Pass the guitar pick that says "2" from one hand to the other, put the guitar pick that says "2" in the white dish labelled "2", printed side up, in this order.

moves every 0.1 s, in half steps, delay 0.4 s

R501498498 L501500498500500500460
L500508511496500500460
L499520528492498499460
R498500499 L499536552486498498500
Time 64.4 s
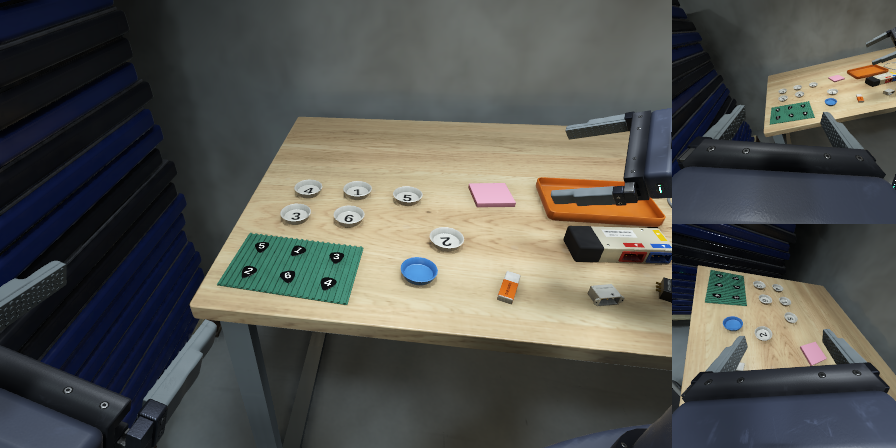C537 R579577384427541555540460583110e612488309 L462557303520520596593528475110e489482223

L497548571479496497460
L495556585474494500460
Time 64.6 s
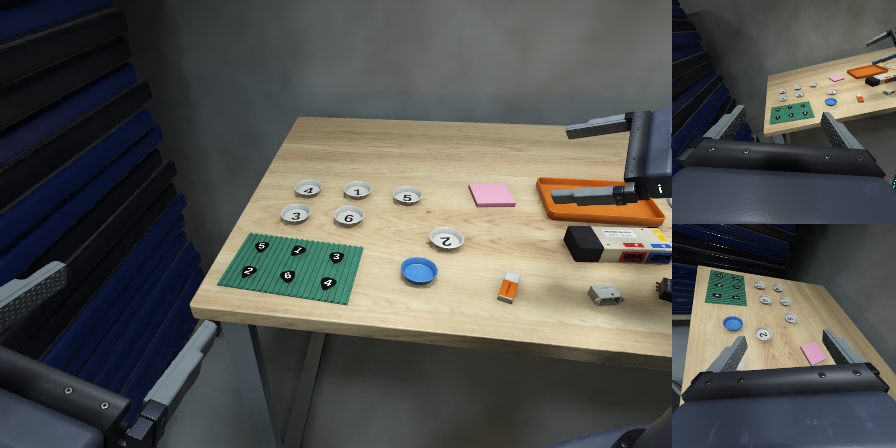C537 R579576384427541555540460583110e612488309 L462558304520522596593527475110e488482223

L495558592472494499462
L498560595472494499500
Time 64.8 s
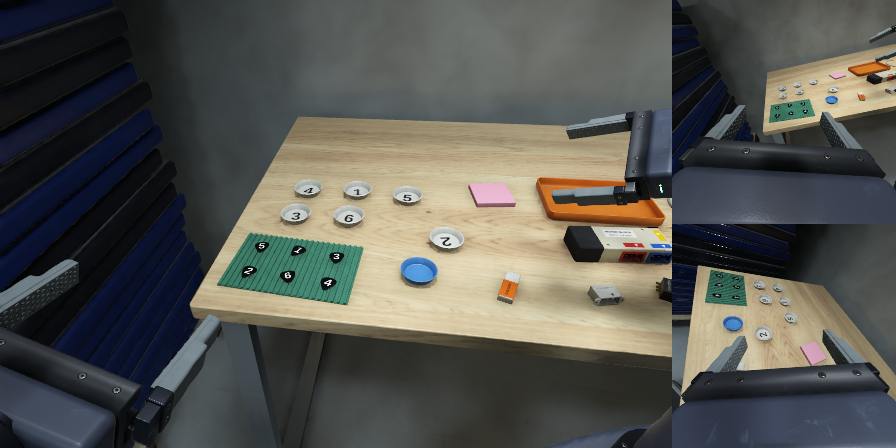C537 R579576384427541555540460583110e612488309 L462561308519525595593526474093e484482223

L497560597472494499500
L497560597472494499500
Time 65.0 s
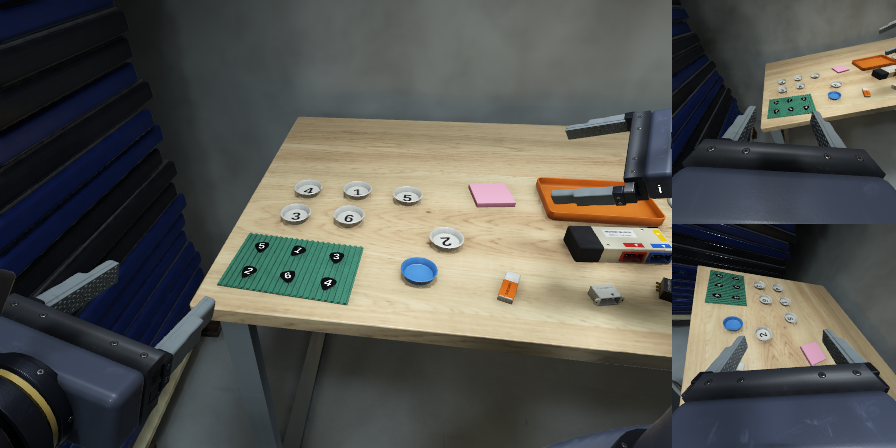C537 R579577384427541555540460583110e612488309 L461567317518533593594523474064e476483225

L497558597472494499500
L499560598470494498500
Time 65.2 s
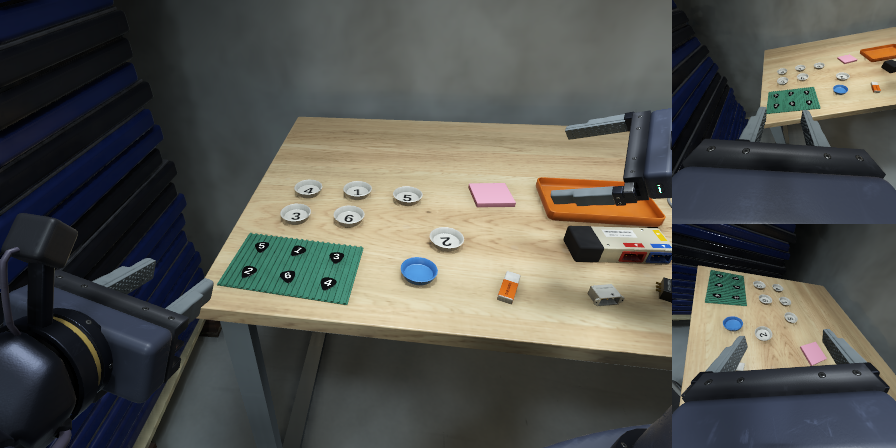C537 R579577384427541555540460583110e612488309 L461575330516544588594519473041e466486230

L499560596470494498500
L498562595470494498500
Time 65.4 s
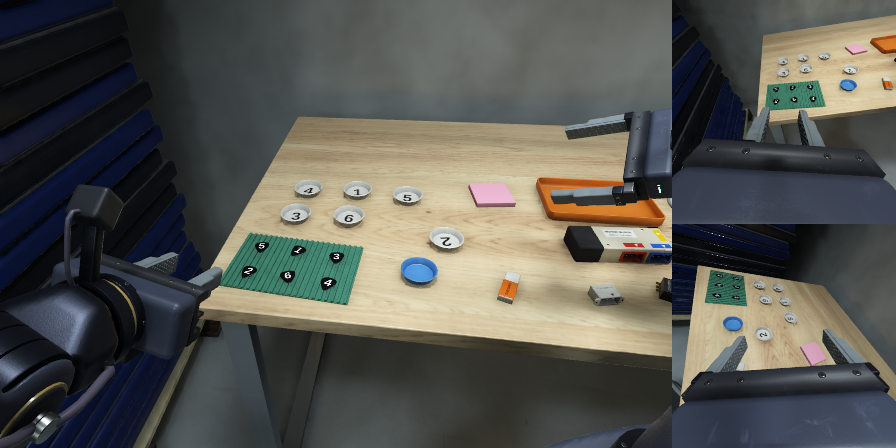C537 R579577384427541555540460583110e612488309 L461579337516550585595516473041e456489238

L496564594472494499500
L493566591472494499500
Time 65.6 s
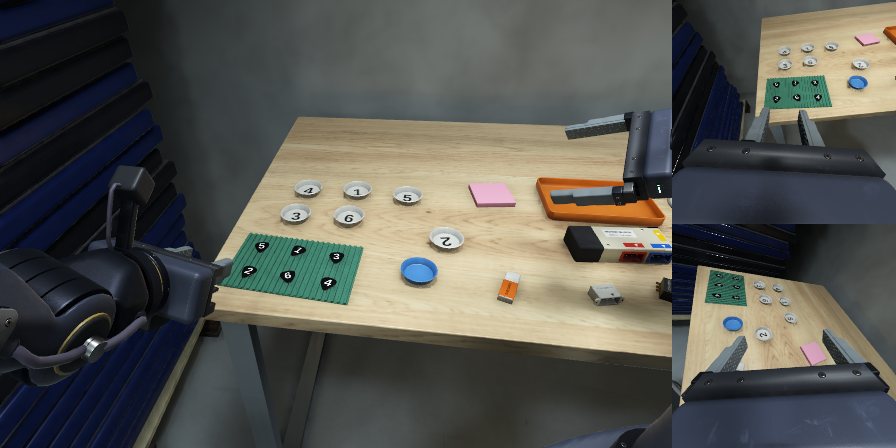C537 R579577384427541555540460583110e612488309 L461585347515559580595513473041e449493247

L495570592471494501500
R501498498 L498568580474494500500
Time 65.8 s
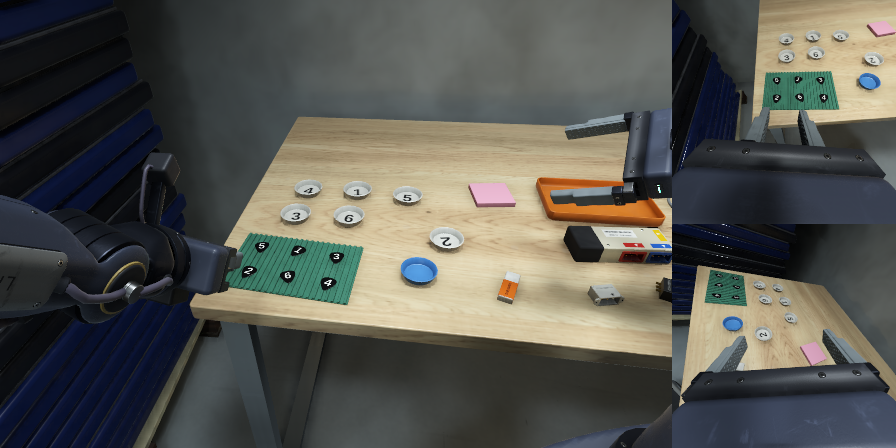C537 R579577384427541555540460583110e612488309 L461594360514568572596508474041e443499258

L502566566478496499500
L500558546483496499500
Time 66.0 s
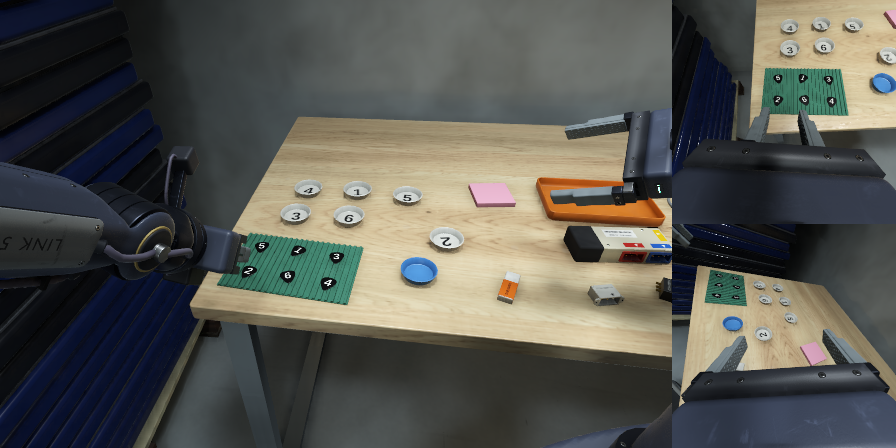C537 R579577384427541555540460583110e612488309 L461599367513573567597506474041e437508268

L499546528487498501500
L499526513491498500500
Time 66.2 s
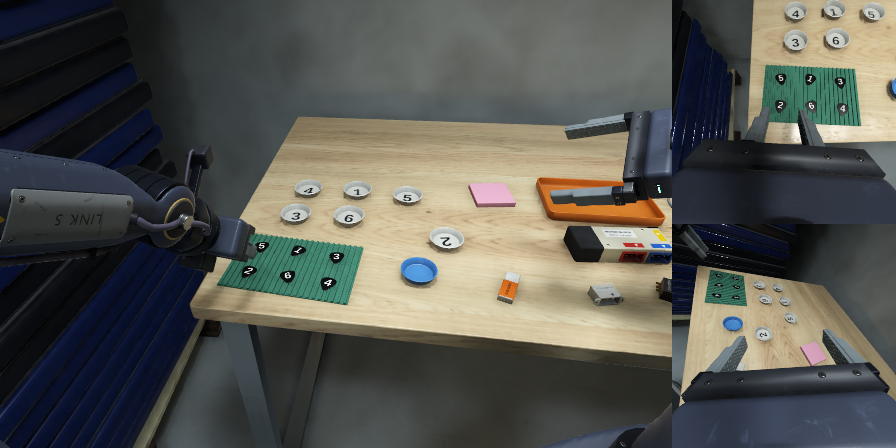C537 R579577384427541555540460583110e612487309 L460606376512580559597503476041e435517277

L500512504
hold
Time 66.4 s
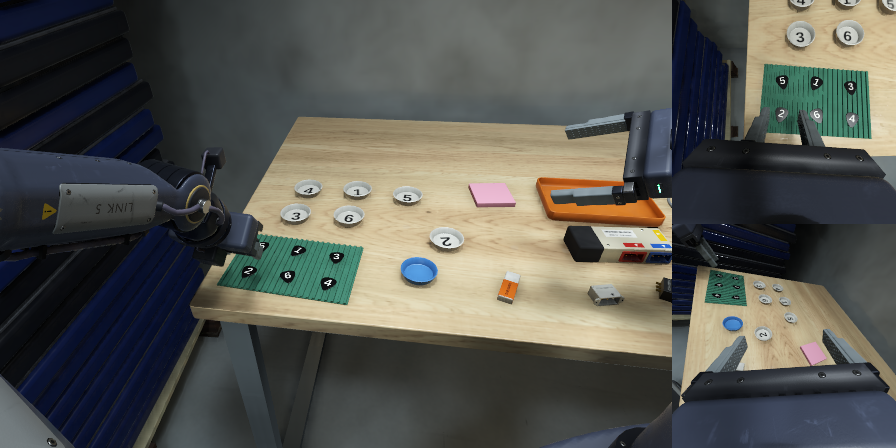C537 R579577384427541555540460583110e612487309 L461614382512584553597500477041e434524285

hold
hold
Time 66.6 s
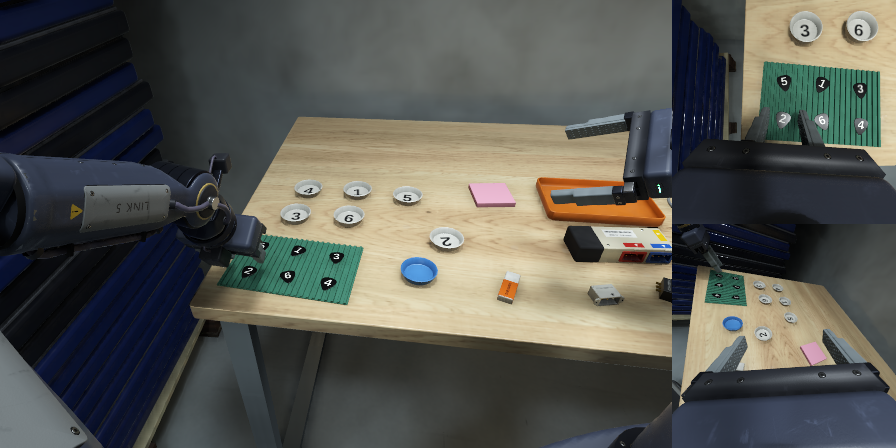C537 R579577384427541555540460583110e612487309 L461616383512585551597500477041e435527288

hold
hold
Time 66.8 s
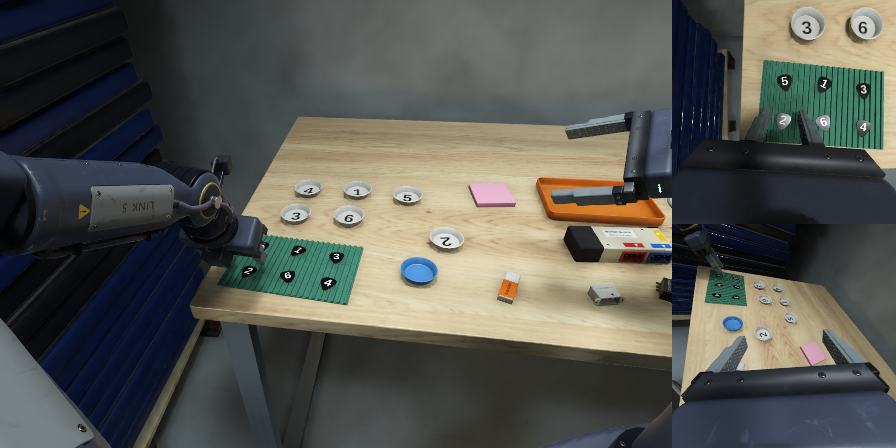C537 R579577384427541555540460583110e612487309 L461617383512586550597500478041e435527288

L499496497
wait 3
L504510500500500496488
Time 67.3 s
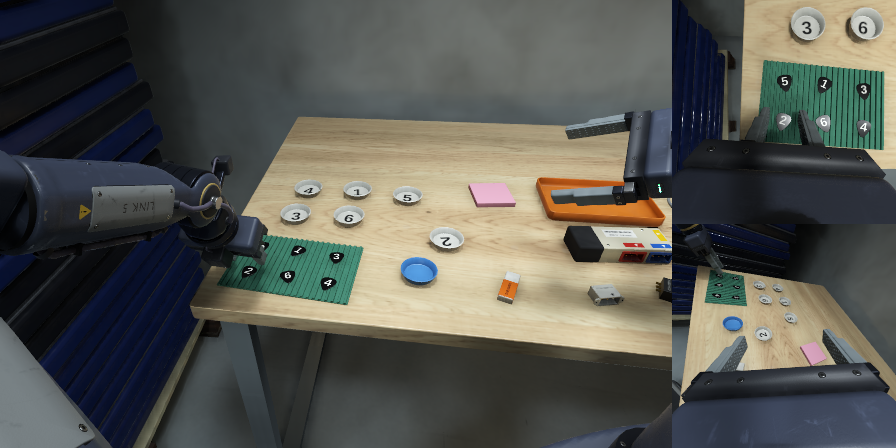C537 R579577384427541555540460583110e612487309 L461616383512586550597500478041e435527288

L510520502498500490500
L508520501500500491500
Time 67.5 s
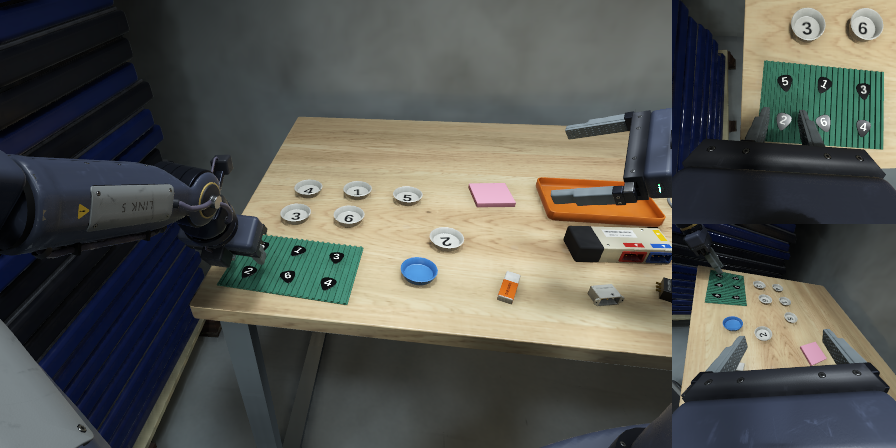C537 R579577384427541555540460583110e612487309 L460616383512586550597500478041e435527288

L503514499500500496500
L499512497
L498510499
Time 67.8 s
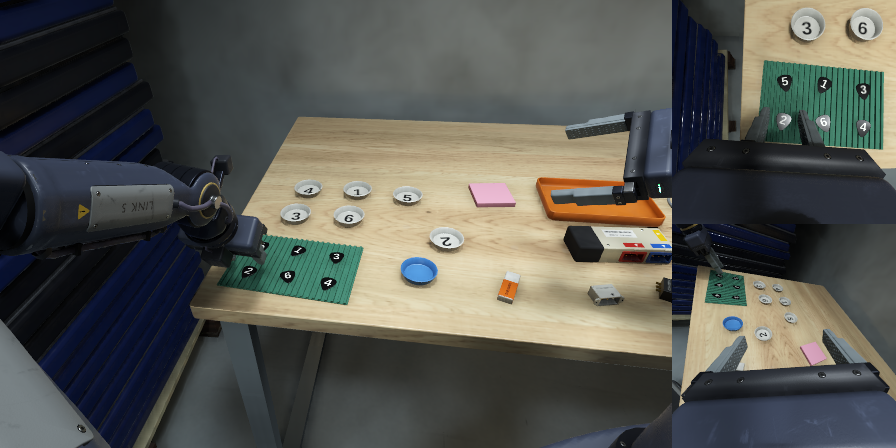C537 R579577384427541555540460583110e612487309 L461618383513586550597498478040e434529288

L498506499
hold
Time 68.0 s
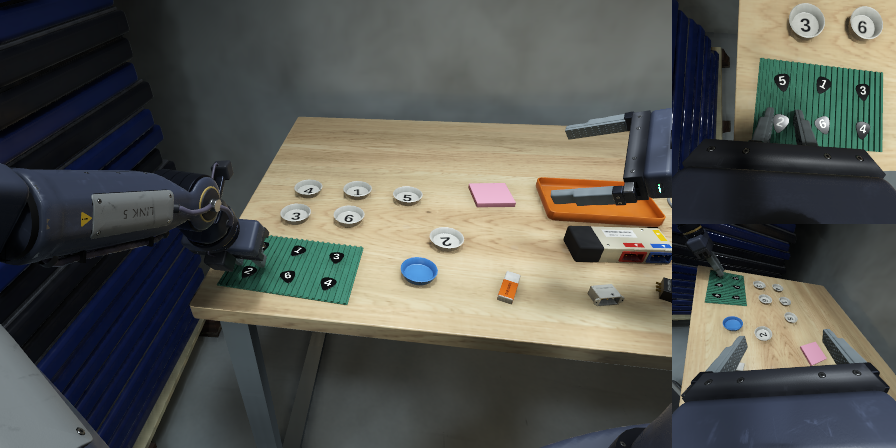C537 R579577384427541555540460583110e612487309 L462620383516585550597495478029e433531289

hold
L499502497500500500492
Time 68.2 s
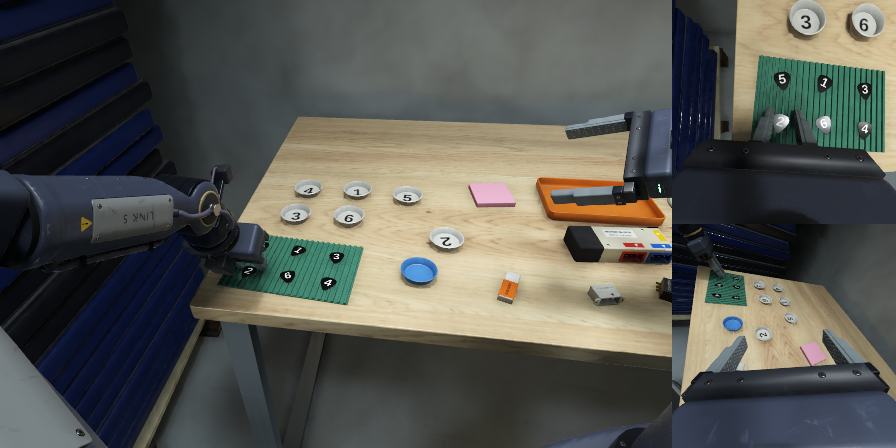C537 R579577384427541555540460583110e612487309 L462621383516585549597495478029e433532289

hold
hold
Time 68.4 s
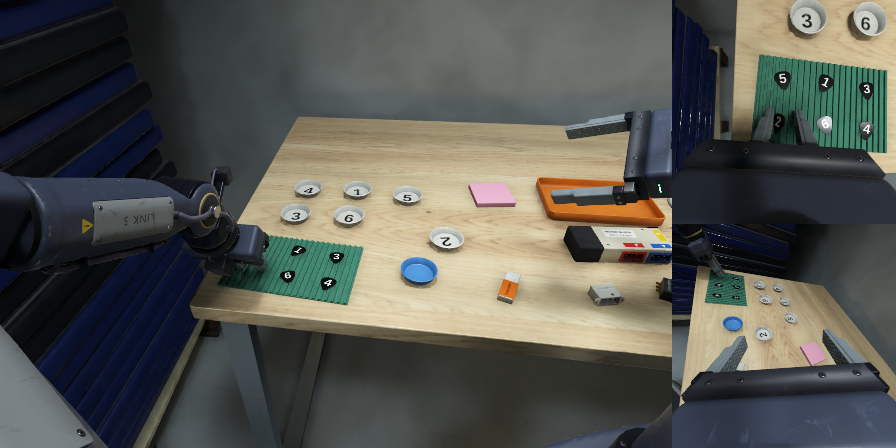C537 R579577384427541555540460583110e612487309 L462621383516585550597495478029e433532289

hold
hold
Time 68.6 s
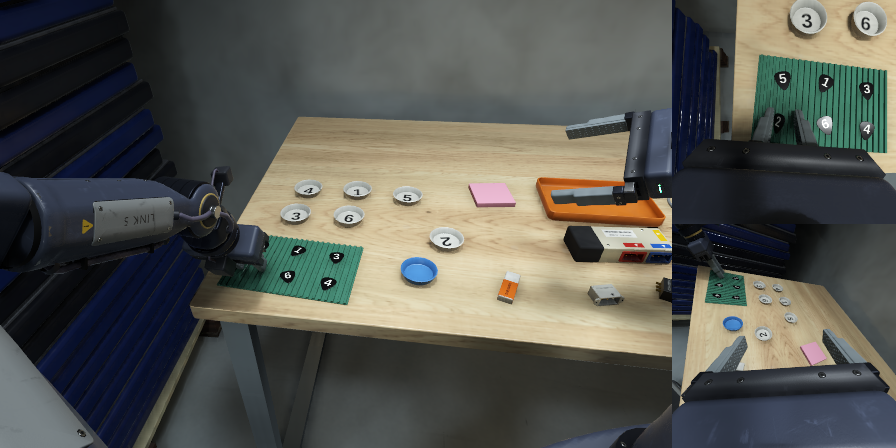C537 R579577384427541555540460583110e612487309 L462621383516585550597495477029e433532289

hold
L501502498
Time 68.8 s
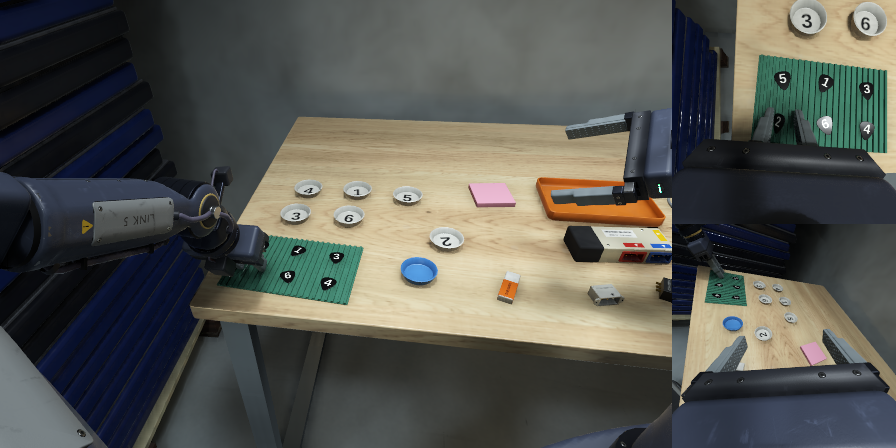C537 R579577384427541555540460583110e612488309 L461621383516585550597495478021e433532289

L498500499
L494496499500500500489
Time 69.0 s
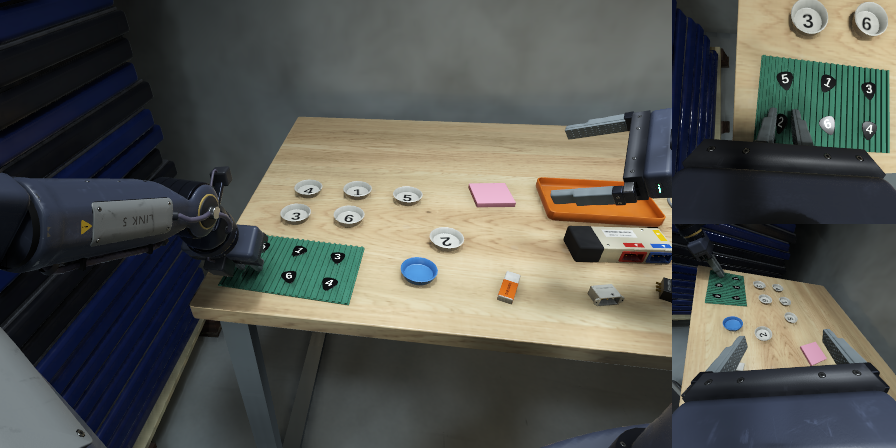C537 R579577384427541555540460583110e612488309 L461621383516585550597495478021e433532289

L486492496
L482490490
L484492486
L487494485
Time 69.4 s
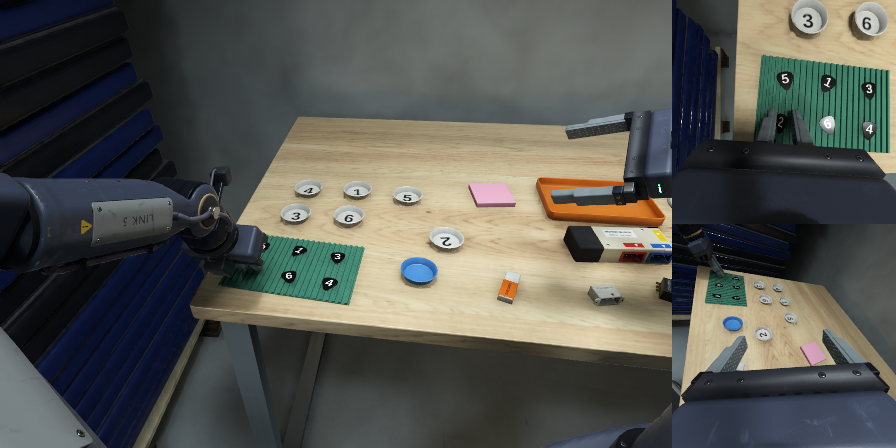C537 R579577384427541555540460583110e612488309 L461621383516585550597495477020e433532289

L493496490
hold
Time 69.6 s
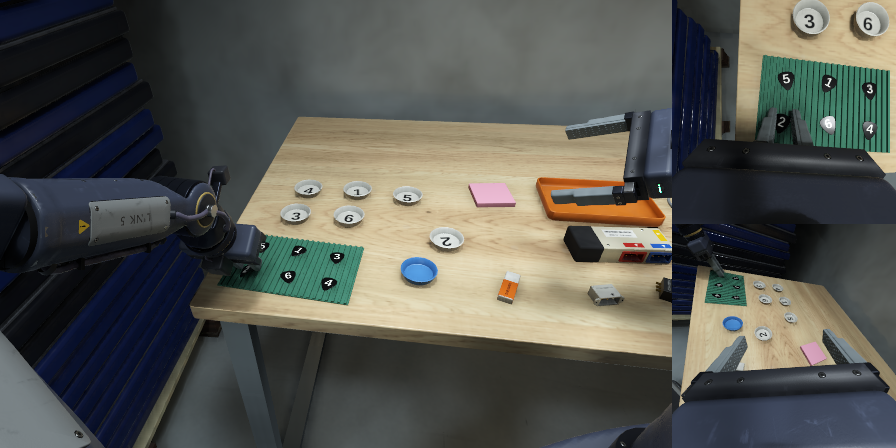C537 R579577384427541555540460583110e612488309 L460620383516585550597495478021e432532287

hold
L499498497500500500491
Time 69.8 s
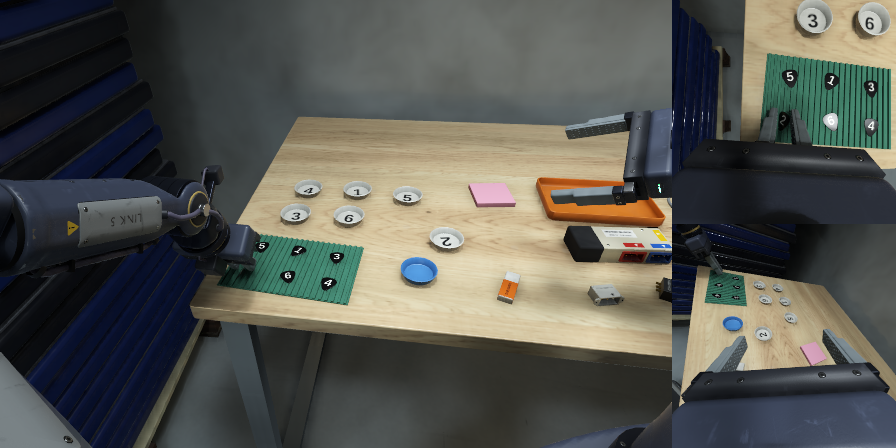C537 R579577384427541555540460583110e612487309 L458620382516585550597495478009e431532286

hold
hold
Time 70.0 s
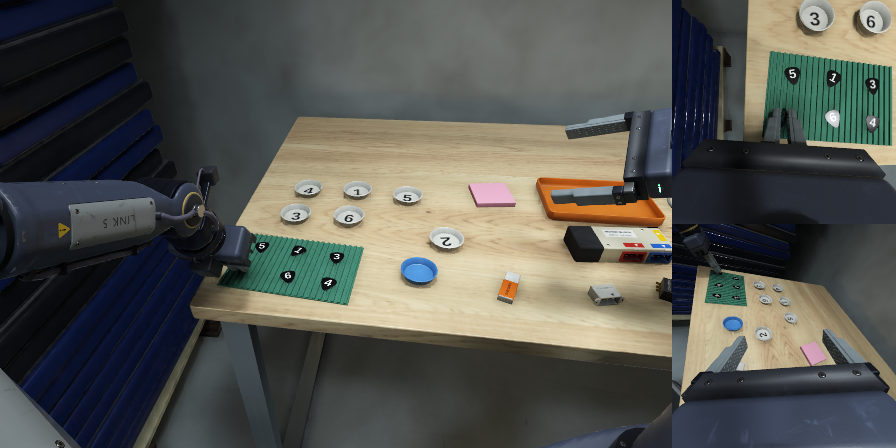C537 R579577384427541555540460583110e612487309 L457620381516585550597495478009e430531286

L501500498
Le505498504
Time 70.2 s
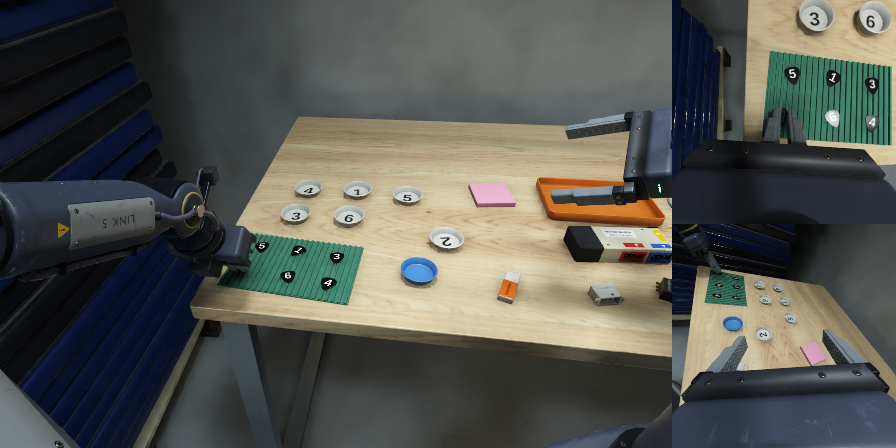C537 R579577384427541555540460583110e612487309 L457620381516585550597495478002e430531285

hold
hold
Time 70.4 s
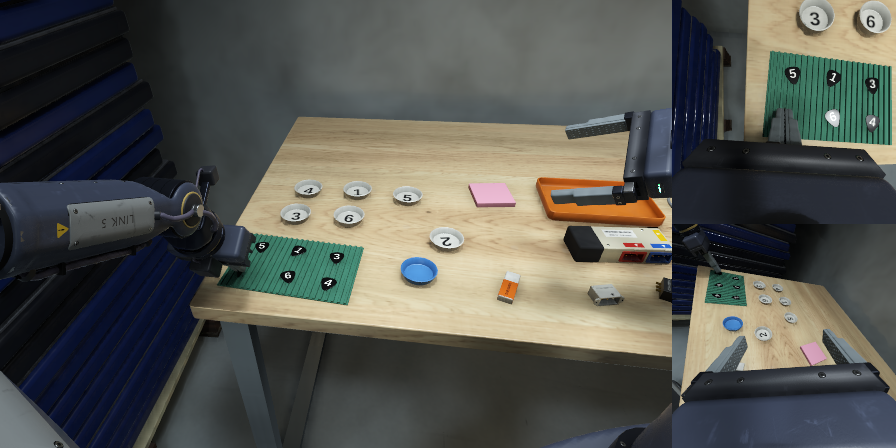C537 R579577384427541555540460583110e612487309 L457620381516585550597495478000e430531285

R491500496502496501460 L501486498
R478502495503492503460 L501474498500502500500
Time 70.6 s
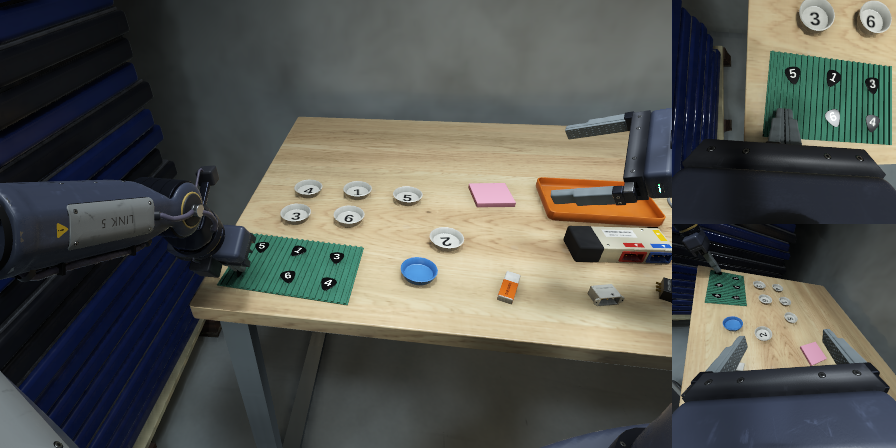C537 R579577384427541555540460583110e612488309 L457620381516585550597495478000e431531286

R464504493505486504460 L503466497509510500500
R456506491507482505500 L508464497518518499500
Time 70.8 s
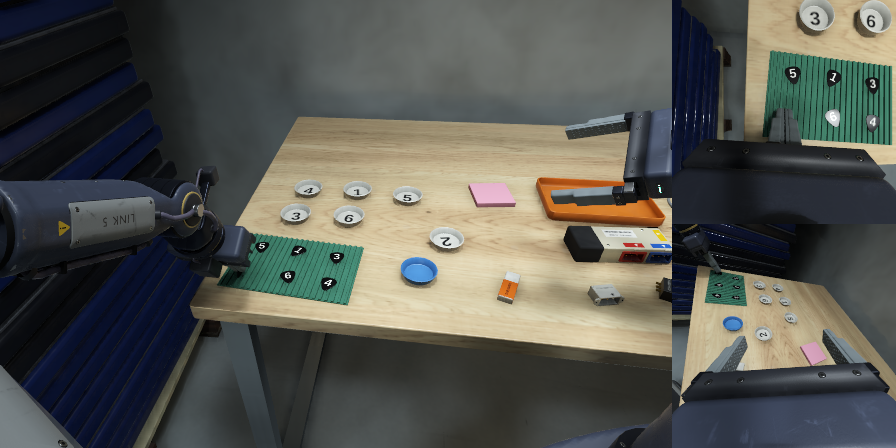C537 R579577384427541555540460583110e612488309 L457620381516585550597495478000e431531286

R451506492508480506460 L516464494523522497500
R449508491508478508460 L525464493527526499500
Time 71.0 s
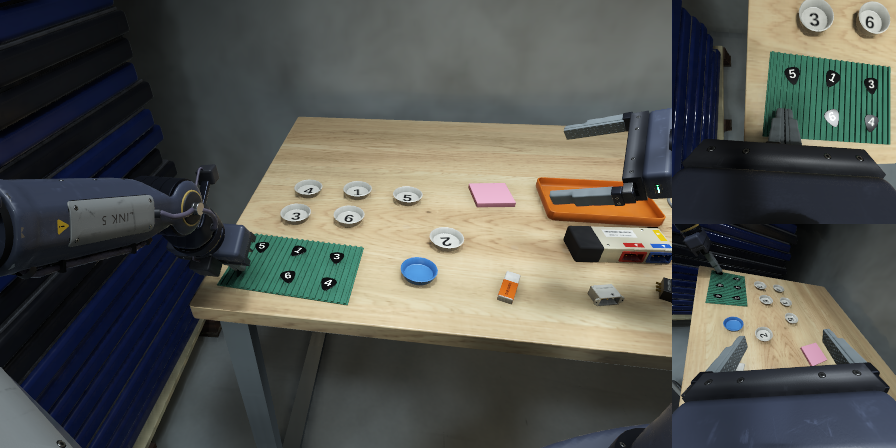C537 R577577384425540554538460583110e612488310 L457617381516585550597495477000e431530285

R449508491506480507460 L532468492527528499500
R449508491507480505460 L536470492527528499500
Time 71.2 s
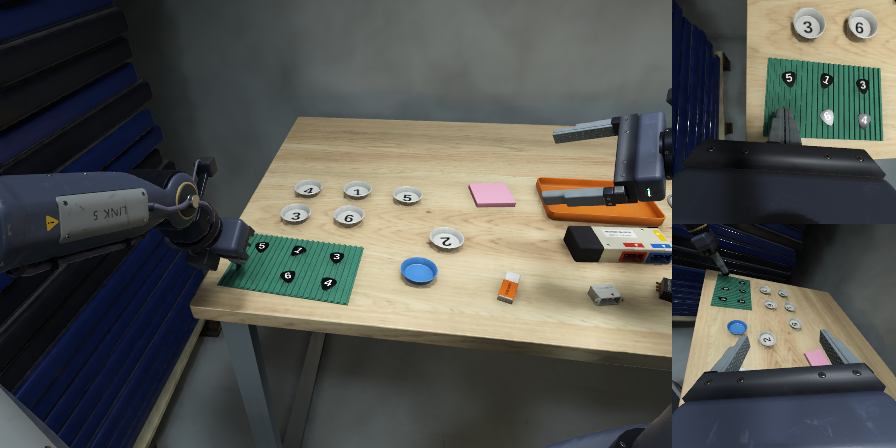C537 R572578383422538550534459585087e612489313 L458614381519582553596496471000e429530282

R449506493508478506460 L536472492528526497500
R449508491508478508472 L539474491528526497500
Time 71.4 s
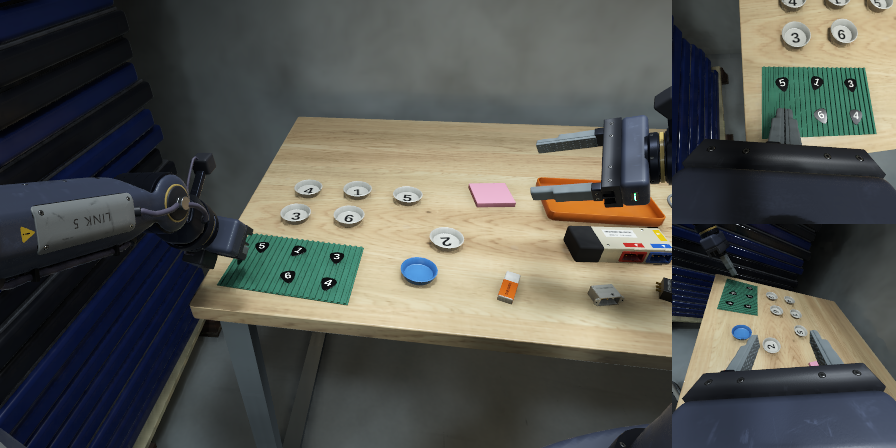C537 R567579382417534544528457586070e612491317 L460610380525577559593499462000e426532278

R449508491506478507500 L542476490528528497500
R449508491507480505500 L541478492528528497500
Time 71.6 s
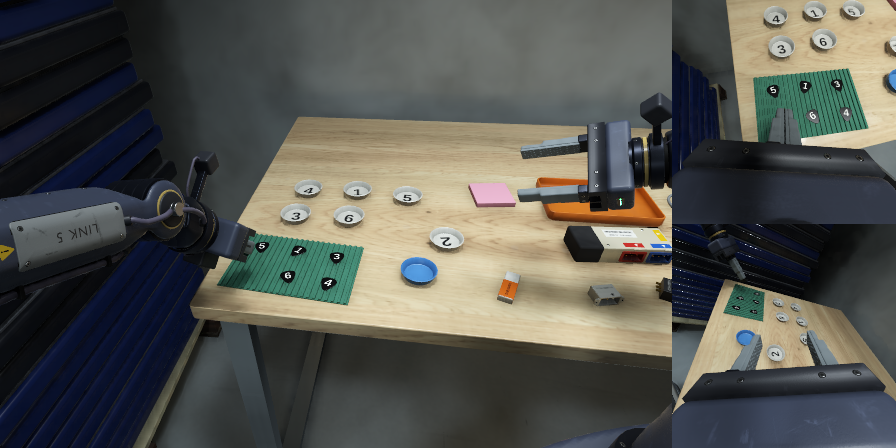C537 R562579382413532539523456587050e611492321 L464607380531571563588503453000e422535274

R447508492508478506500 L542478490529528498500
R449508493508480508500 L542480490527528499500
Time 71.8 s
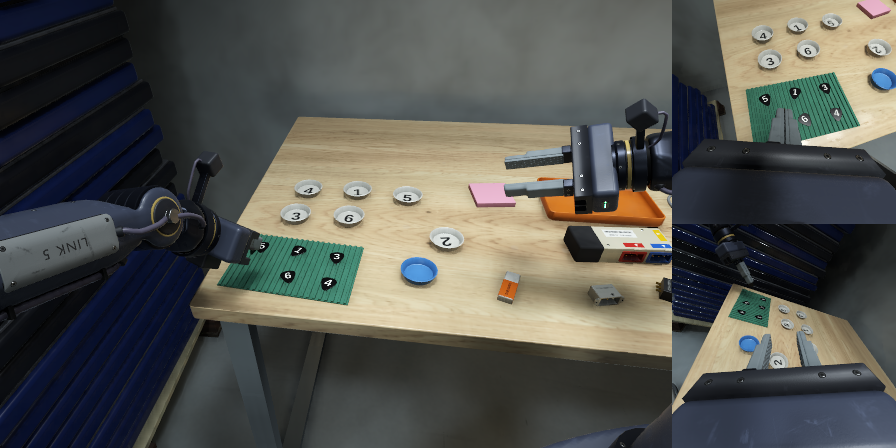C537 R556580381410528532517454587022e611494326 L468605379538564566584507446000e419540271

R449508491508478508500 L543480491527528499500
R449506491508480508500 L542480490528528497500
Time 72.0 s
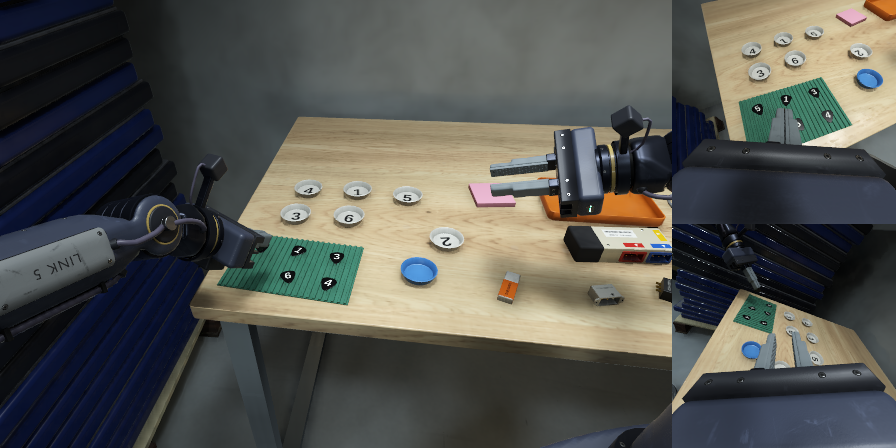C537 R551581380407526526511452587022e610496329 L472602378545557568578512439000e416548268

R449506491508480506500 L542480490528528497500
R449508491507478505500 L543482491528528497500
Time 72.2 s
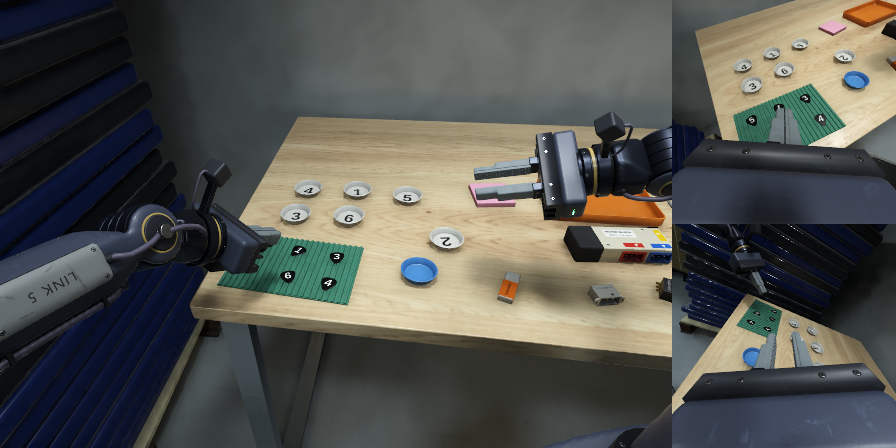C537 R545582380405523520506450586022e609499334 L476600377552551569572518433000e414557266

R449508491507478505500 L543482491529528499500
R449508491506480507500 L542482490529526499500
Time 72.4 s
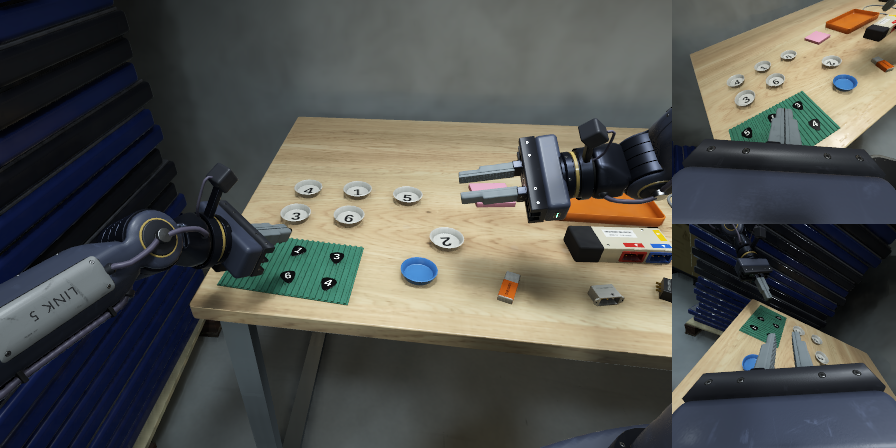C537 R540583379403520513501448585022e608501337 L480598377559544568565524428000e414566266

R449508491508480508500 L542480490528526497500
R448506490508478508500 L543478491528528497500
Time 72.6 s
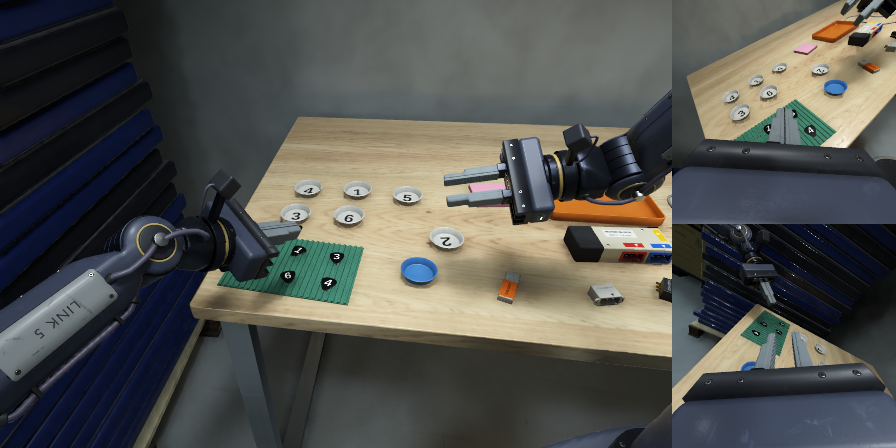C537 R535584379402518506495446584022e606504341 L485597376566536566558531424000e414576265

R449506491508478506500 L543478491527528499500
R450506489507480505500 L543480491527528499500
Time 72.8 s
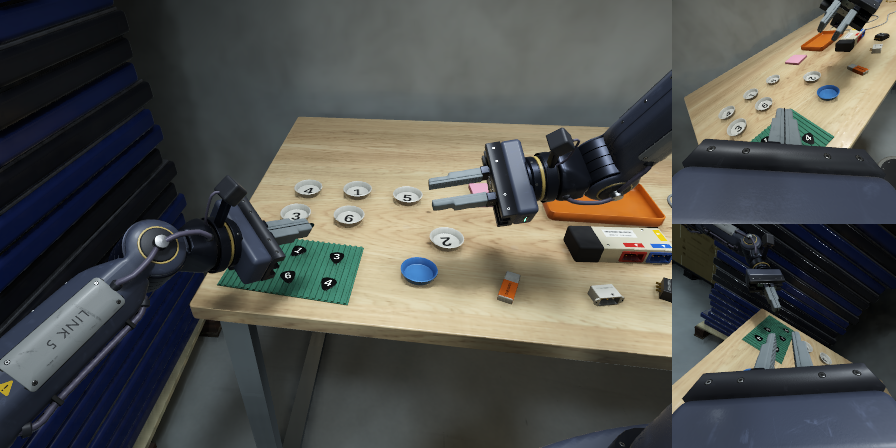C537 R530585378401516499490444582022e604507345 L489595375572530562551538423000e416584266

R455506489507482505500 L540480489527526499500
R461504489507484505500 L537480490525524498500
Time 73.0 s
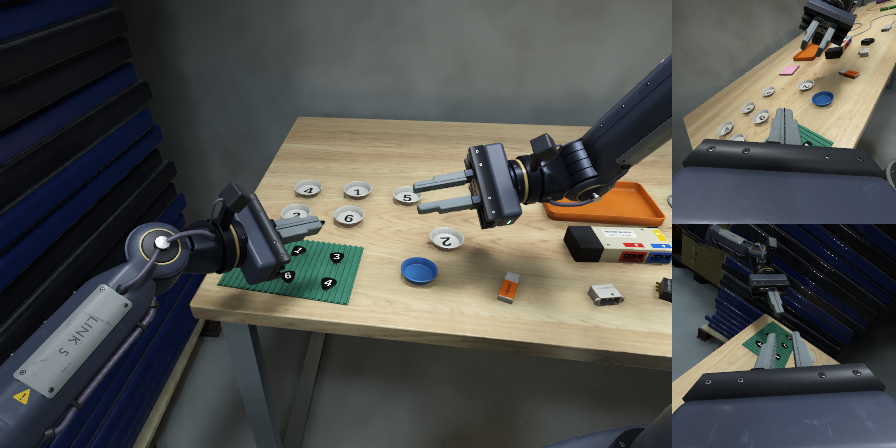C537 R524586377401513492486441580022e601510348 L493593374578523558544545422000e419592268

R471502492505488504500 L530482491521520498500
R479502493503492503500 L522486494514516497500
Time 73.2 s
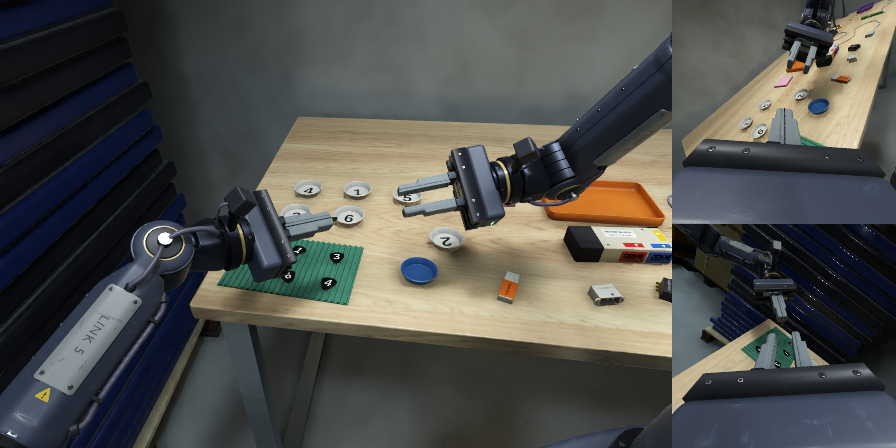C537 R519587376402512485481439577022e599513351 L497591373584518552536553423000e422597271

R489500495 L512492497
R497498497500498500500
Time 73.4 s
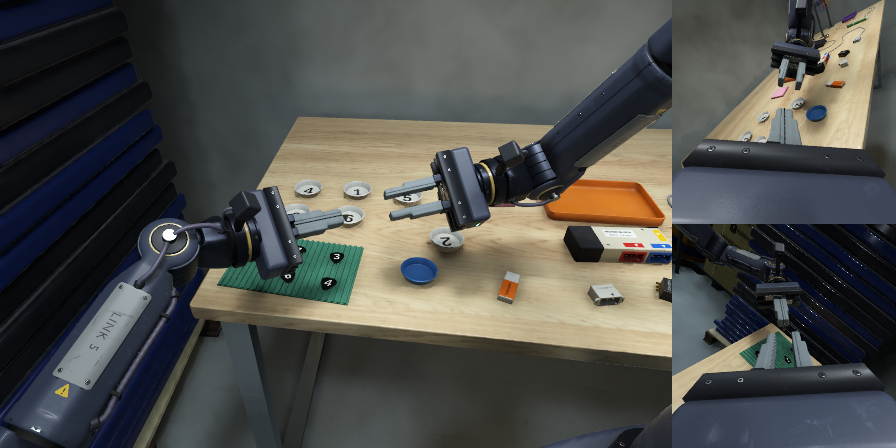C537 R515587375403510479477437574022e596515353 L501589372588513546530559425000e426601274

R501498498 L501498498502500501500
hold
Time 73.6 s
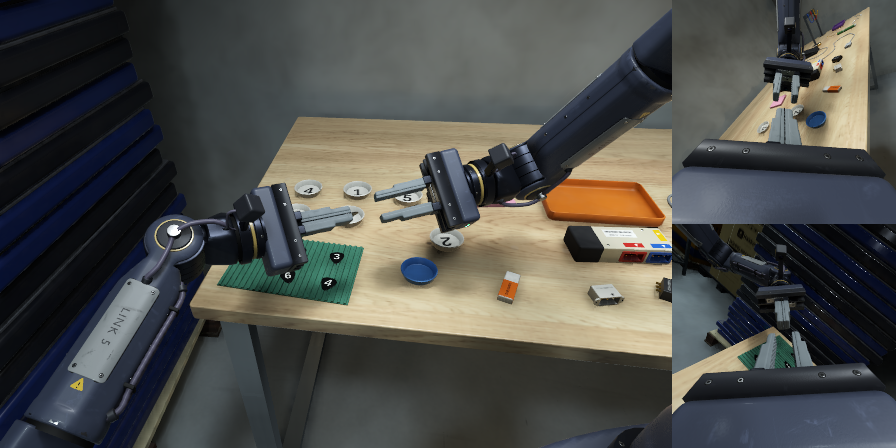C537 R512588375403509476476436573022e595516355 L504587372591509541526563427000e428603276

hold
R483500495
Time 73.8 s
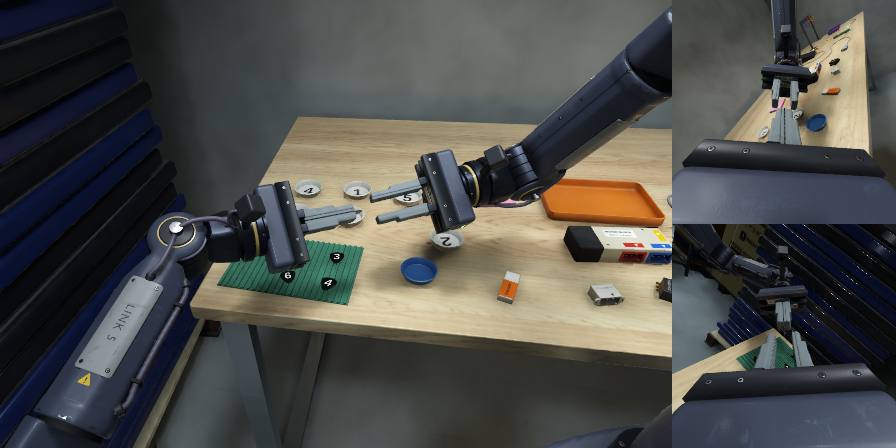C537 R512588375404509475475436573022e594517355 L504587372591509540526564427000e428603276

R465500489
R463502486
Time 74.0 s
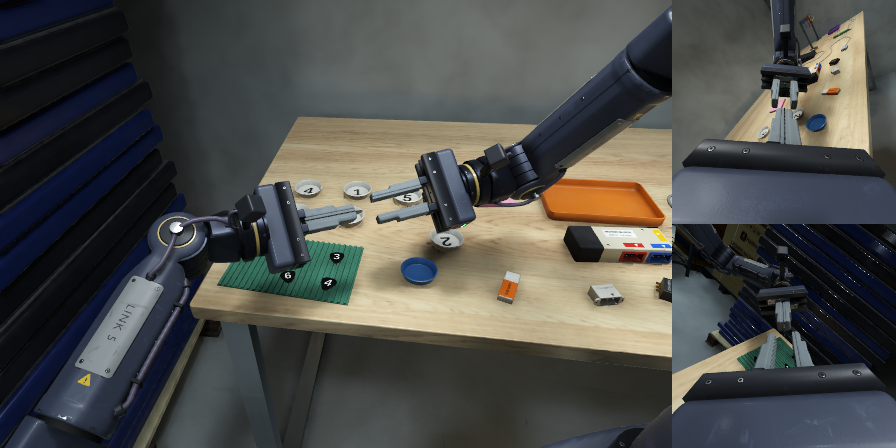C537 R512588375404509475475436573022e594517355 L504587372591509540525564428000e428603276

R474500489
R489500495
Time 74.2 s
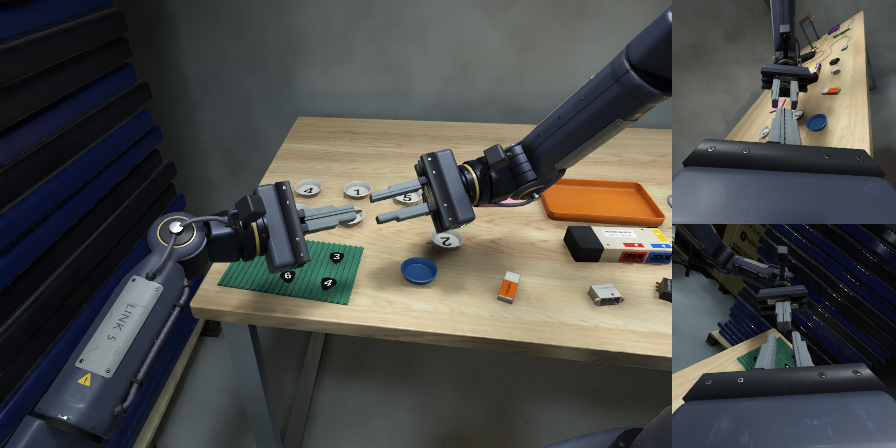C537 R511588375404509475475436573022e594517355 L504587372591509540525564428000e428603276

hold
hold
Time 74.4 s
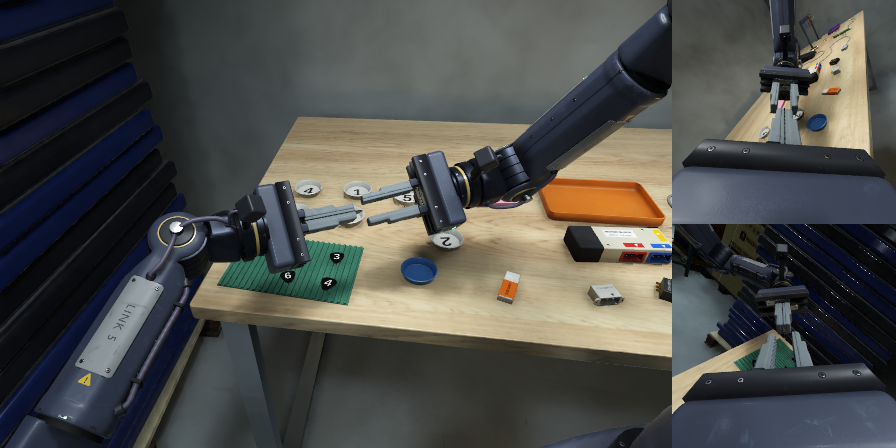C537 R506588373404509475475436573022e592517356 L504587372591509540525564428000e428603276

R501498498500500500478
hold
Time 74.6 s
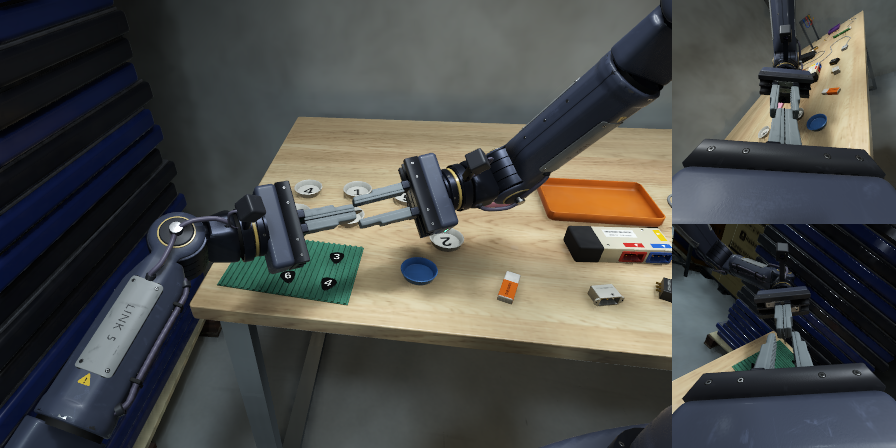C537 R505588373404509475475436573022e591517356 L504587372591509540525564428000e428603276

hold
hold
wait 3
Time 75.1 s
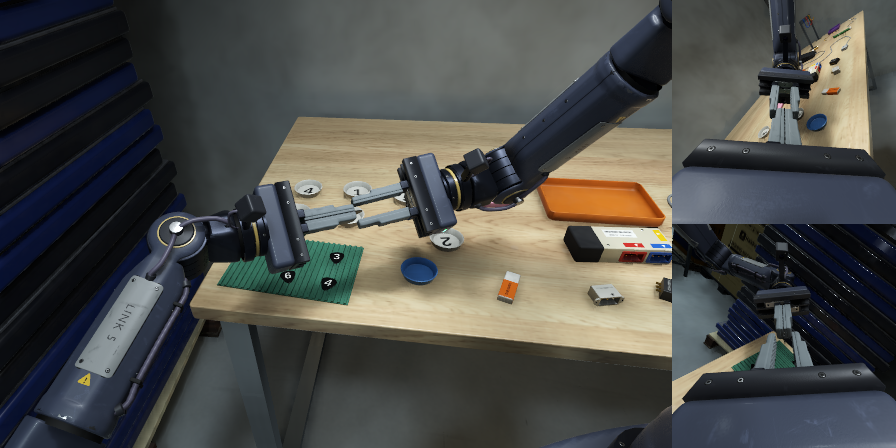C537 R505588373404509475475436573022e591517356 L504587372591509540525564428000e428603276

hold
hold
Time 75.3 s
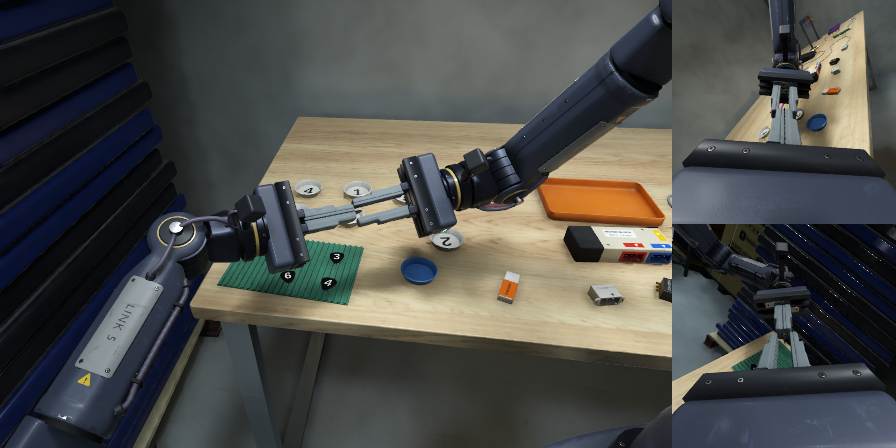C537 R505588373404509475475436573003e591517356 L504587372591509540525564428000e428603276

hold
R502498496
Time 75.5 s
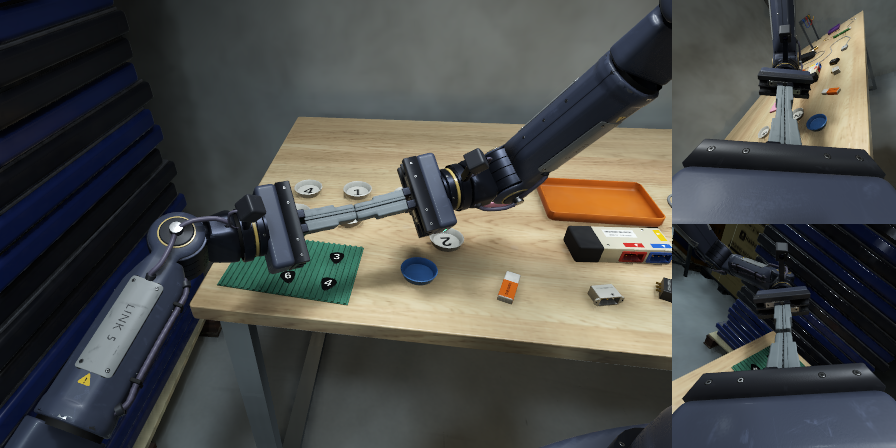C537 R505588373404509475475436573000e591517356 L504587372591509540525564428000e428603276

hold
hold
hold
L501498498500500500526
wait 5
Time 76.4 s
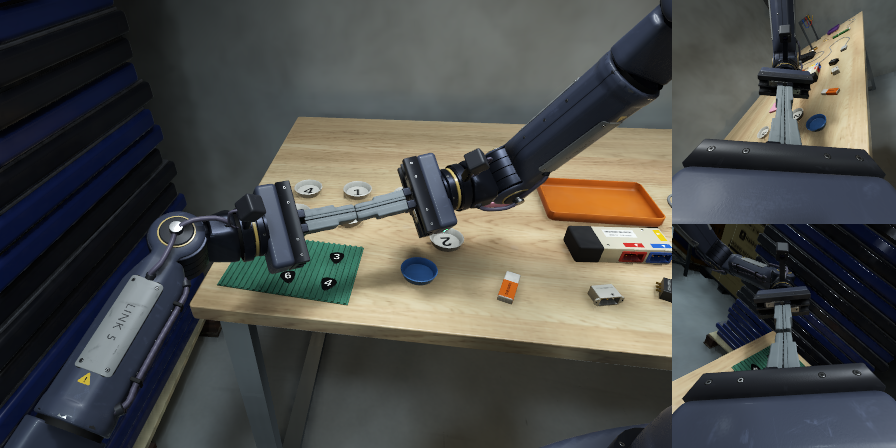C537 R505588373404509475475436573000e591517356 L504587372591509539525564427000e428603277

hold
hold
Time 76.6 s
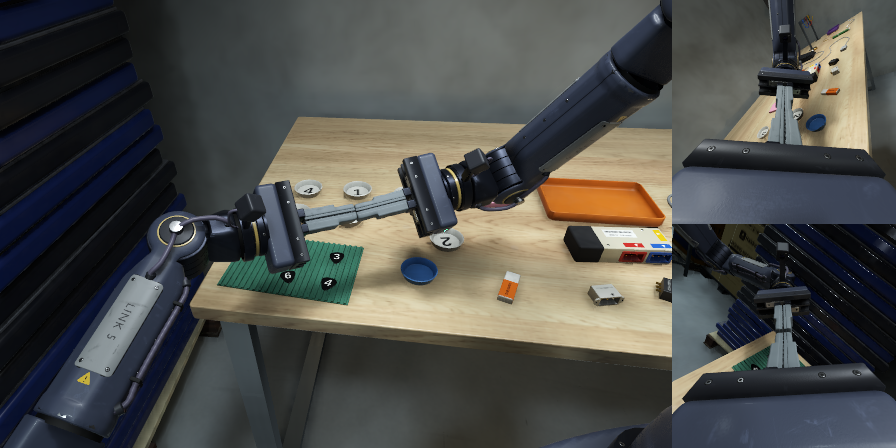C537 R505588373404509475475436573000e591517356 L504587372591509539525564427016e428603277

R504498500 L492498494
R511498500 L477496488
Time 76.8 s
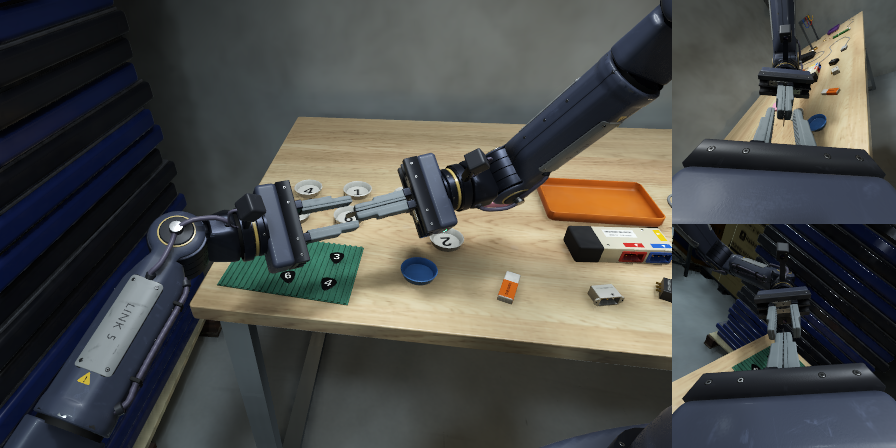C537 R505588373404509475475436573000e591517356 L504587372591509540525564427026e428603277

R520500504503500497500 L462492477500500500540
R524508510507504490500 L452486466500500500540
R531514518513506481500 L445482456500500500540
R539520521516508474500 L444480454500500500540e475488452
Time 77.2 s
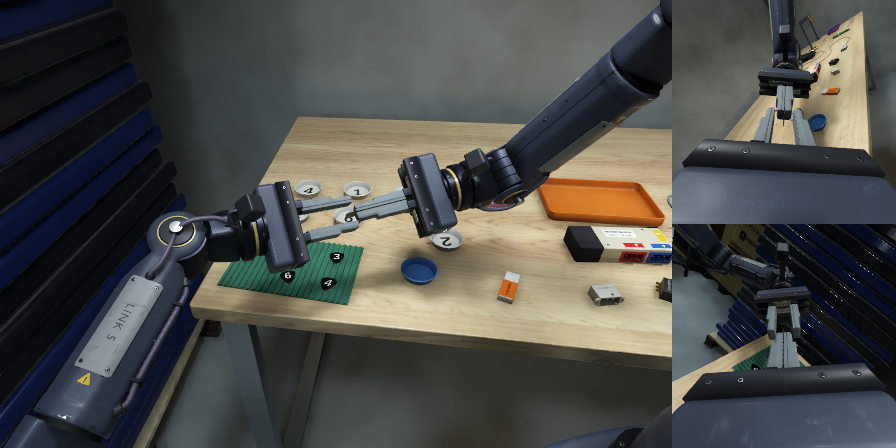C537 R506588373404509475475436573000e592517356 L502587371591509540525564427026e428603275

R545522526520510469500 L444480454500500500531
R546522529520510469500 L448480455
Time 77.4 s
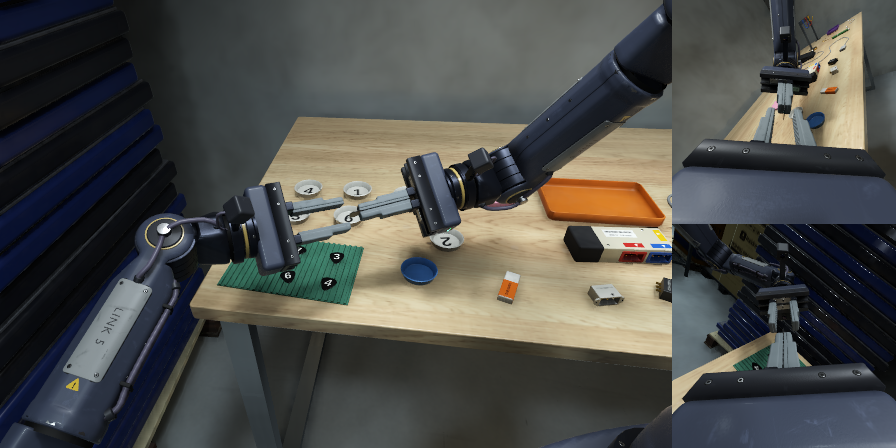C537 R508588374404511476474436572000e593516355 L499586369591509540525564427026e426603272

R546522529518510469500 L449482458
R548522530518510469500 L456484461
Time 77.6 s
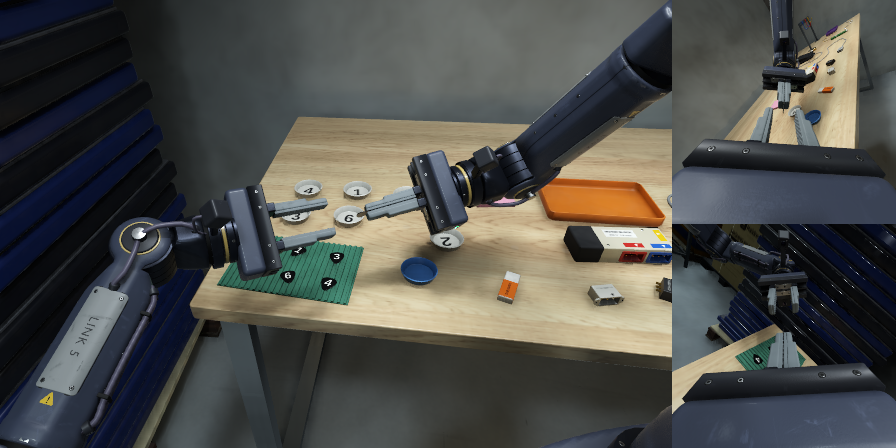C537 R511590376404519479471434570000e593513352 L493585364591509540525564427046e423602266

R549520528521510468500 L464486467
R549520528521510468500 L474488475
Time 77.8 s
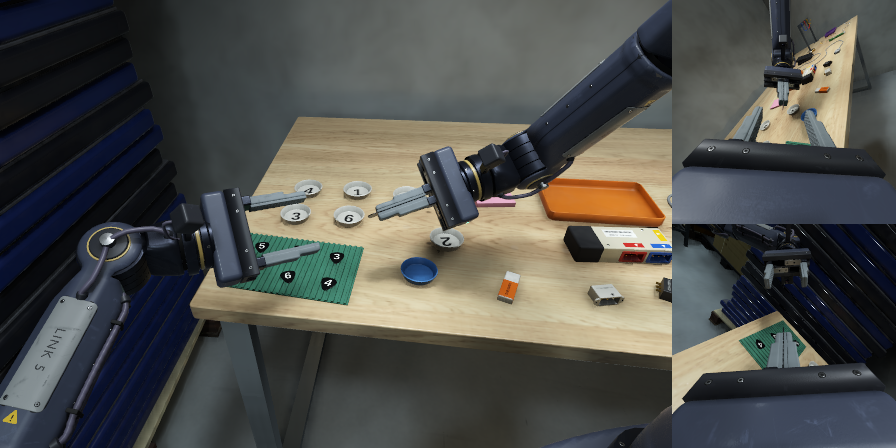C537 R516593379406531484467433566000e594509349 L487583360591509540525564428066e421601262

R547520527518510469500 L484492486
R548522530518510469500e485478478
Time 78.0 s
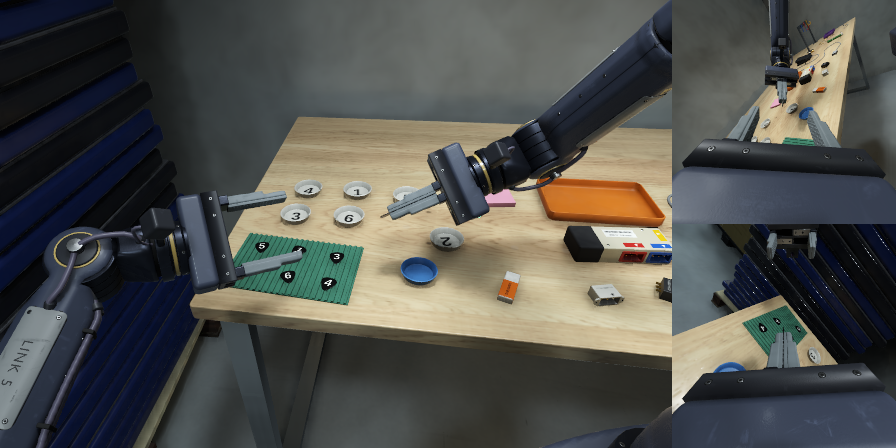C537 R521596383411544491460433563000e594506346 L481581355591509540526564427070e420600258

R546522529518510469500 L499500497
R544524528520510469500
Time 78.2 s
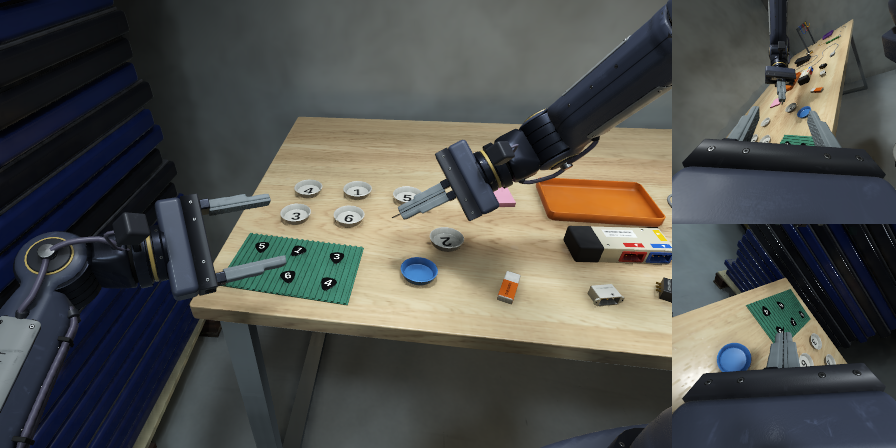C537 R525597385415552496456433560000e594503343 L478580353591509540525564427070e419600255

R545528526520510469500
R543532526520510469500
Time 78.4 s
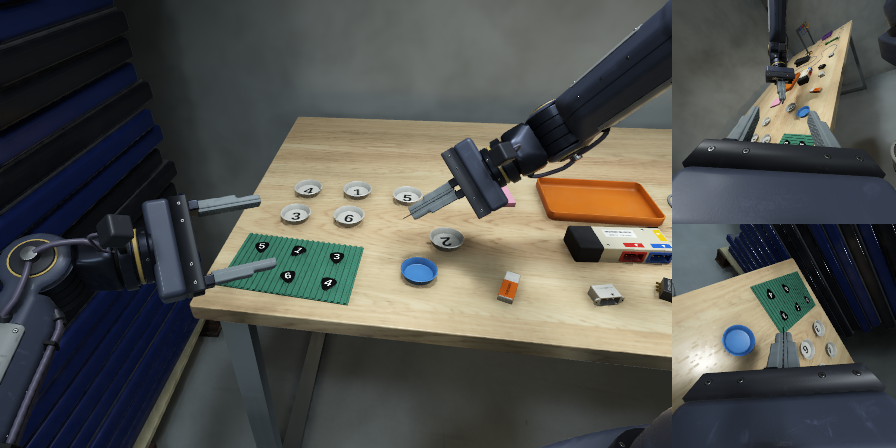C537 R532600389423564505449435557000e593501341 L477579352591509540525564427070e419600255

R541534522518510469500
R532536516517510472500
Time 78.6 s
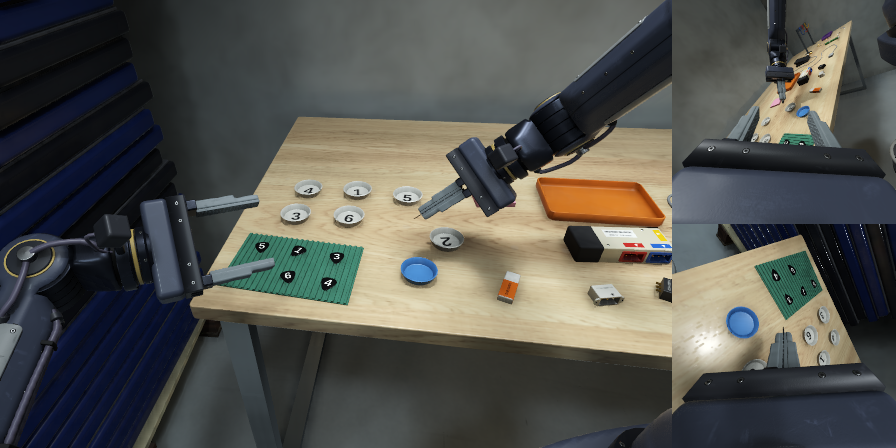C537 R535602391429570510446437555000e592499339 L477579352591509540525564427070e419600254

R521534511515508476500
R510528507510506482500
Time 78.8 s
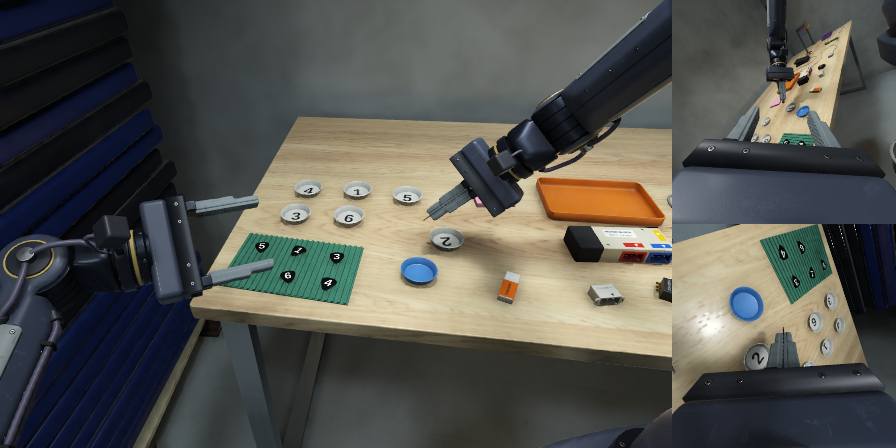C537 R539605394437576517441439552000e591498338 L477579351591509540525564427070e419600254

R504520502507504490500
R501510498504502495500
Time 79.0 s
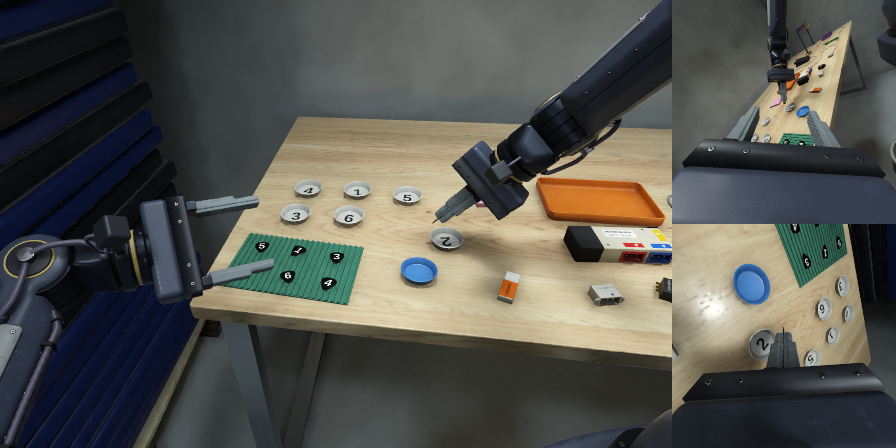C537 R544610397448582526435443551000e590498338 L477579352591509540525564427070e419600254

hold
hold
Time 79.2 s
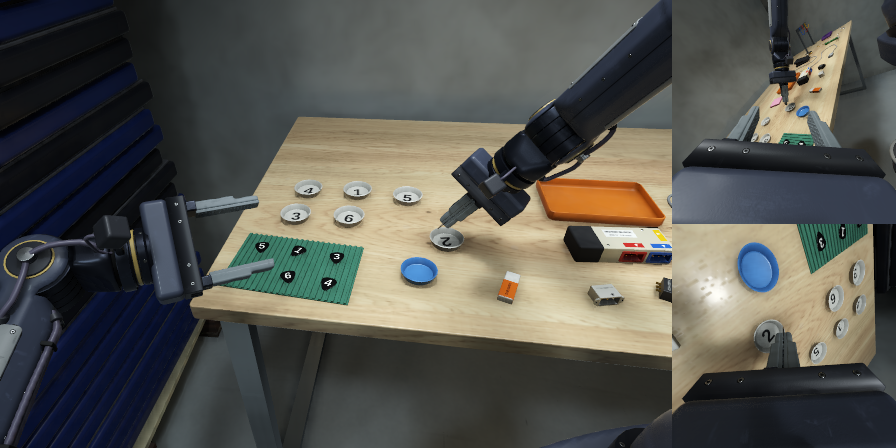C537 R545613398453583529433445550000e588499339 L477579352591509540525564427070e419600254

R500512500
R499524502
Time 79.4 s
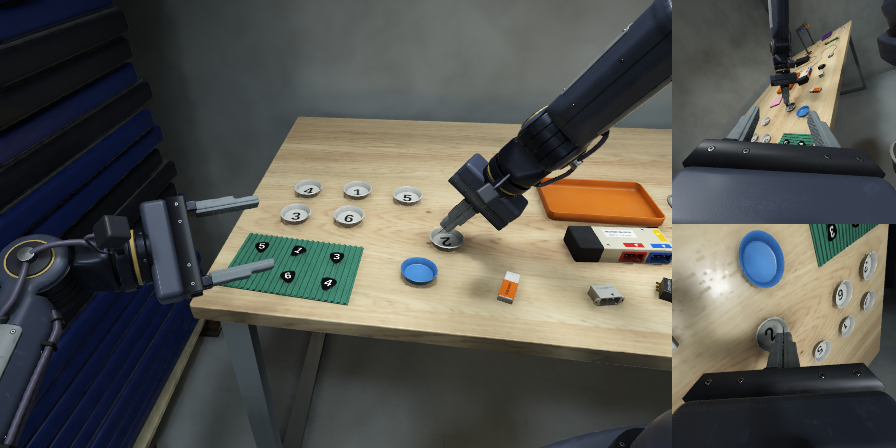C537 R545615398456584532432446550000e589499340 L477579352591509540525564427070e419600254

R501526503
R500514500
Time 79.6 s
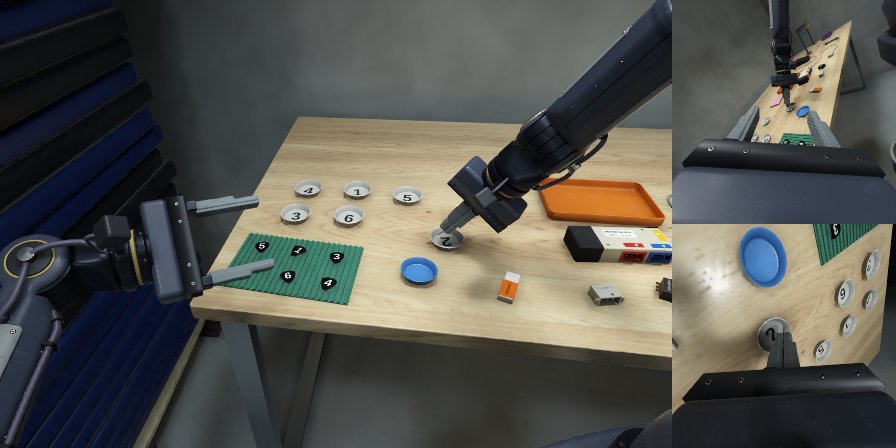C537 R545615398457584532432446550000e589499340 L477579352591509540525564427070e419600254

R501506498500500500500
hold
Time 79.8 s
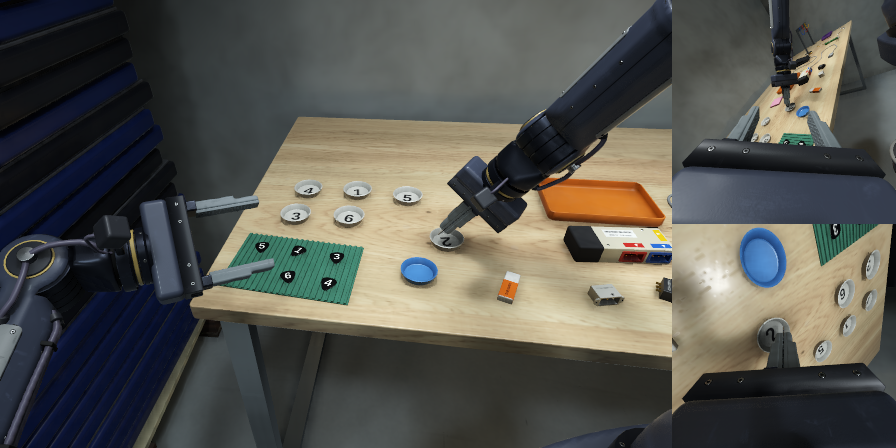C537 R545617398457584532432446550000e589501342 L477579351591509540525564427070e419600254

hold
hold
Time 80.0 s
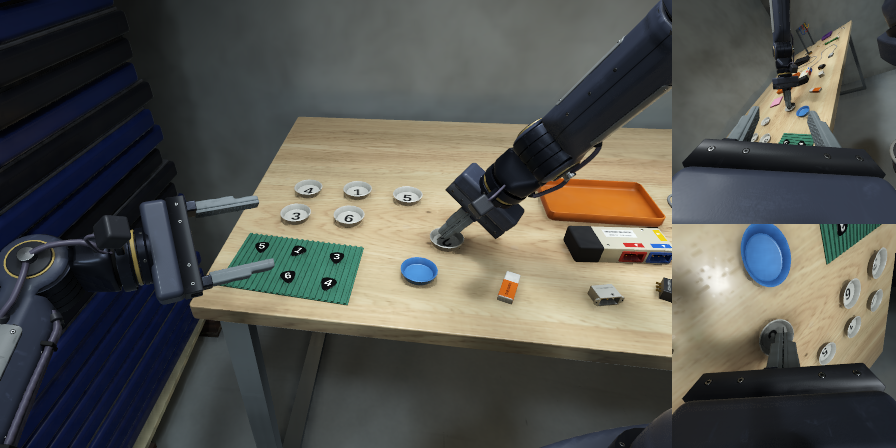C537 R545619398457584532432446550000e590503343 L477579352591509540525564427070e419600254

R501498498500500500510
R501498498500500500509
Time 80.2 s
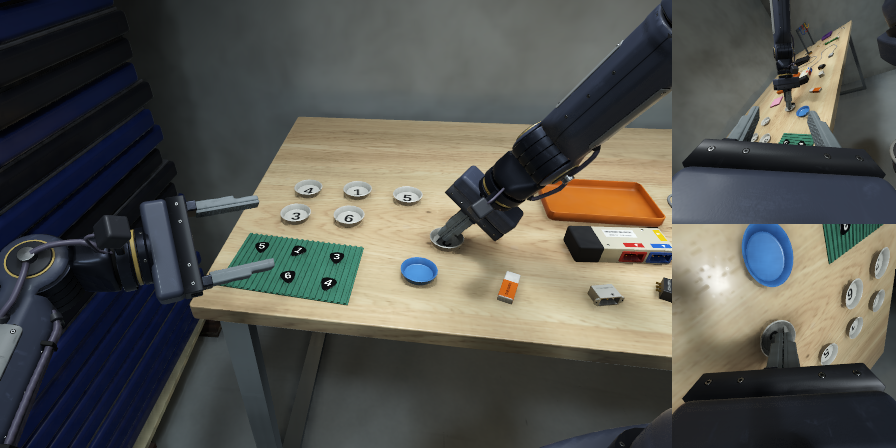C537 R545619398457584532432446550000e590503344 L477579352591509540525564427070e419600254

hold
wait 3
R505498498
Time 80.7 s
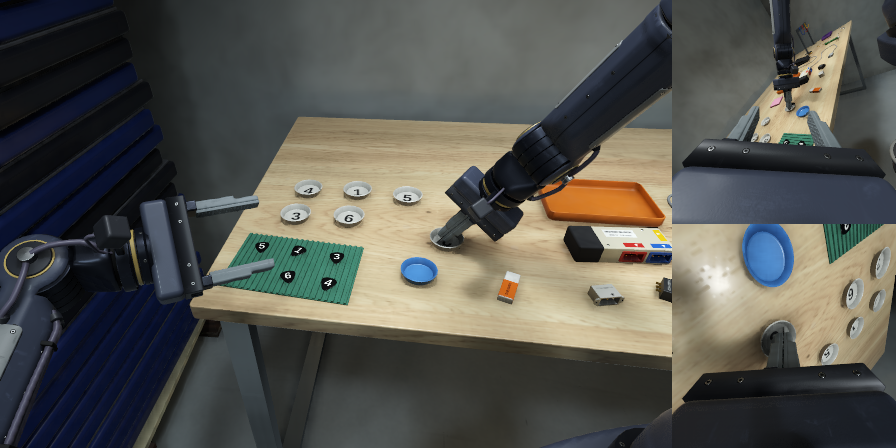C537 R545619398457584532432446550000e590503344 L477579352591509540525564427070e419600254

R510498491
R514496489
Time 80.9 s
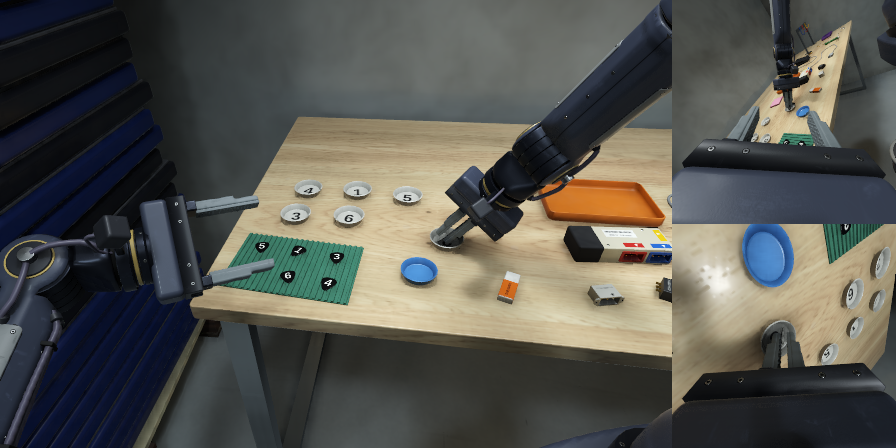C537 R545619398457584532432446550008e590503344 L477579352591509540525564427070e419600254

R514490489
R516476488
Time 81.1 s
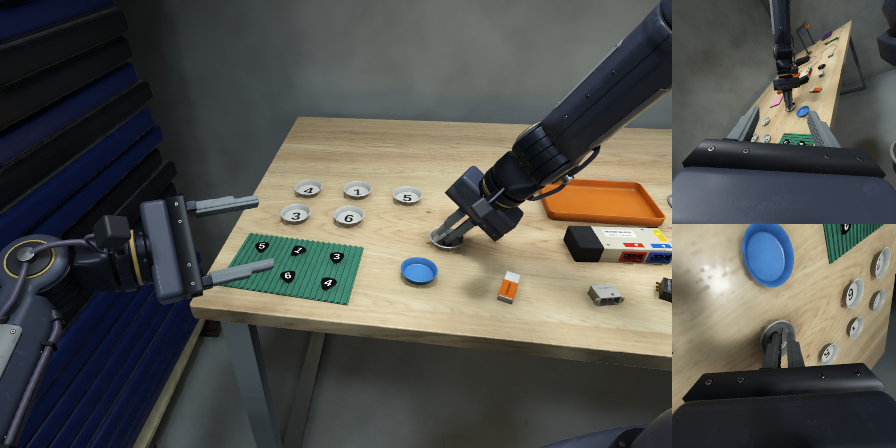C537 R545619398457584532432446550008e590503344 L477579352591509540525564427070e419600254

R519456487
R523434482500500500537
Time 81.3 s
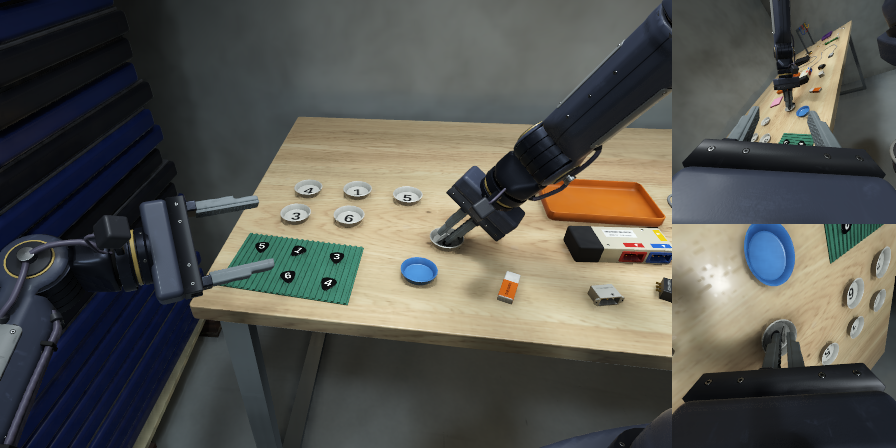C537 R546619397457584532432446550008e592502343 L477579352591509540525564427070e419600254

R529416478
R530414476500500500540
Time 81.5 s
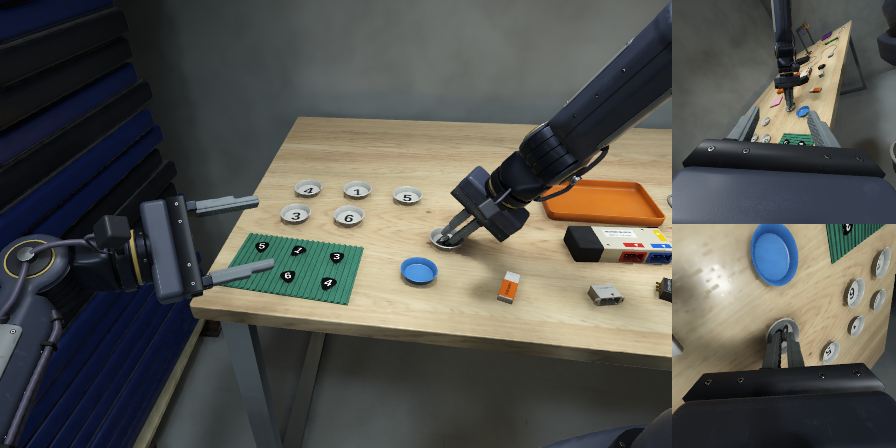C537 R547618396457584532432446550008e592501341 L477579352591509540525564427070e419600254

R527430479500500500540
R519458487500500500538
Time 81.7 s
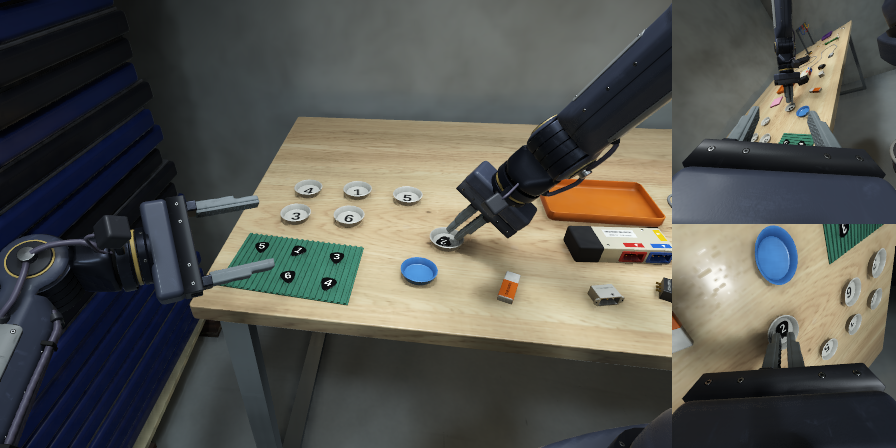C537 R549613395457584532432446550008e592496335 L477579352591509540525564427070e419600254

R510480493
hold
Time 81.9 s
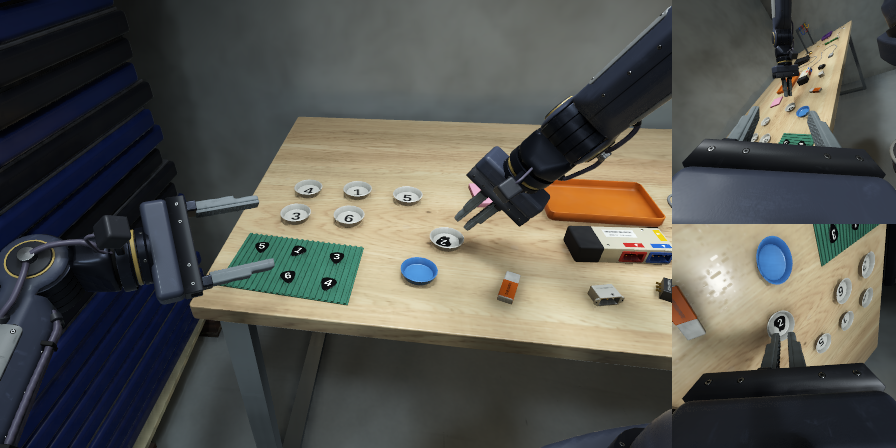C537 R553604393457584532432446550025e592491327 L477579352591509540525564427070e419600254

hold
hold
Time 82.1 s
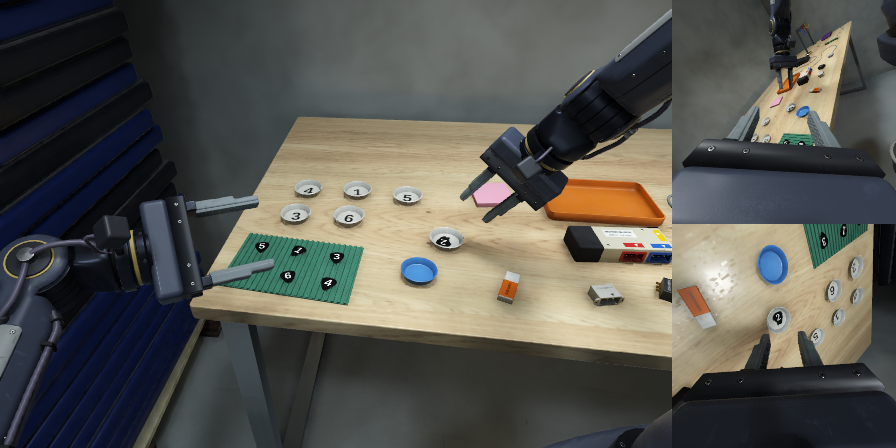C537 R555598391457584532432446550054e594488322 L477579351591509540525564427070e419600254

hold
hold
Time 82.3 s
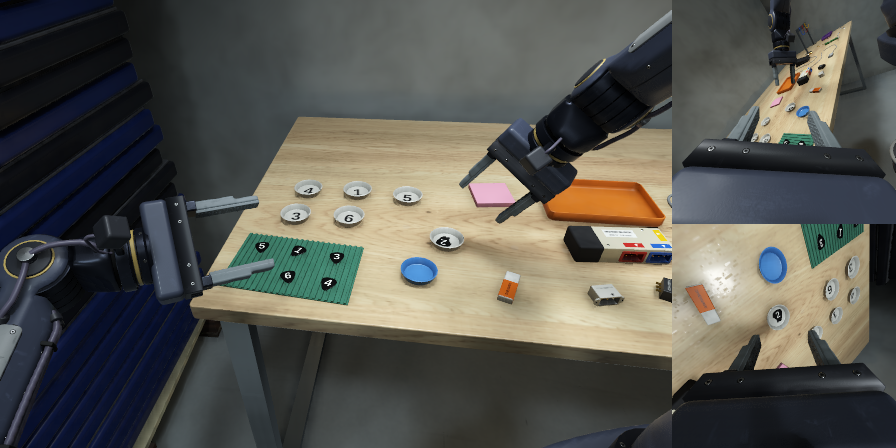C537 R556596390457584532432446550070e594488321 L477579352591509540525564427070e419600255

hold
hold
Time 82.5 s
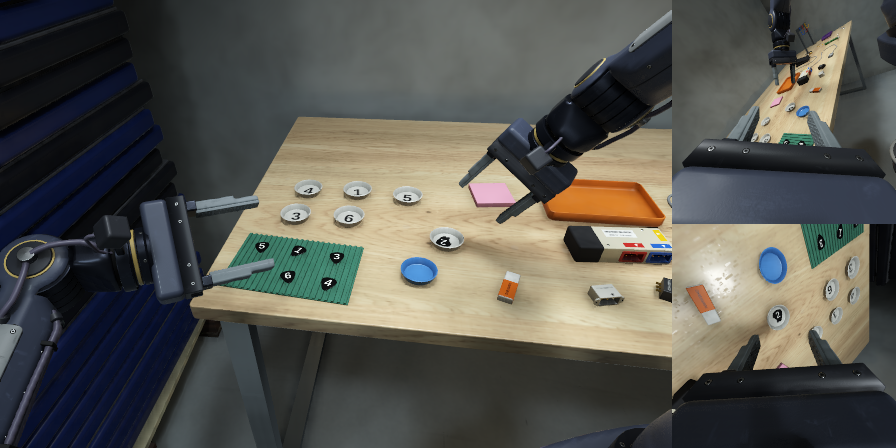C537 R556596390457584532432446550070e594488321 L477579352591509540525564427070e419600255

hold
hold
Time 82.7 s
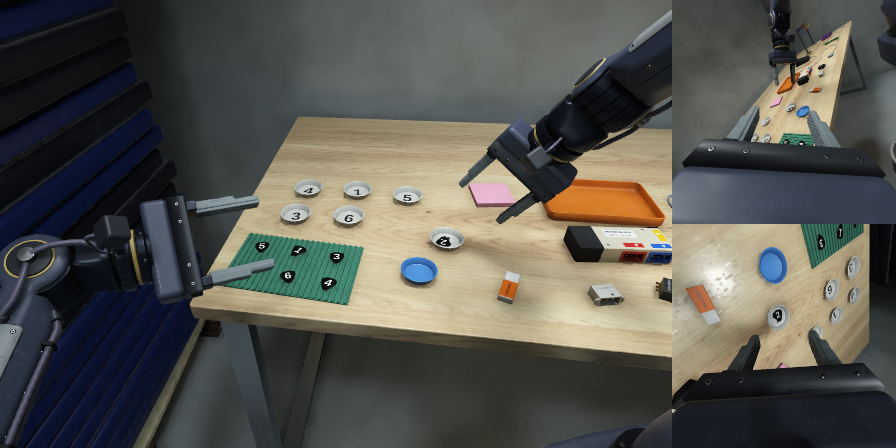C537 R556596390457584532432446550070e594488321 L477579352591509540525564427070e419600254

hold
hold
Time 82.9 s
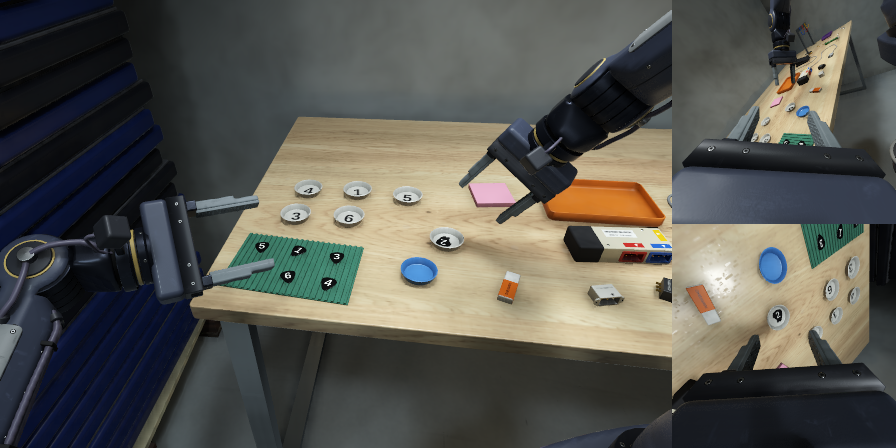C537 R556596390457584532432446550070e594488321 L477579352591509540525564427070e419600254

hold
hold
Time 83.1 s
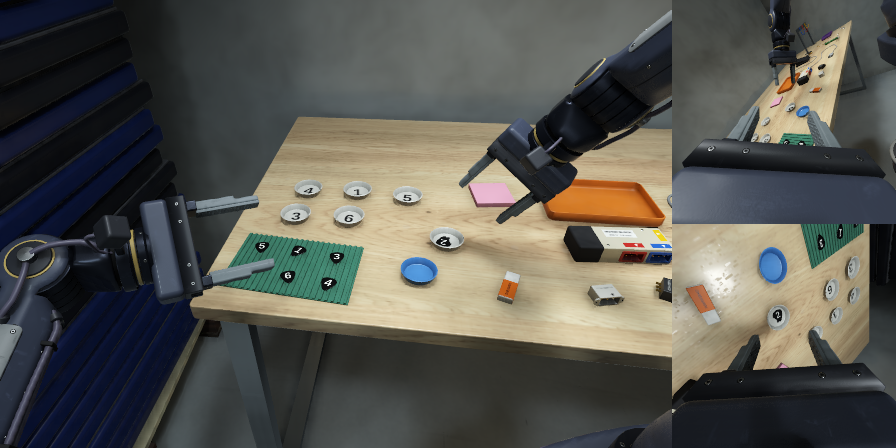C537 R556596390457584532432446550070e594488321 L477579352591509540525564427070e419600254

done
